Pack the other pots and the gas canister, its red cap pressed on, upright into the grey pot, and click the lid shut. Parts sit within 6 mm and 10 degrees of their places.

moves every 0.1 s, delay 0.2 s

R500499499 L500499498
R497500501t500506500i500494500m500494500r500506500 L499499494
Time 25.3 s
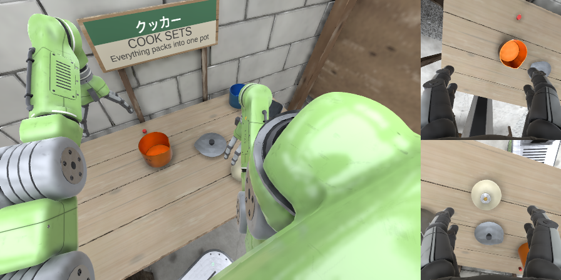C553 R533652356500600500427500432126t518426647i518574647m482574647r482426647e529617284 L417611357500600500573500568126t518574647i518426647m482426647r482574647e436565284

R492501504500499500500t500512500i500489500m500489500r500511500 L498499487
R483502509500497500500t500511500i500489500m500489500r500511500 L495500475
R474503514501496500500t500509499i500490499m500490499r500510499e496500515 L492500463e499518474
R465504517501495500500t500506500i500489500m500489500r500511500e493498517 L490500453e499519466
R458505517501494500500t500505500i500489500m500489500r500511500e491498519 L489499447e500513460
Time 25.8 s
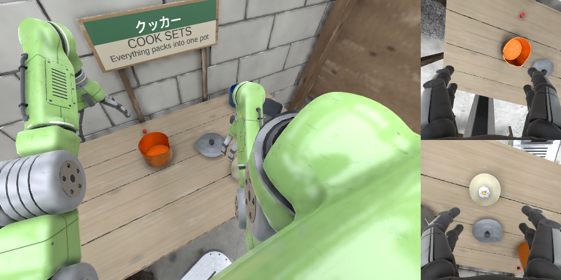C553 R526654360500600499429500429105t518439647i518560647m482560647r482440647e528617288 L415611347500600501573500568126t518574647i518426647m482426647r482574647e436570275

R455505514501494500500t500505500i500488500m500488500r500512500e489499518 L489499447e500508461
R453506512501494501500t500507500i500489500m500489500r500511500e487499517 L490500451e501506464
R452507510501494501500t500508500i500489500m500489500r500511500e485499516 L492500462
R451506508501494501500t500508500i500488500m500488500r500512500 L495500474
R450506507501494501500t500509500i500488500m500488500r500512500 L497500486
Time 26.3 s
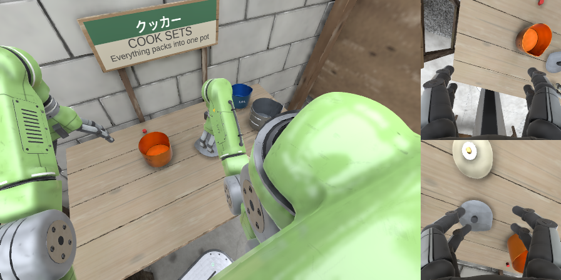C553 R501657369501600499438500422078t518450647i518543647m482543647r482457647e522616298 L410611323500600501573499568126t518574647i518426647m482426647r482574647e437576255

R450507506501494501500t500509500i500488500m500488500r500512500
R450507505501494501500t500509500i500488500m500488500r500512500
R451506505501494501500t500511500i500495500m500495500r500505500
R451505504501494501500t500512500i500495500m500495500r500505500
R450505504500494501500i500499500m500499500r500501500
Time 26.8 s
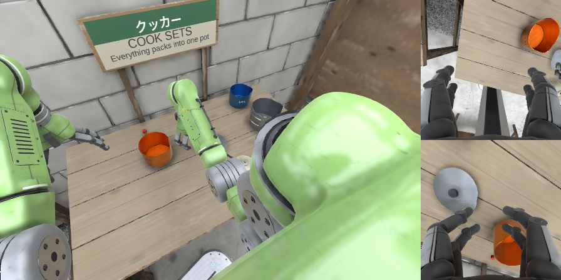C553 R474661373501600500447500415046t518464647i518527647m482527647r482473647e510616307 L409611319500600500573500568126t518574647i518426647m482426647r482574647e437576252

R451506504500494501500t500505498i500488497m500488497r500512497
R452506504501494501500t500502500i500499500m500499500r500501500
R455505504501495501500t500504500i500495499m500495499r500505499
R459505504501496501500t500510498i500490497m500490497r500510497
R468504503501496501500t500502501i500503501m500503501r500497501
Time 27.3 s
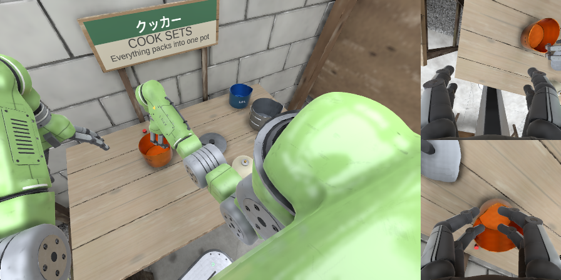C553 R448665376501600499457500410031t518474646i518521646m482521646r482479646e495613316 L409611319500600500573500568126t518574647i518426647m482426647r482574647e437576252

R478502501501497501500t500498501
R489500500
R497499499
hold
hold
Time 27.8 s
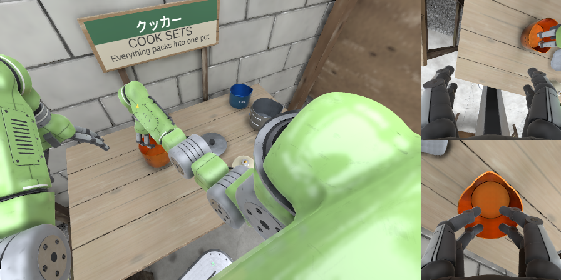C553 R437667377501600500461500408032t518476647i518523647m482523647r482477647e488610319 L409611319500600500573500568126t518574647i518426647m482426647r482574647e438576252

hold
hold
hold
L501499497
R501498498
hold
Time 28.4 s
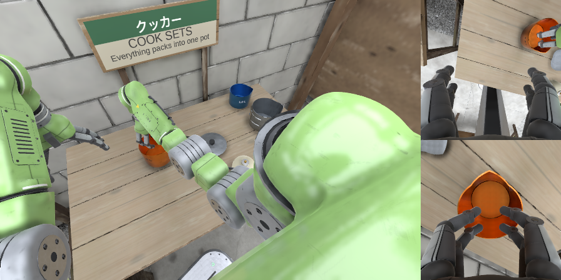C553 R437667377500600500461500408032t518476647i518524647m482524647r482476647e488610319 L409611319500600500573500568126t518574647i518426647m482426647r482574647e438575252

hold
hold
R501504499
R502510499 L500499498
R502520499
R501528499500500501500
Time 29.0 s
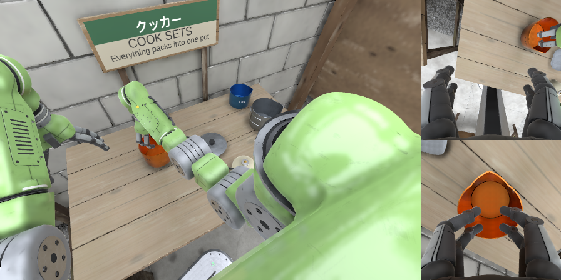C553 R437668377500600500461500408032t518476647i518524647m482524647r482476647e489611319 L409611319500600500573500568126t518574647i518426647m482426647r482574647e438575252

R501532499
R500530499
R500523498
R501514498
R501505499
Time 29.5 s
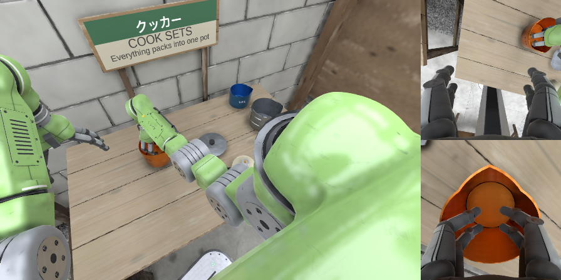C553 R437684377500600500461500408032t518475647i518524647m482524647r482476647e489616319 L409611319500600500573500568126t518574647i518426647m482426647r482574647e438575252

hold
hold
hold
Rt500490500i500509500m500509500r500491500
hold
Ri500509500m500509500r500491500
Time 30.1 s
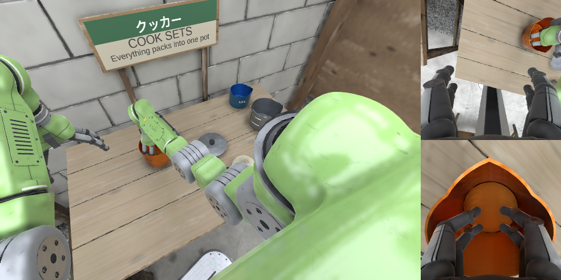C553 R437686377499600500461500408033t518475647i518524647m482524647r482476647e489616319 L409611319500600500573500568126t518574647i518426647m482426647r482574647e438575252

Rt500497500
Rt500497499i500505499
Rt500496499i500506499m500505499
Rt500494499i500508499m500506499
Rt500492500m500507499
Rt500489500i500509499m500508499
Rt500487500
hold
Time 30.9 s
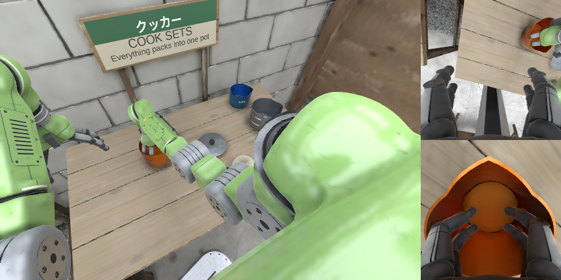C553 R437686377500600500461500408050t518466647i518531646m482532646r482466647e489616319 L409611319500600500573500568126t518574647i518426647m482426647r482574647e438575252

hold
R500494499
R500488499
R501479499
R501470498
R500461498
R500456499
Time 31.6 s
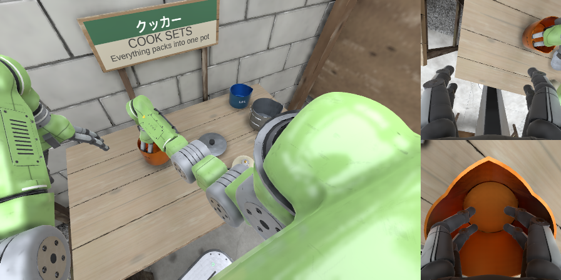C553 R438678377499600500461500408050t518465647i518531646m482532646r482466647e489615318 L409611319500600500573500568126t518574647i518426647m482426647r482574647e438575252

R500460499499500499500
R500467499
R500475499
R501485499
R501493498
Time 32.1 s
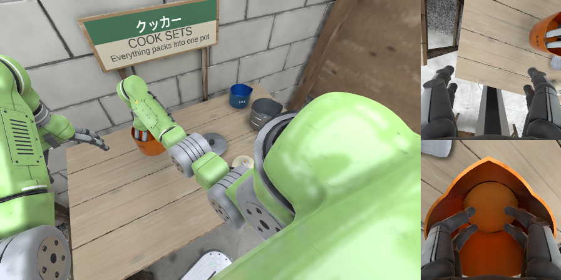C553 R437659377500600500461500408050t518465647i518531646m482532646r482466647e488608320 L409611319500600500573500568126t518574647i518426647m482426647r482574647e438575252

hold
hold
hold
R500498499 B502498498
B506492493
B512483485
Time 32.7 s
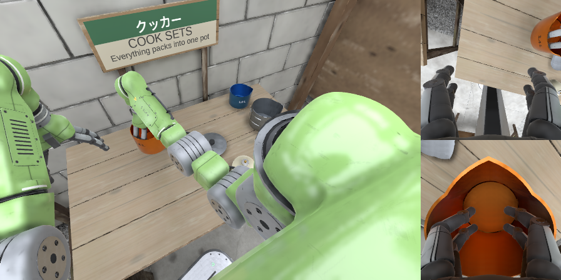C553 R437658377500600499461499408050t518465647i518531646m482532646r482466647e488607320 L409611319500600500573500568126t518574647i518426647m482426647r482574647e438575252

B519474477
B525466469
B529459463
B533453459
B535449456
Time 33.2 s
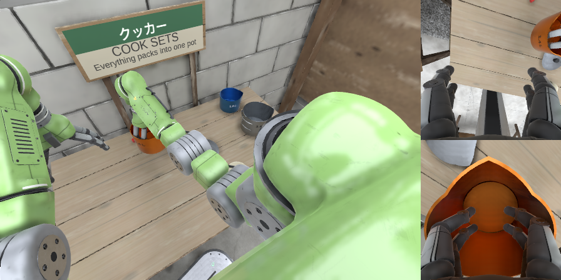C552 R438658378500600500461500408050t518465647i518531646m482532646r482466647e491607325 L410611320500600500573500568126t518574647i518426647m482426647r482574647e439576258

B536447454
B537447452
B537448453
B535450455
B532453459
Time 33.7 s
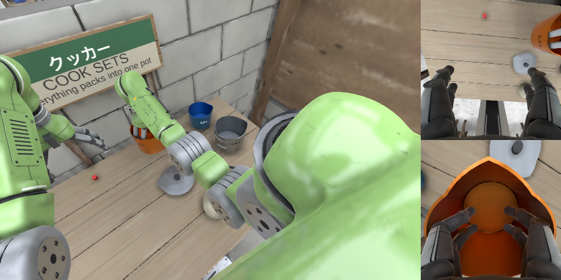C553 R437658377500600500461500408050t518465647i518531646m482532646r482466647e491607323 L410611318500600500573500568126t518574647i518426647m482426647r482574647e439575256

B529459464
B524466470
B519474476
B513482483
B507491492
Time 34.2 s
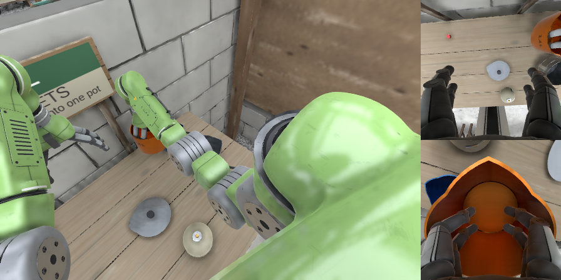C553 R437658376500600499461499408050t518465647i518531646m482532646r482466647e489607319 L409611317500600499573500568126t518574647i518426647m482426647r482574647e438575251

hold
hold
hold
hold
hold
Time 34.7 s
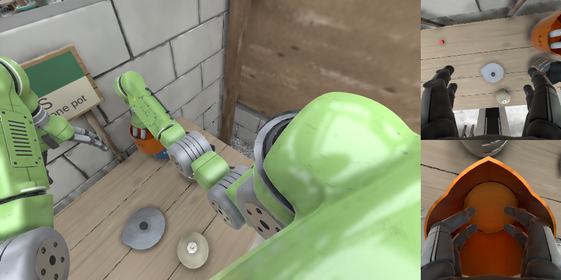C553 R437658377500600500461500408050t518465647i518531646m482532646r482466647e488607320 L409611318500600500573500568126t518574647i518426647m482426647r482574647e438575252

hold
hold
hold
hold
hold
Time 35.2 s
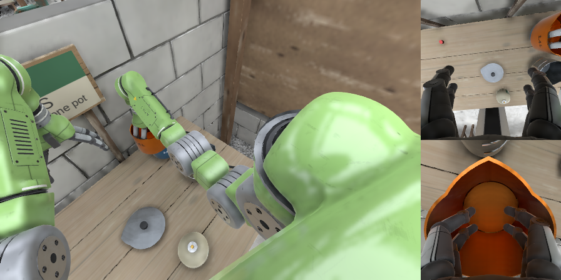C553 R437658377500600499461499408050t518465647i518531646m482532646r482466647e488607319 L409611318500600500573500568126t518574647i518426647m482426647r482574647e438575251

R502495498500499500500
R505492498500497500500
R513490495500492500500
R521490492500487500500
R529492489500481500500
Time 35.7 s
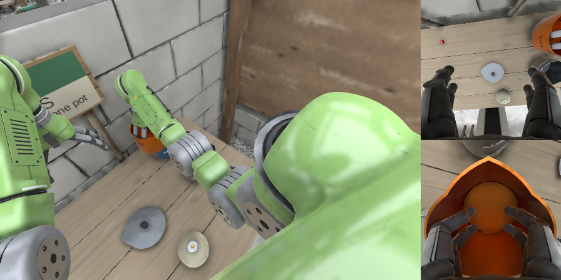C553 R439656376500600499464499407050t518465647i518531646m482532646r482466647e490606319 L409611319500600500573500568126t518574647i518426647m482426647r482574647e438575252

R537494486500476500500
R542497485500473499500
R544498485500471499500
R542499485500471499500
R539499486500473499500
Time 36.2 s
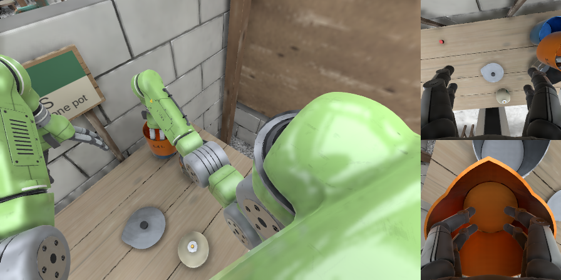C553 R457653371500600500506500400050t518465647i518531646m482532646r482466647e504609309 L409611319500600500573500568126t518574647i518426647m482426647r482574647e437575252

R533500488500478499500
R526500490500483499500
R518499493499488499500
R511499496499493499500
hold
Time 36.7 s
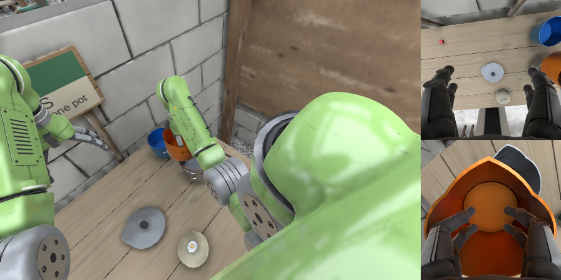C553 R475653365500600501546501411050t518465647i518531646m482532646r482466647e514609300 L409611319500600500573500568126t518574647i518426647m482426647r482574647e437575252

R501499498
hold
hold
R505499496500499500500
R511499493e505505494
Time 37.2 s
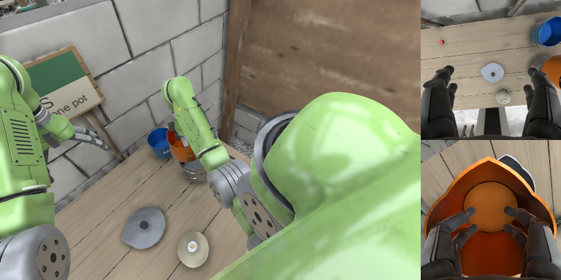C553 R477653364500600500550500413050t518465647i518531646m482532646r482466647e514609299 L409611319500600500573500568126t518574647i518426647m482426647r482574647e437575252

R518499490501499500500e509511490 Le499500501
R523499488501498500500e511511488
R519500490500498500500e509506490
R511503494e505504495
R504507497
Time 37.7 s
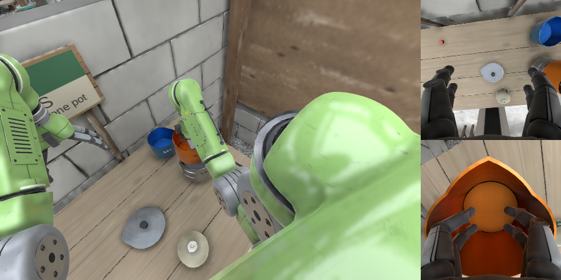C553 R485652360500600501552501415050t518465647i518531646m482532646r482466647e519612293 L409610319500600500573500568126t518574647i518426647m482426647r482574647e437575252

R501510498
R500510499
R500511499
R500517498
R501525499
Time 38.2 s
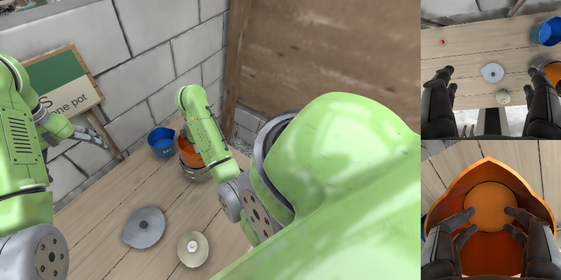C553 R487657359500600500552500415050t518465647i518531646m482532646r482466647e520615292 L409610319500600500573500568126t518574647i518426647m482426647r482574647e437575252

R500529499e502512497
R500530499
R500531498
R500530499
R500524499
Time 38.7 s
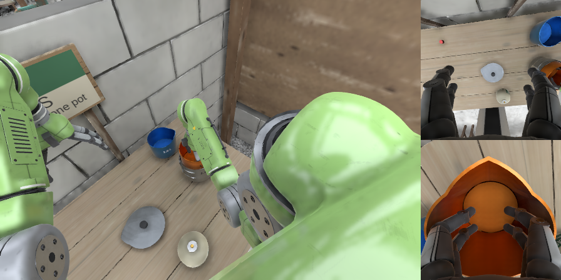C553 R487673360500600500552500415050t518465647i518531646m482532646r482466647e520623291 L409610319500600500573500568126t518574647i518426647m482426647r482574647e437575252

R501517499
R501511499
R500508498
R500504498
hold
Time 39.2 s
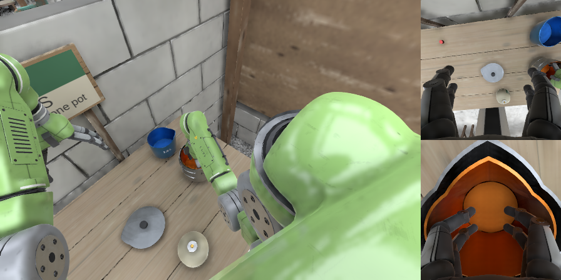C553 R487684360500600500552500415050t518465647i518531646m482532646r482466647e521627290 L409610319500600500573500568126t518574647i518426647m482426647r482574647e437575252

hold
R500499499t500514500i500494502m500494502r500508500
Rt500513501r500507502
Rr500507501
R500500499500499500500t500505500r500508500
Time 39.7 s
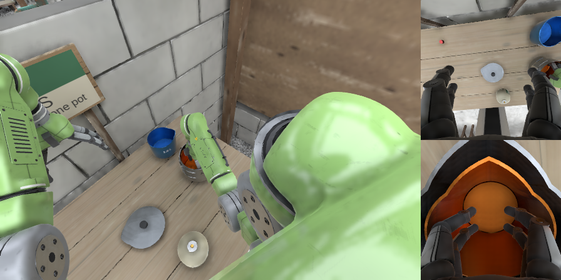C553 R487685360500600500552500415038t518474648i518529648m482529648r482471648e521627290 L409610319500600500573500568126t518574647i518426647m482426647r482574647e437575252

Ri500499500m500499500r500509500
Rr500509500
Rr500509499
Rr500509498
hold
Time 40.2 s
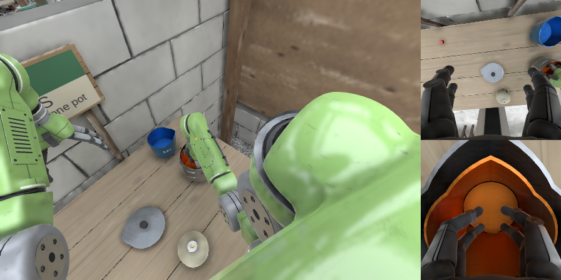C553 R487685360500600500553500415030t518479648i518526648m482526648r482482648e521627290 L409610319500600500573500568126t518574647i518426647m482426647r482574647e437575252

hold
hold
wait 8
R500492498t500509499i500491499m500491499r500502501 Lt500494500i500506500m500506500r500494500
R501483498 Lt500489500i500511500m500511500r500489500
R501471499t500508499i500492499m500491499r500501500 Lt500489500i500512500m500512500r500488500
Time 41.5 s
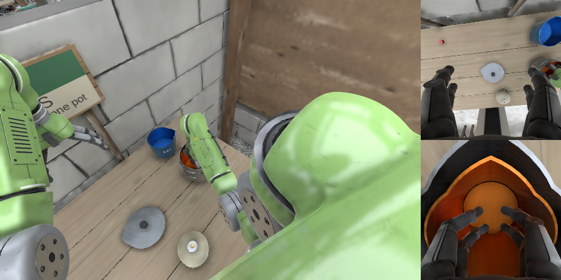C553 R487685360500600500553500415030t518480648i518525648m482526648r482488646e521627290 L409610319500600500573500568126t518574647i518426647m482426647r482574647e437575252

R500461499t500504499i500493499m500493499 Lt500491500i500511500m500511500r500489500
R500460498i500493499m500493499 Lt500494500i500511500m500511500r500489500
R499466499t500501500i500494500m500494500 Lt500495500i500511500m500511500r500489500
R492475504t500503499i500497498m500496498r500504498 Lt500495500i500511500m500511500r500489500
R483484510t500506497i500493496m500492496r500509496 Lt500493500i500511498m500511498r500489498
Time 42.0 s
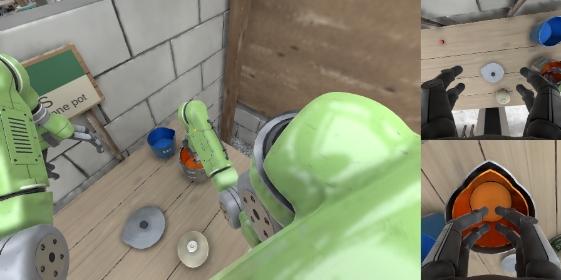C553 R487667360500600501553501415007t518490646i518513647m482513647r482490647e520619291 L409610319500600500573500568097t518558647i518445647m482445647r482555647e437575252

R471491518t500499500i500499500m500499500r500499500 Lt500492500i500511493m500511493r500489493
R461496524 Lt500491499i500512487m500512487r500488487
R456499527t500497502r500496502 Lt500491497i500512486m500512486r500488486
R454502528 Lt500491494i500511491m500511491r500489491
R454505528 Lt500491490i500511496m500511496r500489496
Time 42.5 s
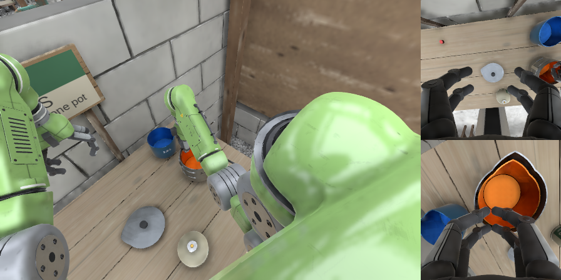C553 R472661369500600499553499415003t518490646i518510646m482510646r482491646e509614306 L409610319500600500573500568066t518546646i518464637m482464637r482536637e437575252

R455506527 Lt500489487i500503499m500503499r500497499
R458507525 Lt500489490i500504499m500504499r500496499
R463509522 Lt500492495
R475510515 Lt500493498
R487509507 Lt500503501i500504499m500504499r500496499
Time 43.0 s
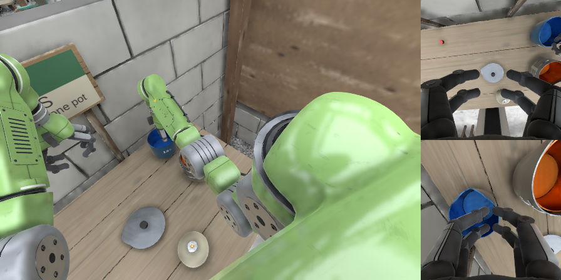C553 R449665384501600499553498415004t518490647i518510646m482510646r482490647e492607323 L409610319500600500573500568038t518529631i518475631m482475631r482525631e438575252

R495506502 Lt500498498i500508497m500508497r500492497
Lt500500499i500501500m500501500r500499500
Lt500494498i500503499m500503499r500497499
R501499498 Lt500497501i500496502m500496502r500504502
hold
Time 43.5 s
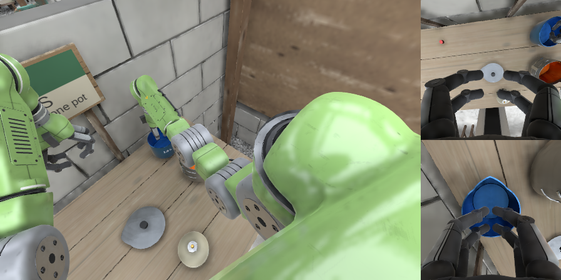C553 R443668387500600500553500415004t518490647i518510646m482510646r482490647e490606325 L409610318500600500573500568030t518526630i518480629m482480629r482520629e438575252

hold
R500504499
R501511498
R501520498
R501528498
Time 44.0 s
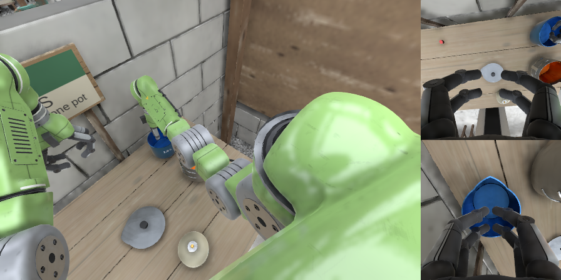C553 R443670387500600500553500415004t518490647i518510646m482510646r482490647e490607325 L409610319500600500573500568030t518523631i518477631m482477631r482523631e438575252

R500532499
R500531499
R500522498
R500513498
R501506498
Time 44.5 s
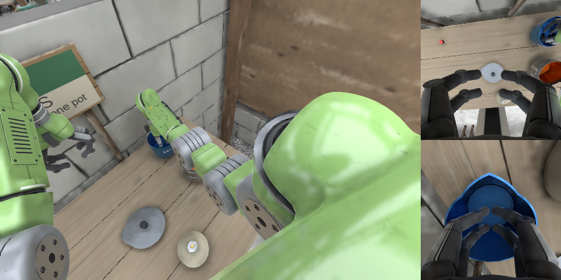C553 R443686387500600499553499415004t518490647i518510646m482510646r482490647e489611326 L409610319500600500573500568030t518523631i518477631m482477631r482523631e438575252

hold
hold
hold
Rt500489500i500507500m500507500r500494500
hold
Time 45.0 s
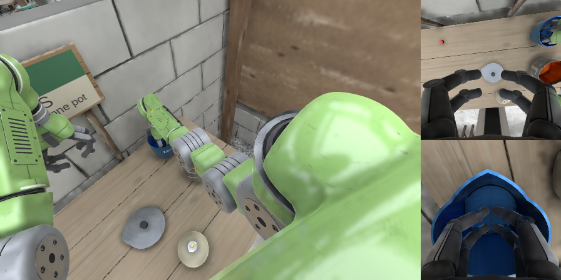C553 R443688387500600500553500415004t518490647i518510646m482510646r482490647e489611326 L409610319500600500573500568030t518523631i518477631m482477631r482523631e438575252

Ri500507500m500507500r500493500
Rt500497500i500507500m500507500r500493500
Rt500498500
hold
Ri500503501m500506501
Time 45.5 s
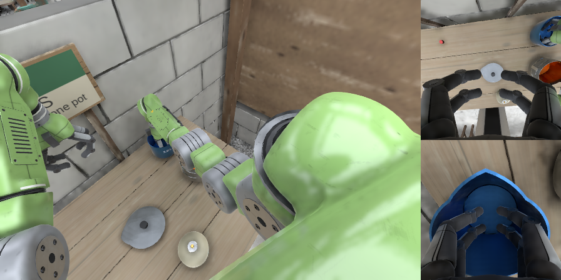C553 R443689387500600500553500415024t518480647i518520646m482519646r482481647e489611326 L409610319500600500573500568030t518523631i518477631m482477631r482523631e438575252

Rt500497499i500504501m500508501
Rt500496499i500505501m500510501
Rt500494500i500505501m500510501
Rt500490501i500505500
Rt500487502
hold
R501493498t500497501i500500499m500501500
R501487498t500497501i500501500m500501499
R501476499t500496500m500502499
R502465497t500495500i500503501m500504499
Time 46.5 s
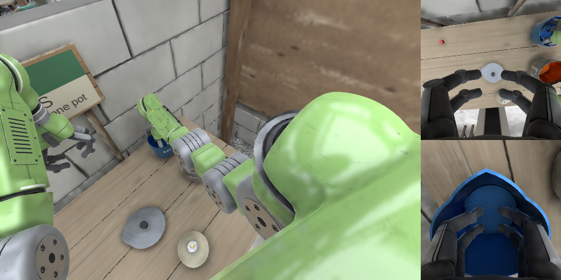C553 R443687387500600500553500415024t518480647i518520646m482520647r482479647e490611326 L409610319500600500573500568030t518523631i518477631m482477631r482523631e438575252

R506457494i500504501m500506500
R510453492t500493500i500505501m500509501
R516454488500501500500
R522459484
R528468479
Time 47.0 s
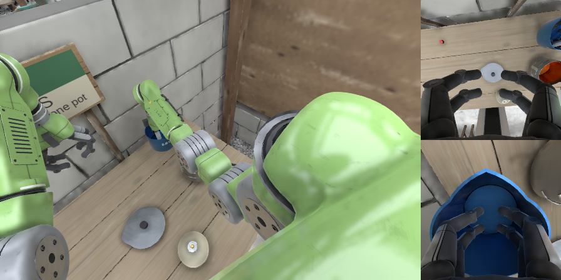C553 R446666385499600501553501415025t518480646i518521647m482518646r482479647e494609321 L409610319500600500573500568030t518523631i518477631m482477631r482523631e438575252

R533477475t500497501i500500499m500505501
R537487472t500495501m500507502
R540495470499501499500t500494501i500500498m500509502
R541500470t500493501m500510502
R541503470t500492501i500503500m500509501
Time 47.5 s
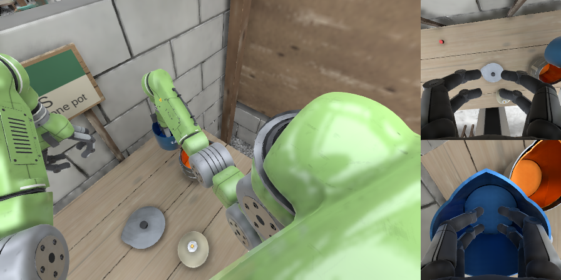C553 R463654373499600501552502415024t518480647i518520646m482520647r482479647e507612307 L409610319500600500573500568030t518523631i518477631m482477631r482523631e437575252

R537503473t500492500i500507501m500507499
R531503477499501499500
R522502484
R513501490t500498500i500504502m500502500
R506500495t500497500i500505502m500503500
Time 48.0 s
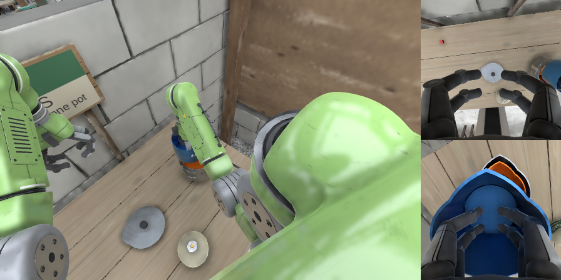C553 R482655359499600501551502414023t518480647i518519645m482520646r482479647e518615293 L409610319500600500573500568030t518523631i518477631m482477631r482523631e437575252

Rt500495500i500505502m500505500
Rt500493501i500505502m500507501
R500499498t500491501i500504501m500509501
Rt500490501i500502499m500511501
hold
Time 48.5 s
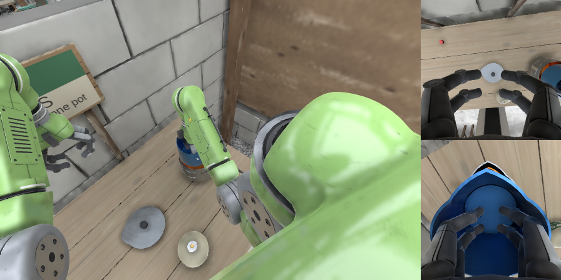C553 R485655357499600500551500414027t518480647i518523648m482520647r482479647e519615292 L409610319500600500573500568030t518523631i518477631m482477631r482523631e437575252

R501499499
R503501502t500498500i500500499m500503500
R506503504m500504500
R506506503t500497499m500505500
R503510501t500495500i500503500m500507501
R502519500t500493500i500505501m500509501
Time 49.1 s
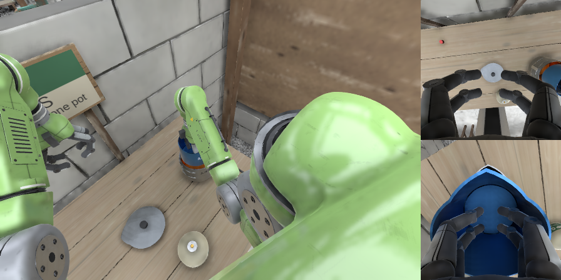C553 R487657359499600500551500414022t518481646i518520646m482519646r482479647e520616292 L409610319500600500573500568030t518523631i518477631m482477631r482523631e437575252

R501527499t500490501i500507501m500510501
R500531499e501512498
R500532499e501512497 Le499499501
R500533498t500496501i500502500m500502500
R500531498t500494502i500502501m500503500
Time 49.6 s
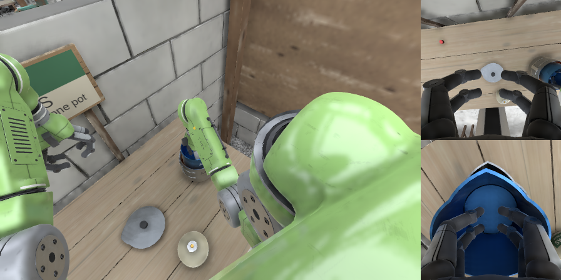C553 R487673359500600500551500414023t518481646i518520646m482520647r482479647e520623291 L409610319500600500573500568030t518523631i518477631m482477631r482523631e437575252

R500526498t500492502i500503501m500505500
R501520498t500492501i500504501m500506500
R501513499m500508500
R500508499t500494499m500509501
hold
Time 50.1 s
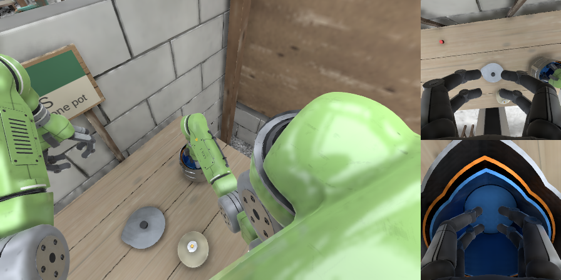C553 R487686359500600500551500414027t518478648i518521647m482519646r482479647e521629290 L409610319500600500573500568030t518523631i518477631m482477631r482523631e437575252

R500500499
Rt500498500i500500499m500504500
Rt500497500m500505500
Rt500506501i500492499m500494501r500507501
Rt500510501i500494500
Rr500508500
Ri500498501
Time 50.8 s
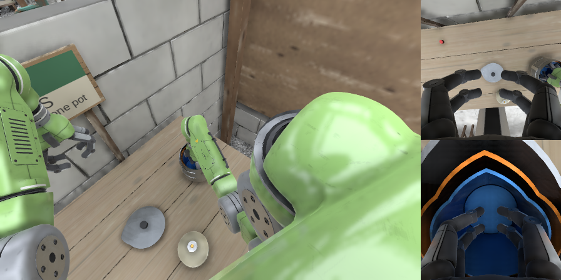C553 R487688359500600500551500414014t518485647i518516646m482516647r482483648e521629290 L409610319500600500573500568030t518523631i518477631m482477631r482523631e437575252

Rr500503499
hold
Ri500499500
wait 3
R500495499 L497503496500499500500
R500489499 L493509493500497500500
R500479499 L486518489500494500500
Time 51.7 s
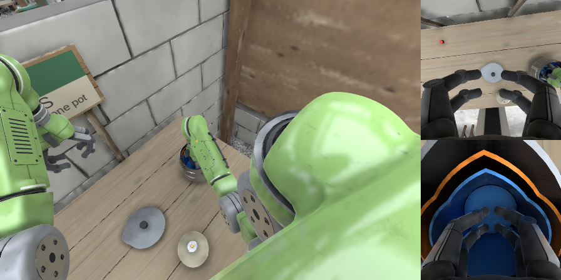C553 R487687359500600500551500414007t518491647i518514647m482514647r482488647e521629290 L409610319500600500573500568030t518523631i518477631m482477631r482523631e437575252

R500470499 L480526484500491500500
R500462498 L474532480500488500500
R500458498 L472535479501487500500
R499460499 L471537478500487500500
R500466499499500499500 L471537478500487501500
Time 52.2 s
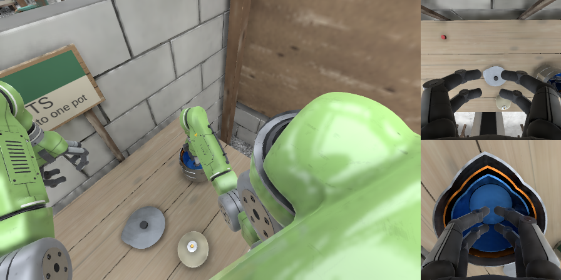C553 R487672359499600501551501414007t518491647i518514647m482514647r482488647e521623291 L399624312500600500561500579030t518523631i518477631m482477631r482523631e433589247

R500476500 L471537478500487501500e492524488
R500486499 L472537478500487500500e492519488
R500493499 L472537479500487500500
L471537479500487501500
L471536479500488501500
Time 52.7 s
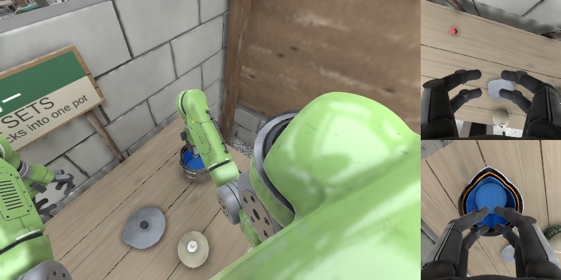C553 R487659359500600500551500414007t518491647i518514647m482514647r482488647e520617292 L382645300501600500539500592030t518523631i518477631m482477631r482523631e428603241

L472536478500488501500
L472536478501487501500
L471537478501487501500
L471537479500487501500
L472536479500487501500
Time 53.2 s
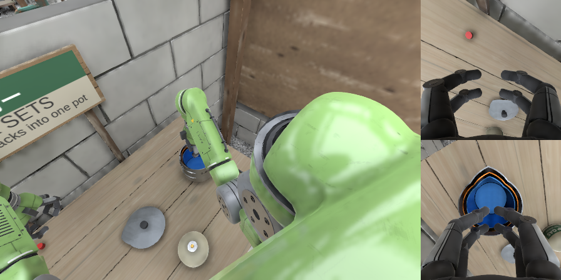C553 R487659359500600500551500414007t518491647i518514647m482514647r482488647e520616293 L366666289501600500515500599030t518523631i518477631m482477631r482523631e422614237

L475532481500488501500
L478528483500490501500
L484519488500493501500
L491511493500496501500
L497504497
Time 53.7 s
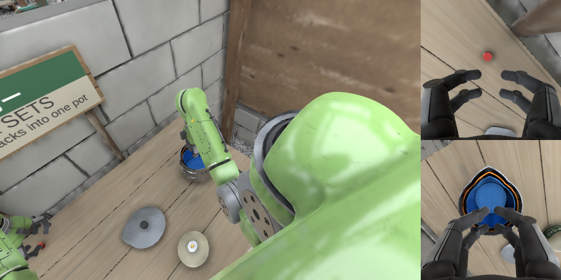C553 R487659359500600500551500414007t518491647i518514647m482514647r482488647e520617293 L352684279501600500493500600030t518523631i518477631m482477631r482523631e415619235

hold
hold
hold
hold
hold
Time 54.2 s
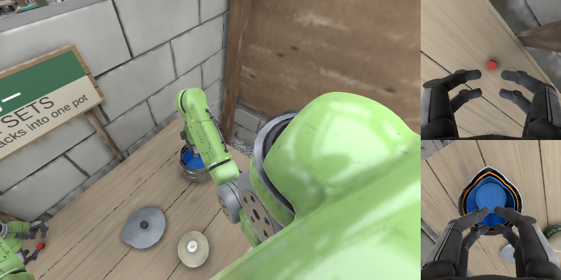C553 R487659359500600500551500414007t518491647i518514647m482514647r482488647e520616293 L351686278500600500491500600030t518523631i518477631m482477631r482523631e415619235

L501499500
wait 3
L501504500
L502509501501500500500
L501514501
L501519500
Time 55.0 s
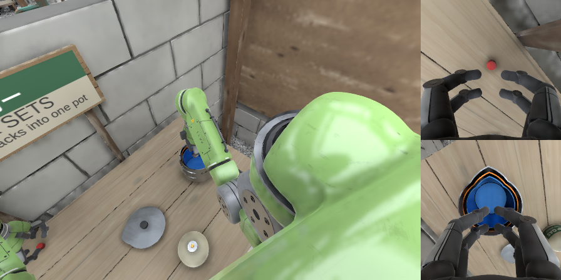C553 R487659359500600500551500414007t518491647i518514647m482514647r482488647e520616293 L351688278500600500491500600030t518523631i518477631m482477631r482523631e415620235

L501519499
L501517499
L501512499
L501508499
L501504499
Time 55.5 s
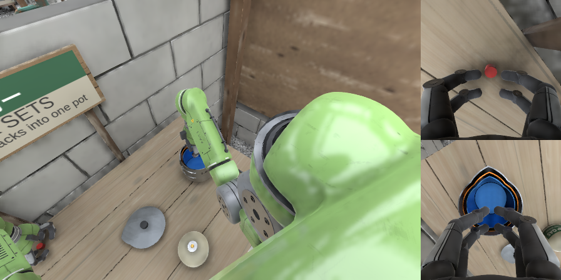C553 R487659359500600500551500414007t518491647i518514647m482514647r482488647e520616293 L351697278500600500491500600030t518523631i518477631m482477631r482523631e414622235

hold
hold
Lt500496500i500503500m500503500r500497500
Lt500494500i500505500m500505500r500495500
Li500505500m500505500r500495500
Lt500497500i500505500m500505500r500495500
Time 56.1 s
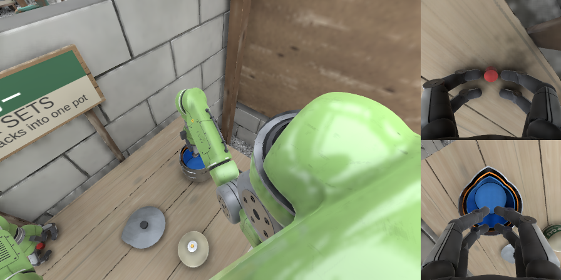C553 R487659359500600500551500414007t518491647i518514647m482514647r482488647e520616293 L351699278500600500491500600027t518521631i518478631m482478631r482522631e414622235

Lt500498500i500505500m500505500r500495500
Lt500498500i500505500m500505500r500495500
Lt500503500i500499500m500505500r500495500
Li500499499m500505500r500495500
Lm500505500r500495500
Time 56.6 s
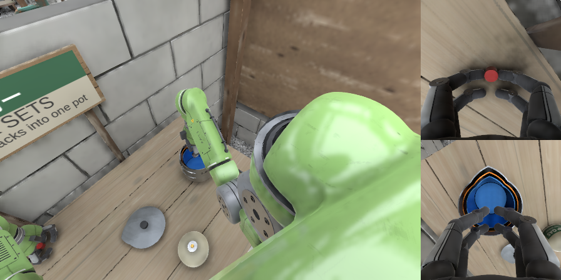C553 R487659359500600500551500414007t518491647i518514647m482514647r482488647e520616293 L351699278500600500491500600017t518517631i518484631m482486631r482514631e414622235

Lm500505500r500495500
Lm500505500r500495500
Lt500497500m500503500r500497500
Lt500494498i500505498m500503497r500497497
Lt500495499i500502500m500503499r500497499
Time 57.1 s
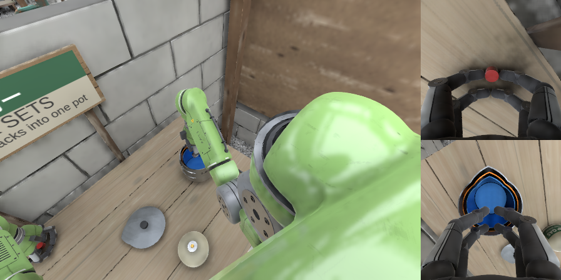C553 R487659359500600500551500414007t518491647i518514647m482514647r482488647e520616293 L351699278500600500491500600021t518520631i518483630m482493631r482507631e414622235

Lt500498500i500501500m500501500r500499500
Lt500496499i500504498m500505498r500495498
Lt500494497i500509495m500509494r500491494
Lt500493496i500511494m500511493r500489493
L501498500i500510495m500510494r500490494
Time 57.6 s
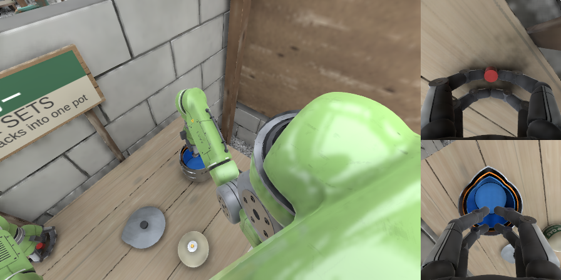C553 R487659359500600500551500414007t518491647i518514647m482514647r482488647e520616293 L351699278500600500491500600016t518516631i518483630m482494631r482506631e414622235

L501494500t500493497i500510496m500511494r500489494
L500488499
L500479499
L501472499
L501476499
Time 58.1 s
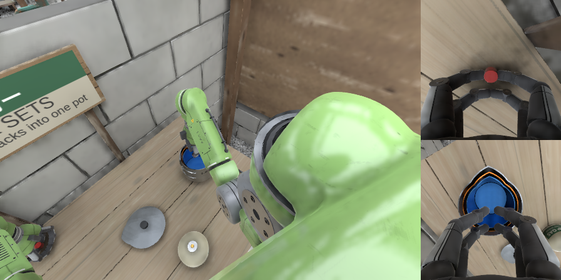C553 R487659359500600500551500414007t518491647i518514647m482514647r482488647e520616293 L351695278500600500491500600015t518515630i518484630m482494630r482506630e415621235

L501484500
L501492500
hold
hold
hold
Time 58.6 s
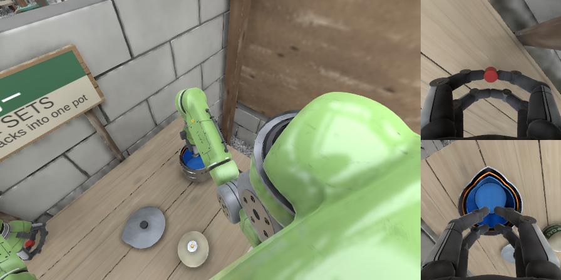C553 R487659359500600500551500414007t518491647i518514647m482514647r482488647e520616293 L351686279500600501491499600015t518515630i518484630m482494630r482506630e415619235

B496497500
B489491499
B482485499
R506499499 B475479499
L505496499 B468473499
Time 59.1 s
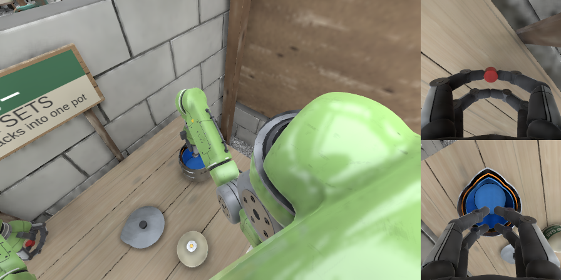C553 R488659359501600500551499414007t518491647i518514647m482514647r482488647e524616292 L352687278501600500491500600015t518515630i518484630m482494630r482506630e419619234

B462468498
B457465498
B454462498
B451460498
B449458498
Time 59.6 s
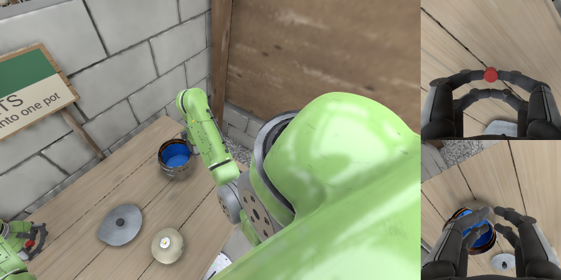C553 R487659359500600500551500414007t518491647i518514647m482514647r482488647e524616292 L351686278500600500491500600015t518515630i518484630m482494630r482506630e419619234

B448458498
B449458498
B450459497
B453461498
B456464498
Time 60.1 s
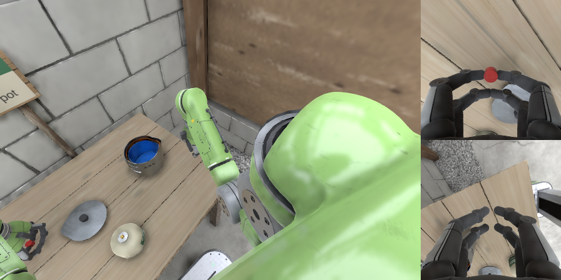C553 R487659360500600500551500414007t518491647i518514647m482514647r482488647e523617292 L351686279500600500491500600015t518515630i518484630m482494630r482506630e418619235

B461468498
B466472498
B473477499
B480483499
B487489500
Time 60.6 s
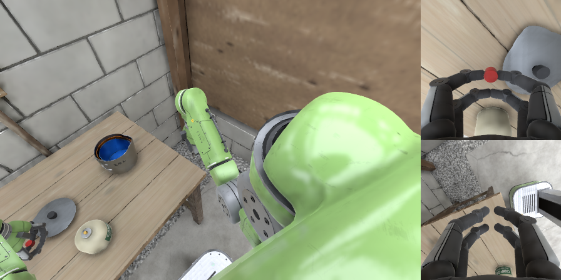C553 R486659360500600500551500414007t518491647i518514647m482514647r482488647e520617293 L350686279500600500491500600015t518515630i518484630m482494630r482506630e415619235

B494495500
hold
hold
hold
hold
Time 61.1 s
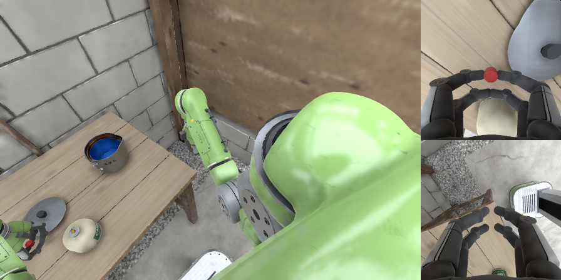C553 R486659360500600500551500414007t518491647i518514647m482514647r482488647e519617293 L351686279500600500491500600015t518515630i518484630m482494630r482506630e414619235

R503499498500500500500
hold
hold
hold
L500495499
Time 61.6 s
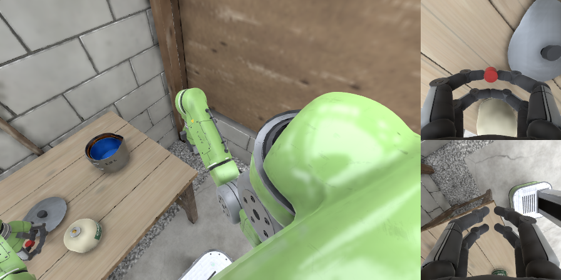C553 R487659359500600500551500414007t518491647i518514647m482514647r482488647e519616293 L351686279500600500491499600015t518515630i518484630m482494630r482506630e415619235

L501488499
L505480500
L511473501
L520471503
L528474505
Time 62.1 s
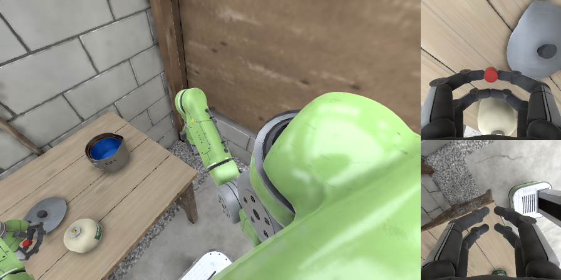C553 R487659359500600500551499414007t518491647i518514647m482514647r482488647e520616293 L352680279500600501491499600015t518515630i518484630m482494630r482506630e417618234

L537480507
L543486509
L546492509
L547496509
L542499508499500499500
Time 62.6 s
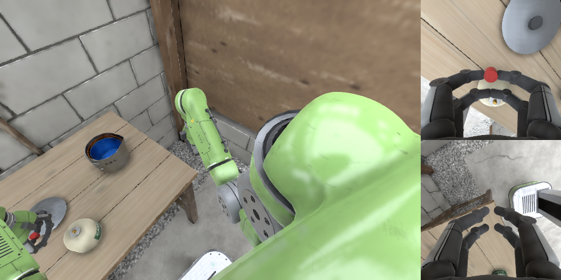C553 R487659359500600500551499414007t518491647i518514647m482514647r482488647e520616293 L370669283499600501491499600015t518515630i518484630m482494630r482506630e430619231

L534500506
L524500504
L515500502
hold
L502500500
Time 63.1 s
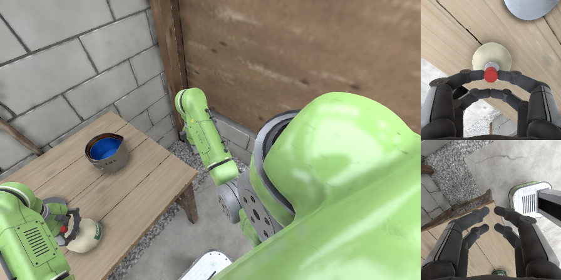C553 R487659359500600500551499414007t518491647i518514647m482514647r482488647e519616293 L389668286499600500491500600015t518515630i518484630m482494630r482506630e438621228

hold
hold
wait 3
L500500498
hold
hold
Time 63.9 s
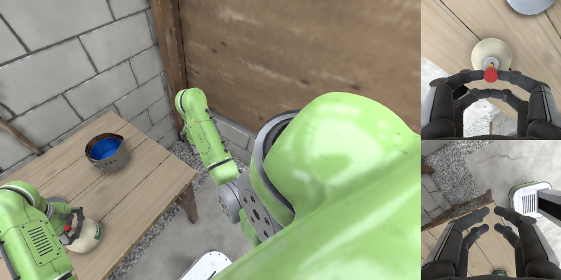C553 R487659359500600500551500414007t518491647i518514647m482514647r482488647e519616293 L390668287500600500491500600015t518515630i518484630m482494630r482506630e438621228

hold
L500503499
L499507500
L499512500
L500515499
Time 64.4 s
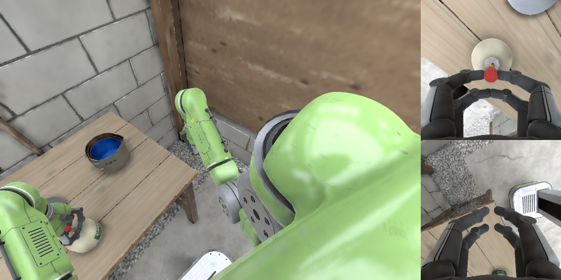C553 R487659359500600500551500414007t518491647i518514647m482514647r482488647e519616293 L389670287500600500491500600015t518515630i518484630m482494630r482506630e438622229

L500512499
L500508499
L500507499
L500506499i500511495
L501503499
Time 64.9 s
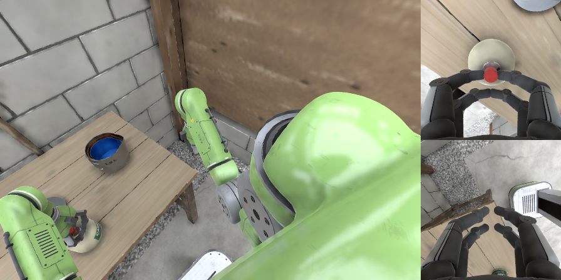C553 R487659359500600500551500414007t518491647i518514647m482514647r482488647e520616293 L389677287500600500491500600015t518515630i518484630m482494630r482506630e438624228

hold
hold
hold
Lt500497499i500506498m500506497r500494497
Lt500500499i500501500m500501500r500499500
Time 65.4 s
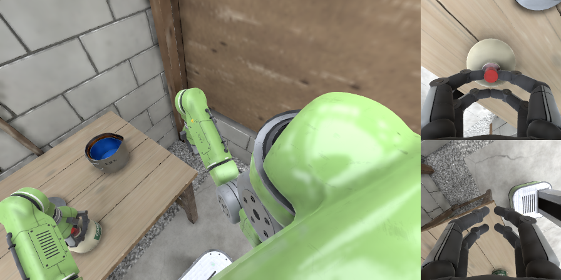C553 R487659359500600500551499414007t518491647i518514647m482514647r482488647e520616293 L389677286500600500491500600014t518515630i518484630m482494630r482506630e438625228

Lt500501500i500499500m500499500r500501500
Lt500501500i500498500m500498500r500502500
Lt500502499i500498499m500498499r500502499
Lt500503499i500498499m500497499r500503499
Lt500508500i500492500m500488500r500512500
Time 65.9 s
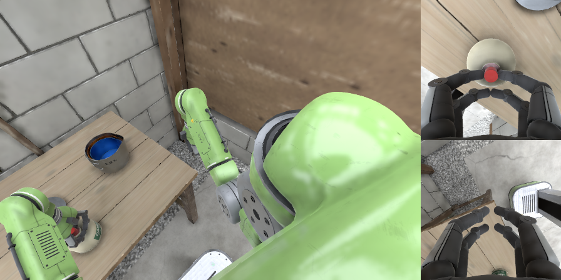C553 R487659359500600500551500414007t518491647i518514647m482514647r482488647e519616293 L389677286500600500491500600019t518517631i518482630m482492631r482508631e438625228

Lt500505500m500487500r500513500
Lt500502500i500496500
Lt500499500i500501500
Li500503500
hold
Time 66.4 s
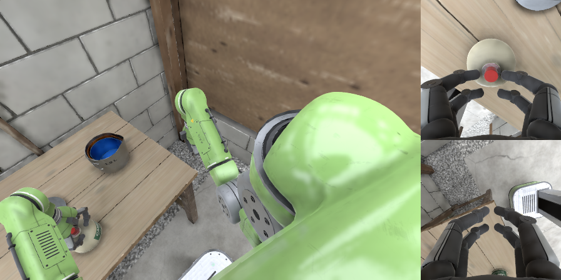C553 R487659359500600500551500414007t518491647i518514647m482514647r482488647e520616293 L389677286500600500491500600030t518523630i518476630m482479630r482521630e438625228

L500497499
L500493499
L501491499
L501490499501500500500
L501492499
L500496499
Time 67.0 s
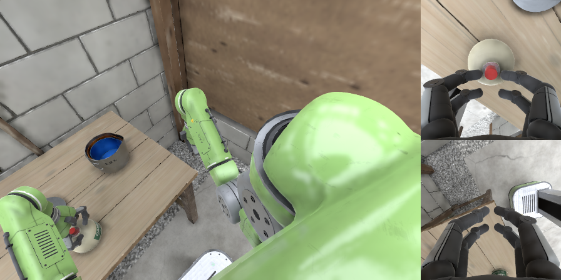C553 R487659359500600500551499414007t518491647i518514647m482514647r482488647e520616293 L389675286500600500491500600028t518522630i518478630m482479630r482521630e438624228

hold
hold
hold
Lt500495500i500504500m500505500r500495500
hold
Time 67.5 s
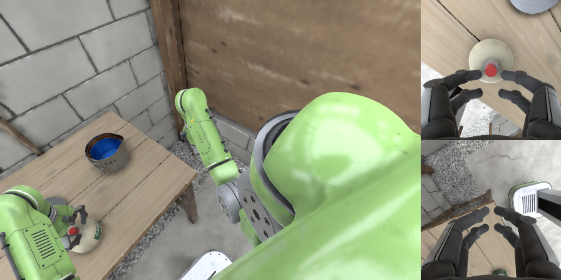C553 R487659359500600500551499414007t518491647i518514647m482514647r482488647e520616293 L389673287500600501491499600028t518522630i518478630m482479630r482521630e438623228

Lt500496500i500504500m500505500r500495500
Lt500497500i500504500m500505500r500495500
Li500504500m500505500r500495500
Lt500497500i500504500m500505500r500495500
Lt500497500i500504500m500505500r500495500
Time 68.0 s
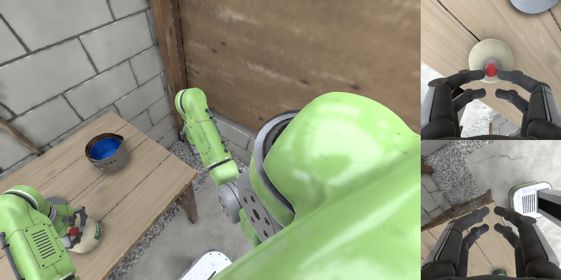C553 R487659359500600500551500414007t518491647i518514647m482514647r482488647e519616293 L389673287500600501491499600016t518516630i518484630m482486630r482514630e438623228

Lt500496500i500504500m500505500r500495500
Lt500496500i500504500m500505500r500495500
Lt500496500i500504500m500505500r500495500
Lt500496500i500504500m500504500r500496500
Lt500496500i500504501
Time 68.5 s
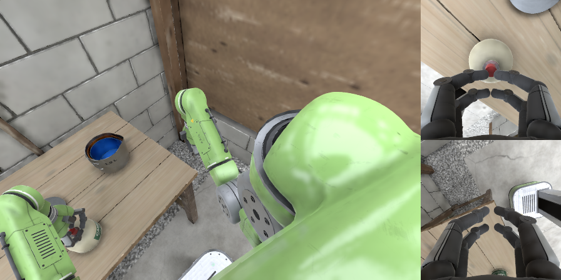C553 R487659359500600500551500414007t518491647i518514647m482514647r482488647e520616293 L389673287500600501491499600005t518511631i518490630m482493631r482507631e438623228

L501500499t500496500i500504501
L501502499t500500499i500501500
L501504499t500498498i500504497m500506497r500494497
L500505499t500495497i500507495m500510494r500490494
L500507499t500493496i500510494m500513492r500487492
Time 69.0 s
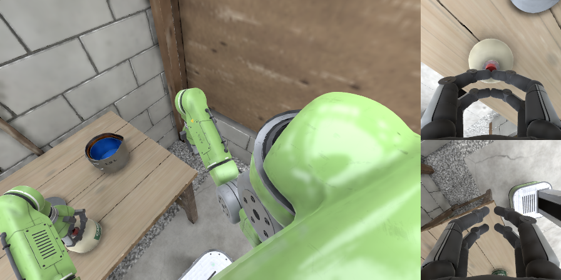C553 R487659359500600500551500414007t518491647i518514647m482514647r482488647e519616293 L389674287500600501491499600000t518507630i518494630m482494631r482506631e438624228

L501509498
L501510498t500495498i500508496
L501513498i500508497
L501514498
hold
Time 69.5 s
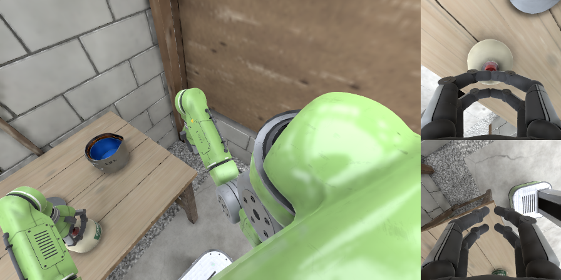C553 R486659360500600500551500414007t518491647i518514647m482514647r482488647e519617293 L388675287498600501491498600000t518505627i518494627m482494631r482506631e438625228

L501509497
L501505497
L501500498
L501496498
L501494498
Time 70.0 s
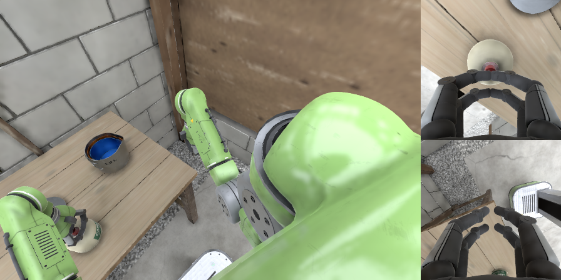C553 R486659360500600500551499414007t518491647i518514647m482514647r482488647e519616293 L389675287499600501491499600000t518505628i518494628m482494631r482506631e438624228

L501495498
hold
Li500509495
hold
L498500499t500497498i500506496m500509494r500491494
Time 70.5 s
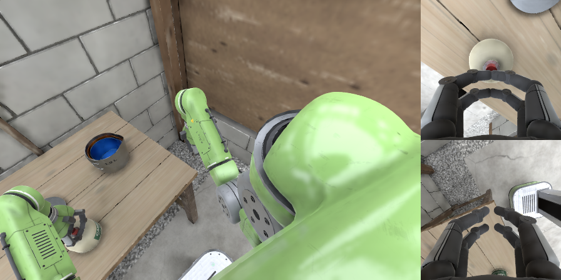C553 R487659359500600500551500414007t518491647i518514647m482514647r482488647e519616293 L389673286500600501491499600000t518506629i518495629m482494631r482506631e438624228

L495500499t500506501i500496499m500499497r500501497
L493501499499500500500t500514502i500486501m500486499r500514499
L491502498t500516501i500482501m500481500r500519500
L492505498t500512501i500486502m500485502r500515502
L496510499t500506500m500492501r500508501
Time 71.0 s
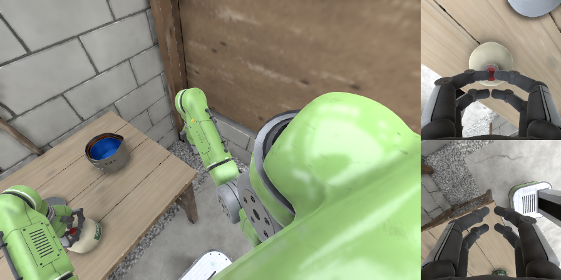C553 R487659359500600500551500414007t518491647i518514647m482514647r482488647e520616293 L386674286500600500491500600018t518518631i518484630m482484630r482516630e437623229

L499513499
L500512499
L500508499i500499500
L500503499
hold
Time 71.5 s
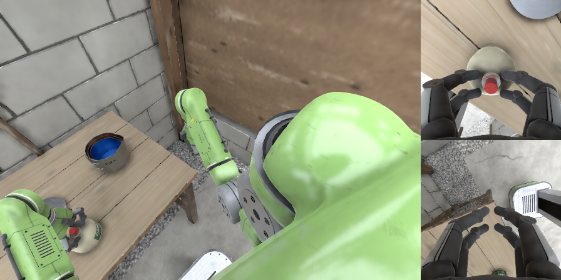C553 R487659359500600500551500414007t518491647i518514647m482514647r482488647e520616293 L385680286500600500491500600032t518524631i518477631m482476631r482524631e436625229

hold
Lt500496500i500503500m500503500r500497500
Lt500494500i500505500m500505500r500495500
Li500505500m500505500r500495500
Li500505500m500505500r500495500
Lt500498500i500505500m500505500r500495500
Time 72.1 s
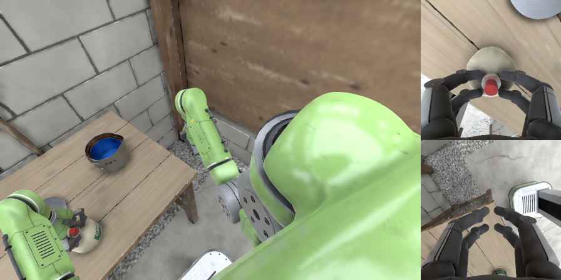C553 R487659359500600500551500414007t518491647i518514647m482514647r482488647e520616293 L385680286500600500491500600023t518519631i518480631m482480631r482520631e436625229

Lt500498500i500505500m500505500r500495500
Lt500497500i500505500m500505500r500495500
Lt500496500i500505500m500505500r500495500
Lt500496500i500499500m500505500r500495500
Lt500501500i500499500m500505500r500499500
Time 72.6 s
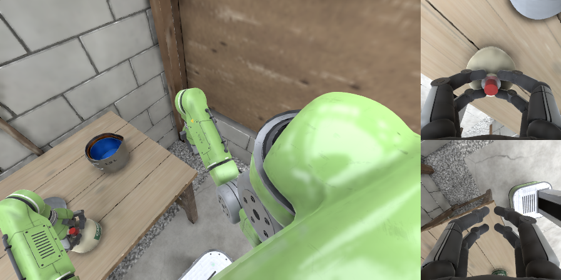C553 R487659359500600500551500414007t518491647i518514647m482514647r482488647e519616293 L385680286500600500491500600014t518515631i518486631m482487631r482513631e436625229

Lt500498498i500506497m500506497r500494497
Lt500494495i500513493m500511493r500490493
R500499498 L500500500t500490494i500516491m500514491r500486491
R497499496 L500495500m500513491
R493499492 L500487499t500492496i500514493m500510493r500488493
R487499486 L500474499t500493496i500512494m500509495r500490495
R484499481 L501462499t500492495i500514492m500510494r500489494
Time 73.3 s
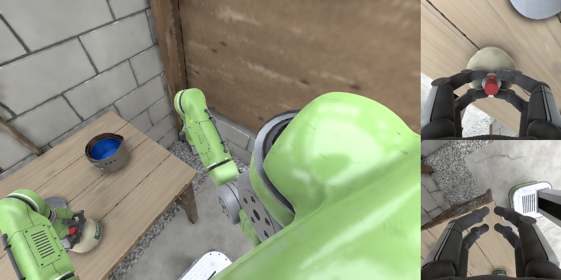C553 R485659358500600500551499414007t518491647i518514647m482514647r482488647e520617292 L385678286500600500491500600014t519515631i518485631m482490630r482512630e436625229

R486499484 L501452499t499491494i500516491m500511493r500488493
R491500489 L501448499i500516490r500487492
R496500494500500501500 L501452500
L501459500500500500500r500488493
L500469500
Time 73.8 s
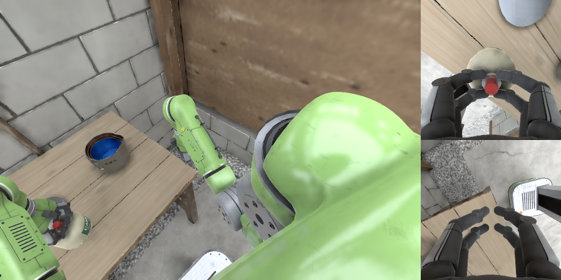C553 R479659351500600500551500414007t518491647i518514647m482514647r482488647e519618289 L385655286500600500491500600014t519516631i518485631m482490630r482511630e435613231

L500481499
L501491499
L501496499
hold
hold
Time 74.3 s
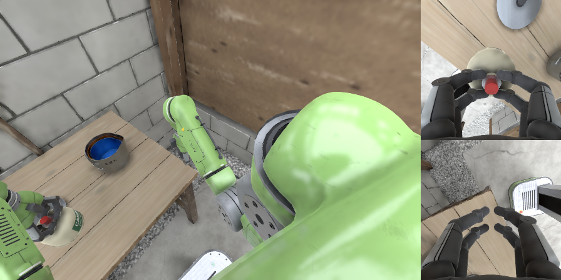C553 R479659351500600500551500414007t518491647i518514647m482514647r482488647e519618289 L385646286500600500491500600014t518516631i518485631m482490630r482511630e434607231

B503499498
B511496493
B522492487
B533488480
B541485475
B547482472
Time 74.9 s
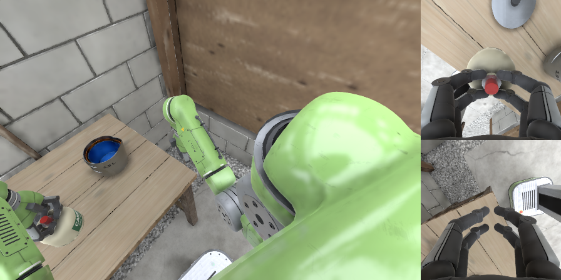C552 R478658353500600501551501414007t518491647i518514647m482514647r482488647e518618294 L384645287500600501491499600014t518516631i518485631m482490630r482511630e432607237

B548482471
B546482472
B541484475
B534487479
B524492485
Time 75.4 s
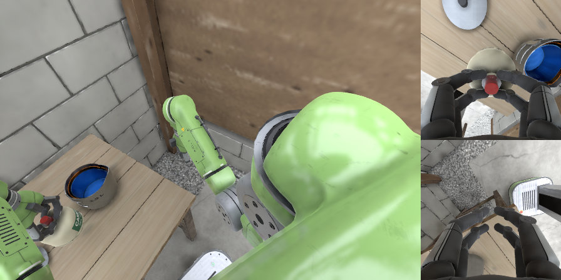C553 R479659351500600500551500414007t518491647i518514647m482514647r482488647e520617289 L385646286500600500491500600014t518516631i518485631m482490630r482511630e435607233

B512496492
Lt500490493i500517489m500510494r500489494
hold
hold
hold
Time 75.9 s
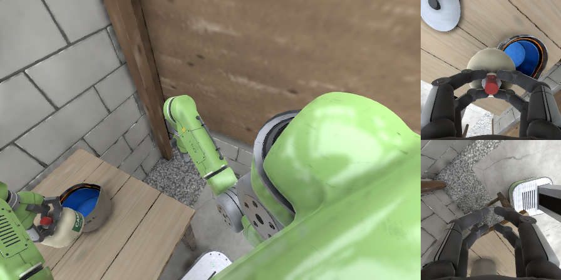C553 R479659350500600500551500414007t518491647i518514647m482514647r482488647e520617287 L386646285500600500491500600014t519516631i518485631m482490630r482511630e435607230

hold
hold
hold
hold
hold
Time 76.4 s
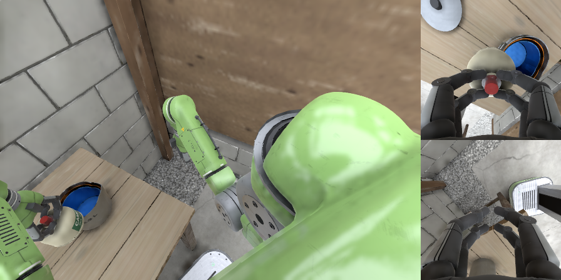C553 R479659351500600500551500414007t518491647i518514647m482514647r482488647e519618289 L385646286500600500491500600014t519516631i518485631m482490630r482511630e434607231

hold
L500498503
L499499509
L498500517
L497499524e491495517
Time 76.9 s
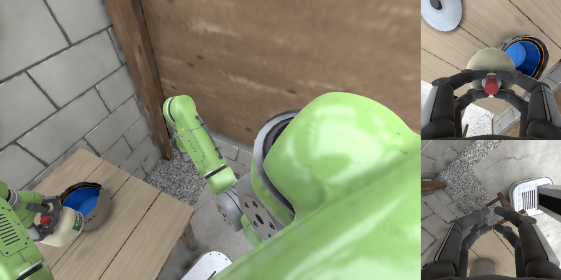C553 R479659351500600500551500414007t518491647i518514647m482514647r482488647e519618289 L385646287500600500491500600014t519516631i518485631m482490630r482511630e433607233

L496499530e489492522
L496499534
L497499532
L498499527
L498499518
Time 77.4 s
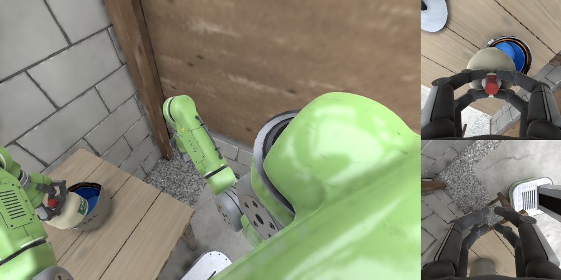C553 R479659351500600500551500414007t518491647i518514647m482514647r482488647e519618289 L383647303500600499491501600014t519516631i518485631m482490630r482511630e427604245

L499498510
L500498503t500490493i500517488m500509495r500489495
hold
hold
L501498499
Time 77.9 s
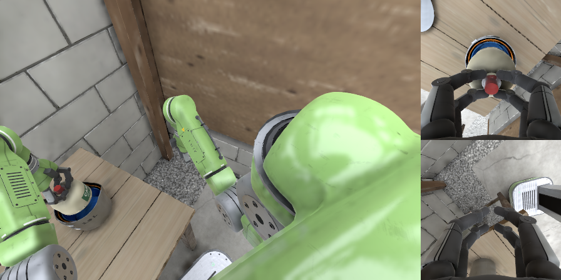C553 R479659351500600500551500414007t518491647i518514647m482514647r482488647e519618288 L382647310500600500491500600014t519515631i518485631m482491630r482511631e426603249

hold
hold
L500500498
L500504497
L500511497
L500517498
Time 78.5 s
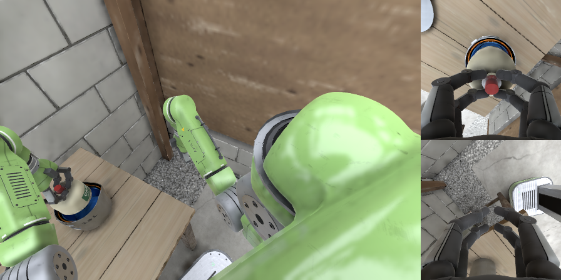C553 R479659351500600500551500414007t518491647i518514647m482514647r482488647e519618289 L381648310500600500491500600013t519515630i518486631m482491631r482511631e426604249

L500523499
L501527499
L501528499
L501528499
L501528499
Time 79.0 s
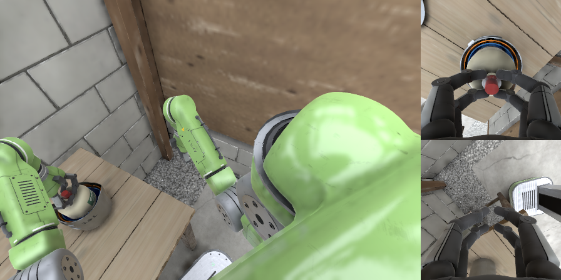C553 R479659351500600500551500414007t518491647i518514647m482514647r482488647e519618289 L381661310500600500491500600013t519515630i518486631m482491631r482511631e426612248

L501527498
L501521499
L500514499
L500509499
L501506499i501518488m501509495r501488494
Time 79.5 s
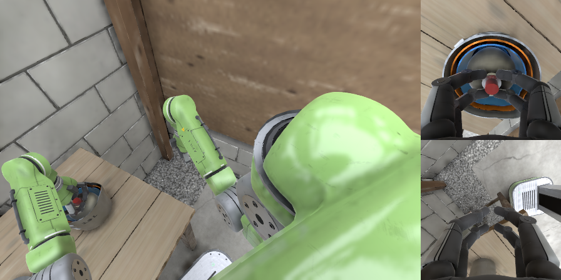C553 R479659351500600500551500414007t518491647i518514647m482514647r482488647e519618289 L381675310500600500491500600013t519515630i518486631m482491631r482511631e427618247

L501502499
hold
hold
L501501499
L500498499
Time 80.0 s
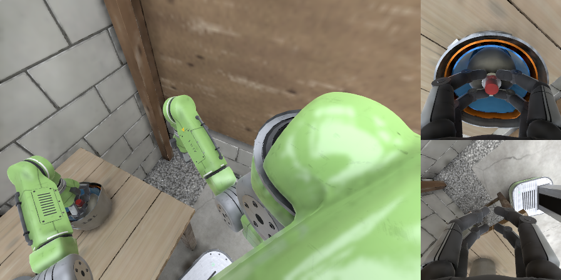C553 R479659351500600500551500414007t518491647i518514647m482514647r482488647e519618289 L381678310500600500491500600013t519515630i518485631m482491631r482511631e427618247

hold
Li501518487m501509494r501489493
Li501518487m501509494r501489493
L501500499t499492495i501516490m501508496r501490495
Lt500497498i500507496m500503498r500496498
Lt500501500i500499500m500499500r500500501
Lr500501500
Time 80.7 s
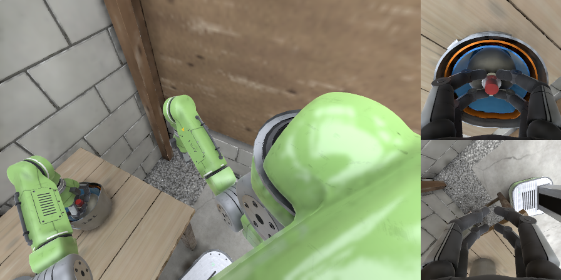C553 R479659351500600500551500414007t518491647i518514647m482514647r482488647e519618289 L381678310500600500491500600013t519515630i518486631m482491631r482511631e427618247

Lt500502500i500498500m500498500r500502500
Lt500503500i500497500m500497500r500503500
Lt500505500i500495500m500494500r500506500
Lt500510502i500489500m500486500r500512500
Lt499508501i500489500m500487500
Lt499504501i500495500m500491500
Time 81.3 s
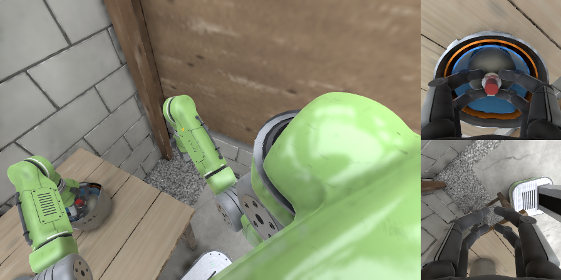C553 R479659351500600500551500414007t518491647i518514647m482514647r482488647e519618289 L381678310500600500491500600026t519522631i518479631m482484631r482518631e427618247

Lt499500500
Lt500499499
hold
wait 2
L501496499
L501493499
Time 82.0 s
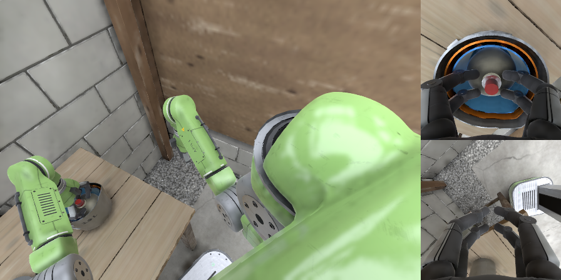C553 R479659351500600500551500414007t518491647i518514647m482514647r482488647e519618289 L381678310500600500491500600035t519525631i518474631m482475631r482525631e427618247

L501485499
L501476499
L500471499
L500472499
L500478499
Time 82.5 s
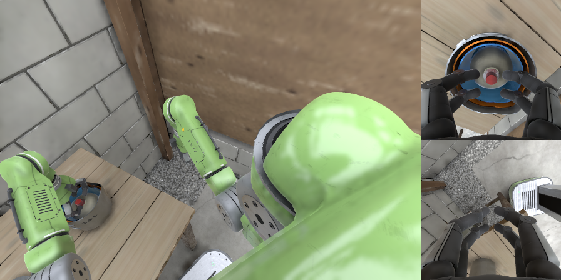C553 R479659351500600500551500414007t518491647i518514647m482514647r482488647e519618289 L381668310500600500491500600035t519525631i518474631m482475631r482525631e427615247

L501485499
L501493499
L501498499
L500499499
hold
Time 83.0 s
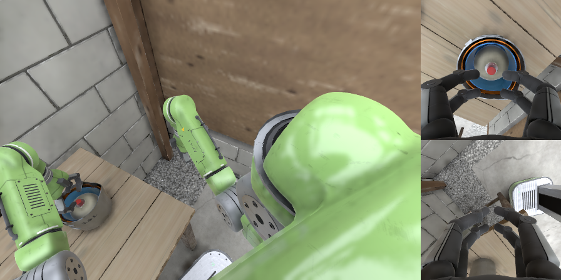C553 R479659351500600500551500414007t518491647i518514647m482514647r482488647e519618289 L381661310500600500491500600035t519525631i518474631m482475631r482525631e426612248

hold
L498499493t500498500i500502500m500502500r500498500
L494499486t500499500i500502499m500502499r500498499
L489500475500500499500t500496498i500507497m500507497r500493497
L484501465t500499500i500501500m500501500r500499500
L480501457t500497499i500505498m500505498r500495498
L478501453t500500501i500500501m500500501r500501501
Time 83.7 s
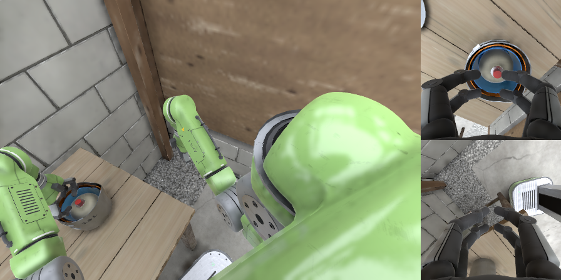C553 R479659351500600500551500414007t518491647i518514647m482514647r482488647e519618289 L377661302501600500491500600028t519522630i518478629m482479629r482521629e426613242

L478501452t500499500i500503500m500503500r500497500
L478501452t500496499i500507498m500507498r500493498
L478501452t500500501i500499501m500499501r500501501
L478501452t500501501
L478501452
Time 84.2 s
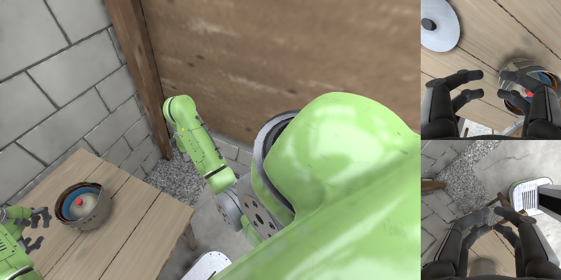C553 R479659351500600500551500414007t518491647i518514647m482514647r482488647e519618289 L365662277501600501491499600020t519519629i518483629m482484629r482516629e425615229

L478502453
L478507453
L479512455
L482520460
L485528466
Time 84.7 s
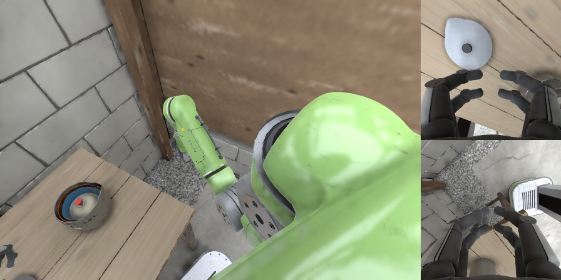C553 R479659351500600500551500414007t518491647i518514647m482514647r482488647e519618289 L352665251501600501491499600026t519521631i518479631m482479630r482521631e422616220

L490533476499500501500
L494534486
L498527494
L500517498
L502508500
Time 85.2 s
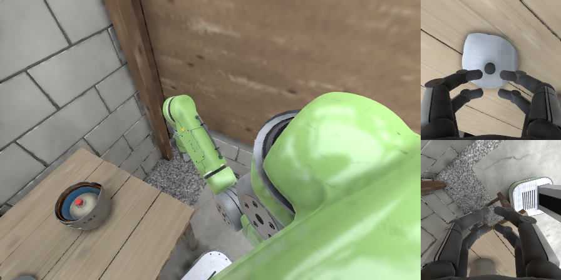C553 R479659351500600500551500414007t518491647i518514647m482514647r482488647e519618289 L346682237501600500491500600026t519521631i518479631m482479631r482521631e420622217

hold
L501499500
hold
hold
L502506500
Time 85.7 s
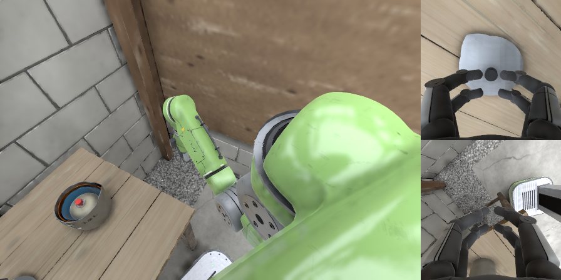C553 R479659351500600500551500414007t518491647i518514647m482514647r482488647e519618289 L346685237500600500491500600026t519521631i518479631m482479631r482521631e420623217

L502513500
L501519500
L501522500
L501518500
L501512499
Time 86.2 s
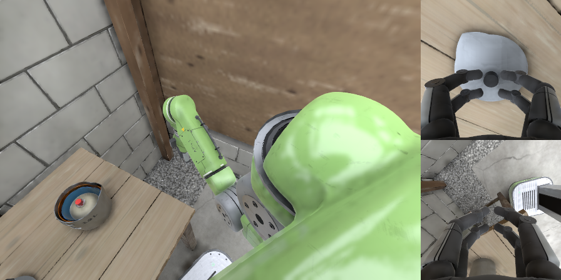C553 R479659351500600500551500414007t518491647i518514647m482514647r482488647e519618289 L346693237501600500491500600026t519521631i518479631m482479631r482521631e420625217

hold
L501501500
L501499500
hold
hold
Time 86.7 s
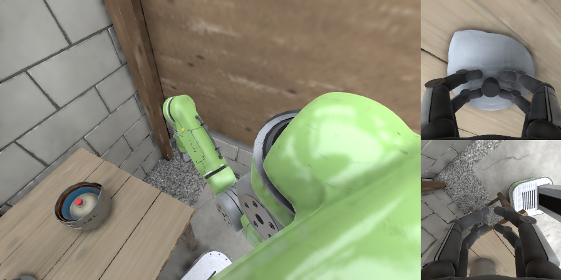C553 R479659351500600500551500414007t518491647i518514647m482514647r482488647e519618289 L346696237501600500491500600026t519521631i518479631m482479631r482521631e420626217

hold
Lt500494500i500505500m500505500r500495500
hold
Lt500495500i500505500m500505500r500495500
Lt500497500i500505500m500505500r500495500
Lt500498500i500505500m500505500r500495500
Lt500497500i500505500m500505500r500495500
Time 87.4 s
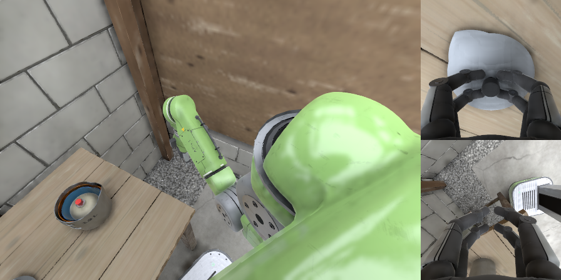C553 R479659351500600500551500414007t518491647i518514647m482514647r482488647e519618289 L346696237500600500491500600014t519515631i518485631m482485631r482515631e420626217

Lt500497500i500505500m500505500r500495500
Lt500496500i500505500m500505500r500495500
Lt500496500i500505500m500505500r500495500
Lt500496500i500506500m500505500r500495500
Lt500495499
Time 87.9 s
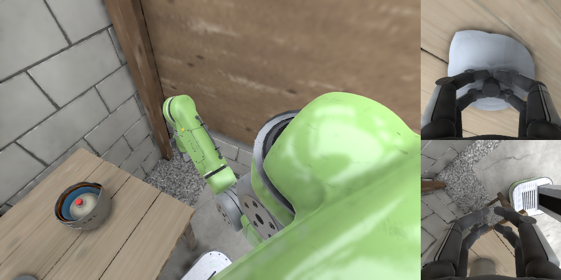C553 R479659351500600500551500414007t518491647i518514647m482514647r482488647e519618289 L346696237501600500491500600003t519510631i518491631m482492631r482508631e420626217

Lt500495499
Lt500498498i500504497m500504497r500495497
Lt500496497i500508495m500508495r500491495
Lt500494495i500512493m500512493r500488493
hold
L501495500t500494496
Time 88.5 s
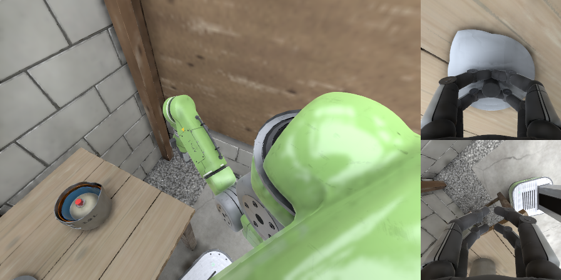C553 R479659351500600500551500414007t518491647i518514647m482514647r482488647e519618289 L346696237501600500491500600000t519507631i518495631m482494631r482506631e420626217

L501490499
L501481500
L501470501500498500500
L502459502500495500500
L504452505500491500500
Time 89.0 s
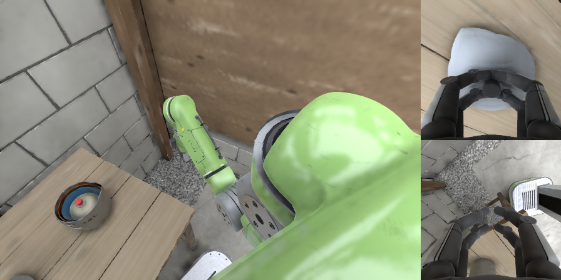C553 R479659351500600500551500414007t518491647i518514647m482514647r482488647e519618289 L346690237500600500491500600000t519507630i518496631m482494631r482506631e421624217

L507453510500484500500
L509458515500476500500
L510468518500471499500
L511480520500468499500
L511489521500466500500
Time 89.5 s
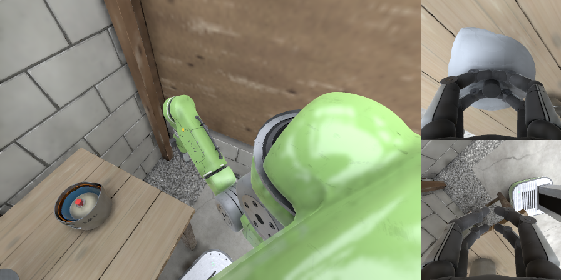C553 R479659351500600500551500414007t518491647i518514647m482514647r482488647e519618289 L349667242499600500461500592000t519507630i518496630m482494631r482506631e421618219

L511496521500466500500
L511498520500467500500
L511499520501467500500
L511499520501467499500
L512499520500467499500
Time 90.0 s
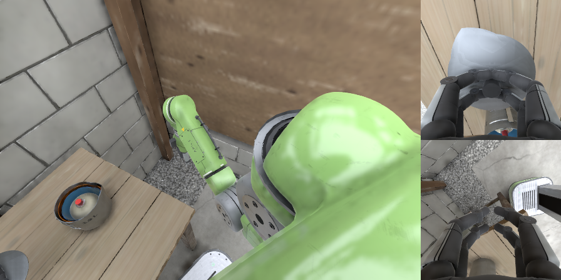C553 R479659351500600500551500414007t518491647i518514647m482514647r482488647e519618289 L355663254499600500414500551000t519507630i518496630m482494631r482506631e423620223

L511499520500466500500
L511499520500466500500
L512499520501467500500
L511499520501467500500
L511499520500467500500
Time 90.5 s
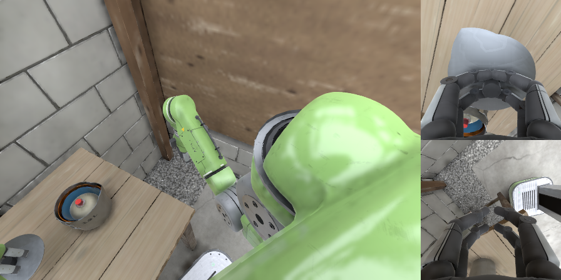C553 R479659351500600500551500414007t518491647i518514647m482514647r482488647e519618289 L360663265500600500401500489000t519507630i518496630m482494631r482506631e424624227

L511499520500466500500e500500509
L512499520501466500500e502498509
L511499520501467500500e502499509
L511499520500467500500e500499510
L511499520500466500500e501499511
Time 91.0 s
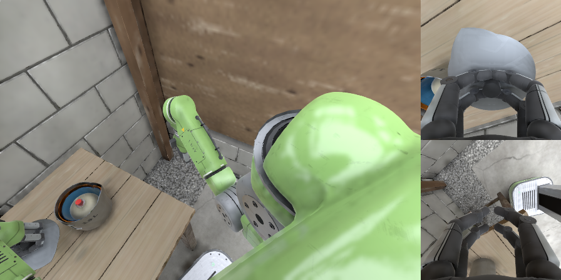C553 R479659351500600500551500414007t518491647i518514647m482514647r482488647e519618289 L366664277500600500427500432000t519507630i518496630m482494631r482506631e425624232

L511499520501466500500
L511499520501467500500
L511499518501468500500
L510498517501470500500
L508498514500476500500e500498509
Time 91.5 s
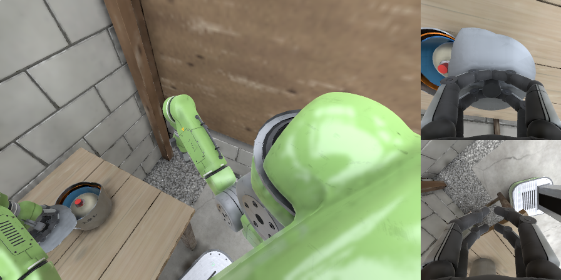C553 R479659351500600500551500414007t518491647i518514647m482514647r482488647e519617289 L372663288499600500481500402000t519507630i518496630m482494631r482506631e425625238

L506499509500484499500e500497506
L503499504501492500500
L501499500501497500500
hold
hold
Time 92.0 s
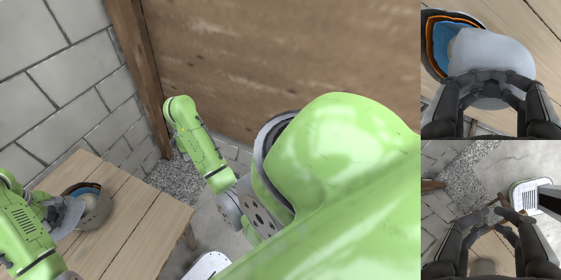C553 R479659351500600500551500414007t518491647i518514647m482514647r482488647e519618289 L375663294499600501514501401000t519507630i518496630m482494631r482506631e425625240

hold
L502500503500499500500
L504500508500498501500
L507500515500497501500
L509500521500495501500
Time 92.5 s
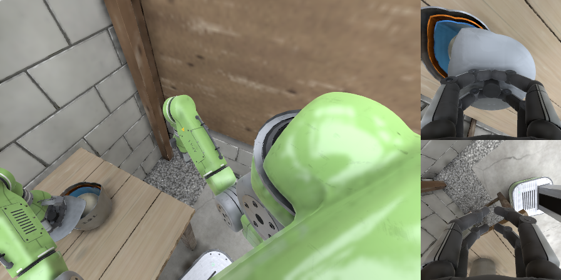C553 R479659351500600500551500414007t518491647i518514647m482514647r482488647e519618289 L375664295500600501516501401000t519507630i518496630m482494631r482506631e425625241

L510500524500494501500
L510501524500494501500
L508501519500496501500
L505501512500497501500
L503501507
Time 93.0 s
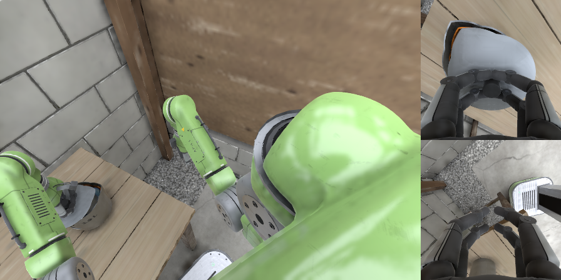C553 R479659351500600500551500414007t518491647i518514647m482514647r482488647e519618289 L380665307498600500525500403000t519507630i518496630m482494631r482506631e426624248

L503502504501499500500
L502504501
L501506499
L500506499
L500505499
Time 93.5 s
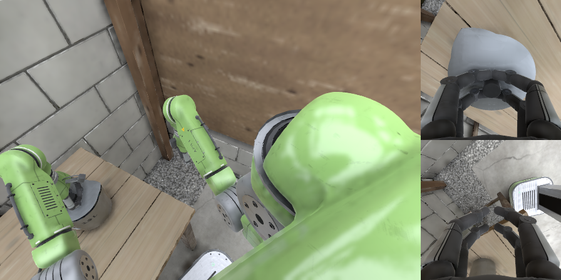C553 R479659351500600500551500414007t518491647i518514647m482514647r482488647e519618289 L381667310497600500527500404000t519507630i518496630m482494631r482506631e426624250

hold
hold
L500504499
L500507499
L500510498
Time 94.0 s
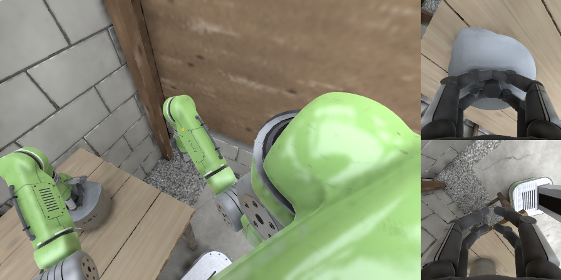C553 R479659351500600500551500414007t518491647i518514647m482514647r482488647e519618289 L381669311497600500527501404000t519507630i518496630m482495631r482506631e426625250

L500513498
L500515498i500509495
L500516499
hold
L500516498
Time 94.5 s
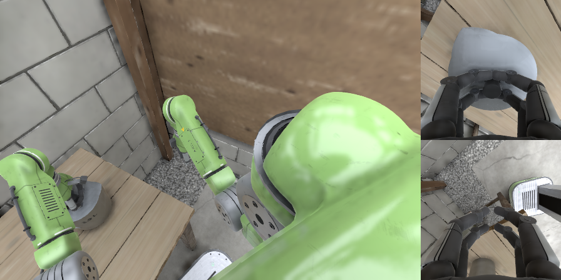C552 R478659352500600500551500414007t518491647i518514647m482514647r482488647e518618290 L379669312497600501527502404000t519508629i518496629m482495630r482506630e424625251

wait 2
L500511498
L501506498
L501502499
L501499499
L501497499
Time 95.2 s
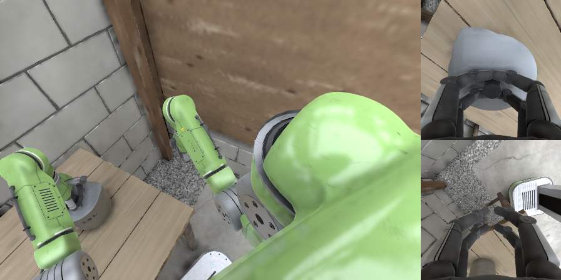C553 R478659352500600500551500414007t518491647i518514647m482514647r482488647e518618290 L380669311497600500527501404000t519508629i518496629m482495630r482506630e425625250

L501496499
hold
hold
hold
L501499499
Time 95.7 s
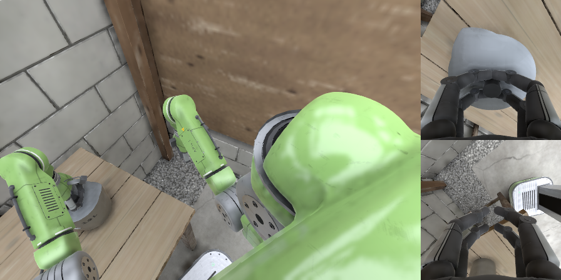C553 R479659351500600500551500414007t518491647i518514647m482514647r482488647e519617289 L381669310497600500527501404000t519507630i518496631m482495631r482506631e426625249

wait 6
Lt500495496m500510493
Li500508494m500509493r500490493
Lt500501498i500500497m500501496r500498496
Lt500511500i500488500m500489499r500510499
Lt500516501i500481501m500482500r500518500
Lt500515501i500481501m500482501r500518500
Lt500507501i500489501m500490501
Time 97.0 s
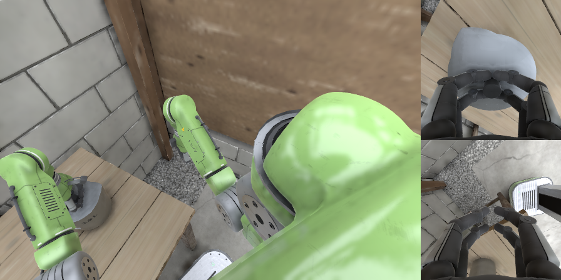C553 R479659351500600500551500414007t518491647i518514647m482514647r482488647e519618289 L381669310498600500527501404014t519517630i518486630m482486630r482514630e426625249

Li500496500r500504500
Lt500499500r500500501
L500499499i500501500m500501500
L500493499r500499500
L500485499r500498500
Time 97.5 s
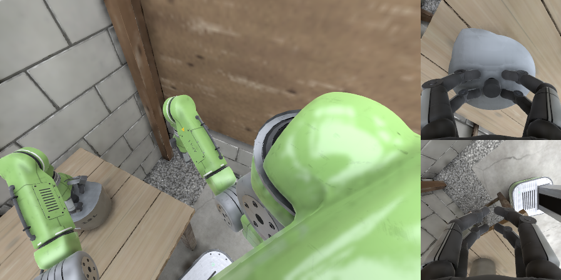C553 R479659351500600500551500414007t518491647i518514647m482514647r482488647e519618289 L381669310497600500527501404031t519523631i518476631m482476631r482524631e426625249

L501476499i500501500
L501468498500500499500r500499500
L501464498500500498500
L503465495
L507472489
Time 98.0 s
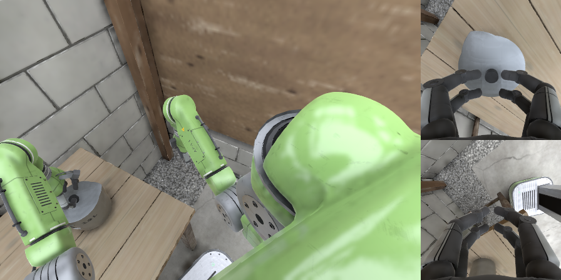C553 R479659351500600500551500414007t518491647i518514647m482514647r482488647e519618289 L381655310499600500527501404030t519523631i518477631m482477631r482523631e424618251

L512479484
L516486478
L518491476
L514495481
L508498488
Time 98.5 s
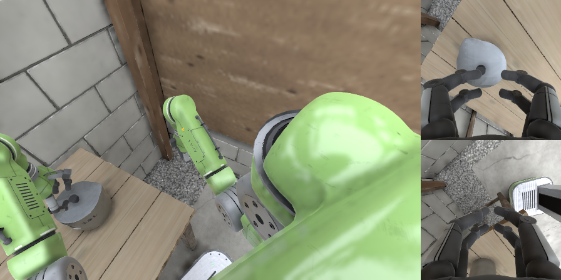C553 R479659351500600500551500414007t518491647i518514647m482514647r482488647e519618289 L388644301499600500527501404030t519523631i518477631m482477631r482523631e430611243

Re499501501 L503499495e503492495
hold
L501500500500500499500
L501500499
hold
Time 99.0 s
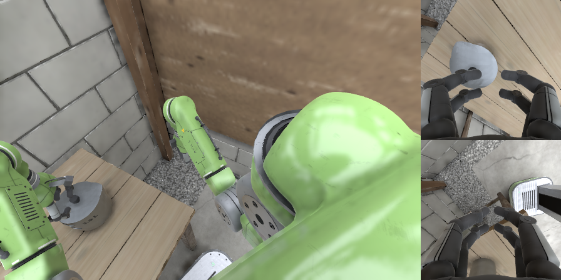C553 R479660351500600500551500414007t518491647i518514647m482514647r482488647e519619289 L390645298500600500527500404030t519523631i518477631m482477631r482523631e433609240

hold
hold
hold
hold
hold
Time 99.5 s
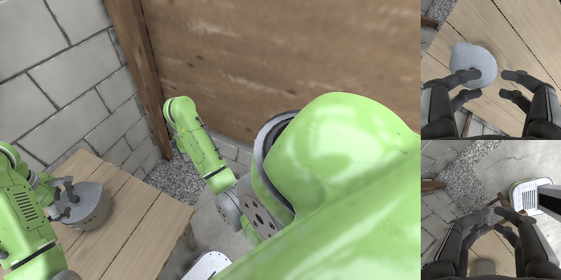C553 R479660351500600500551500414007t518491647i518514647m482514647r482488647e519619289 L390645298500600500527500404030t519523631i518477631m482477631r482523631e432609240

hold
hold
hold
hold
hold
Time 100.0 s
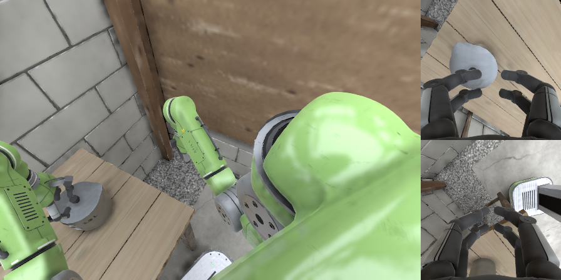C553 R479660351500600500551500414007t518491647i518514647m482514647r482488647e519619289 L390645298500600500527500404030t519523631i518477631m482477631r482523631e432609240

done
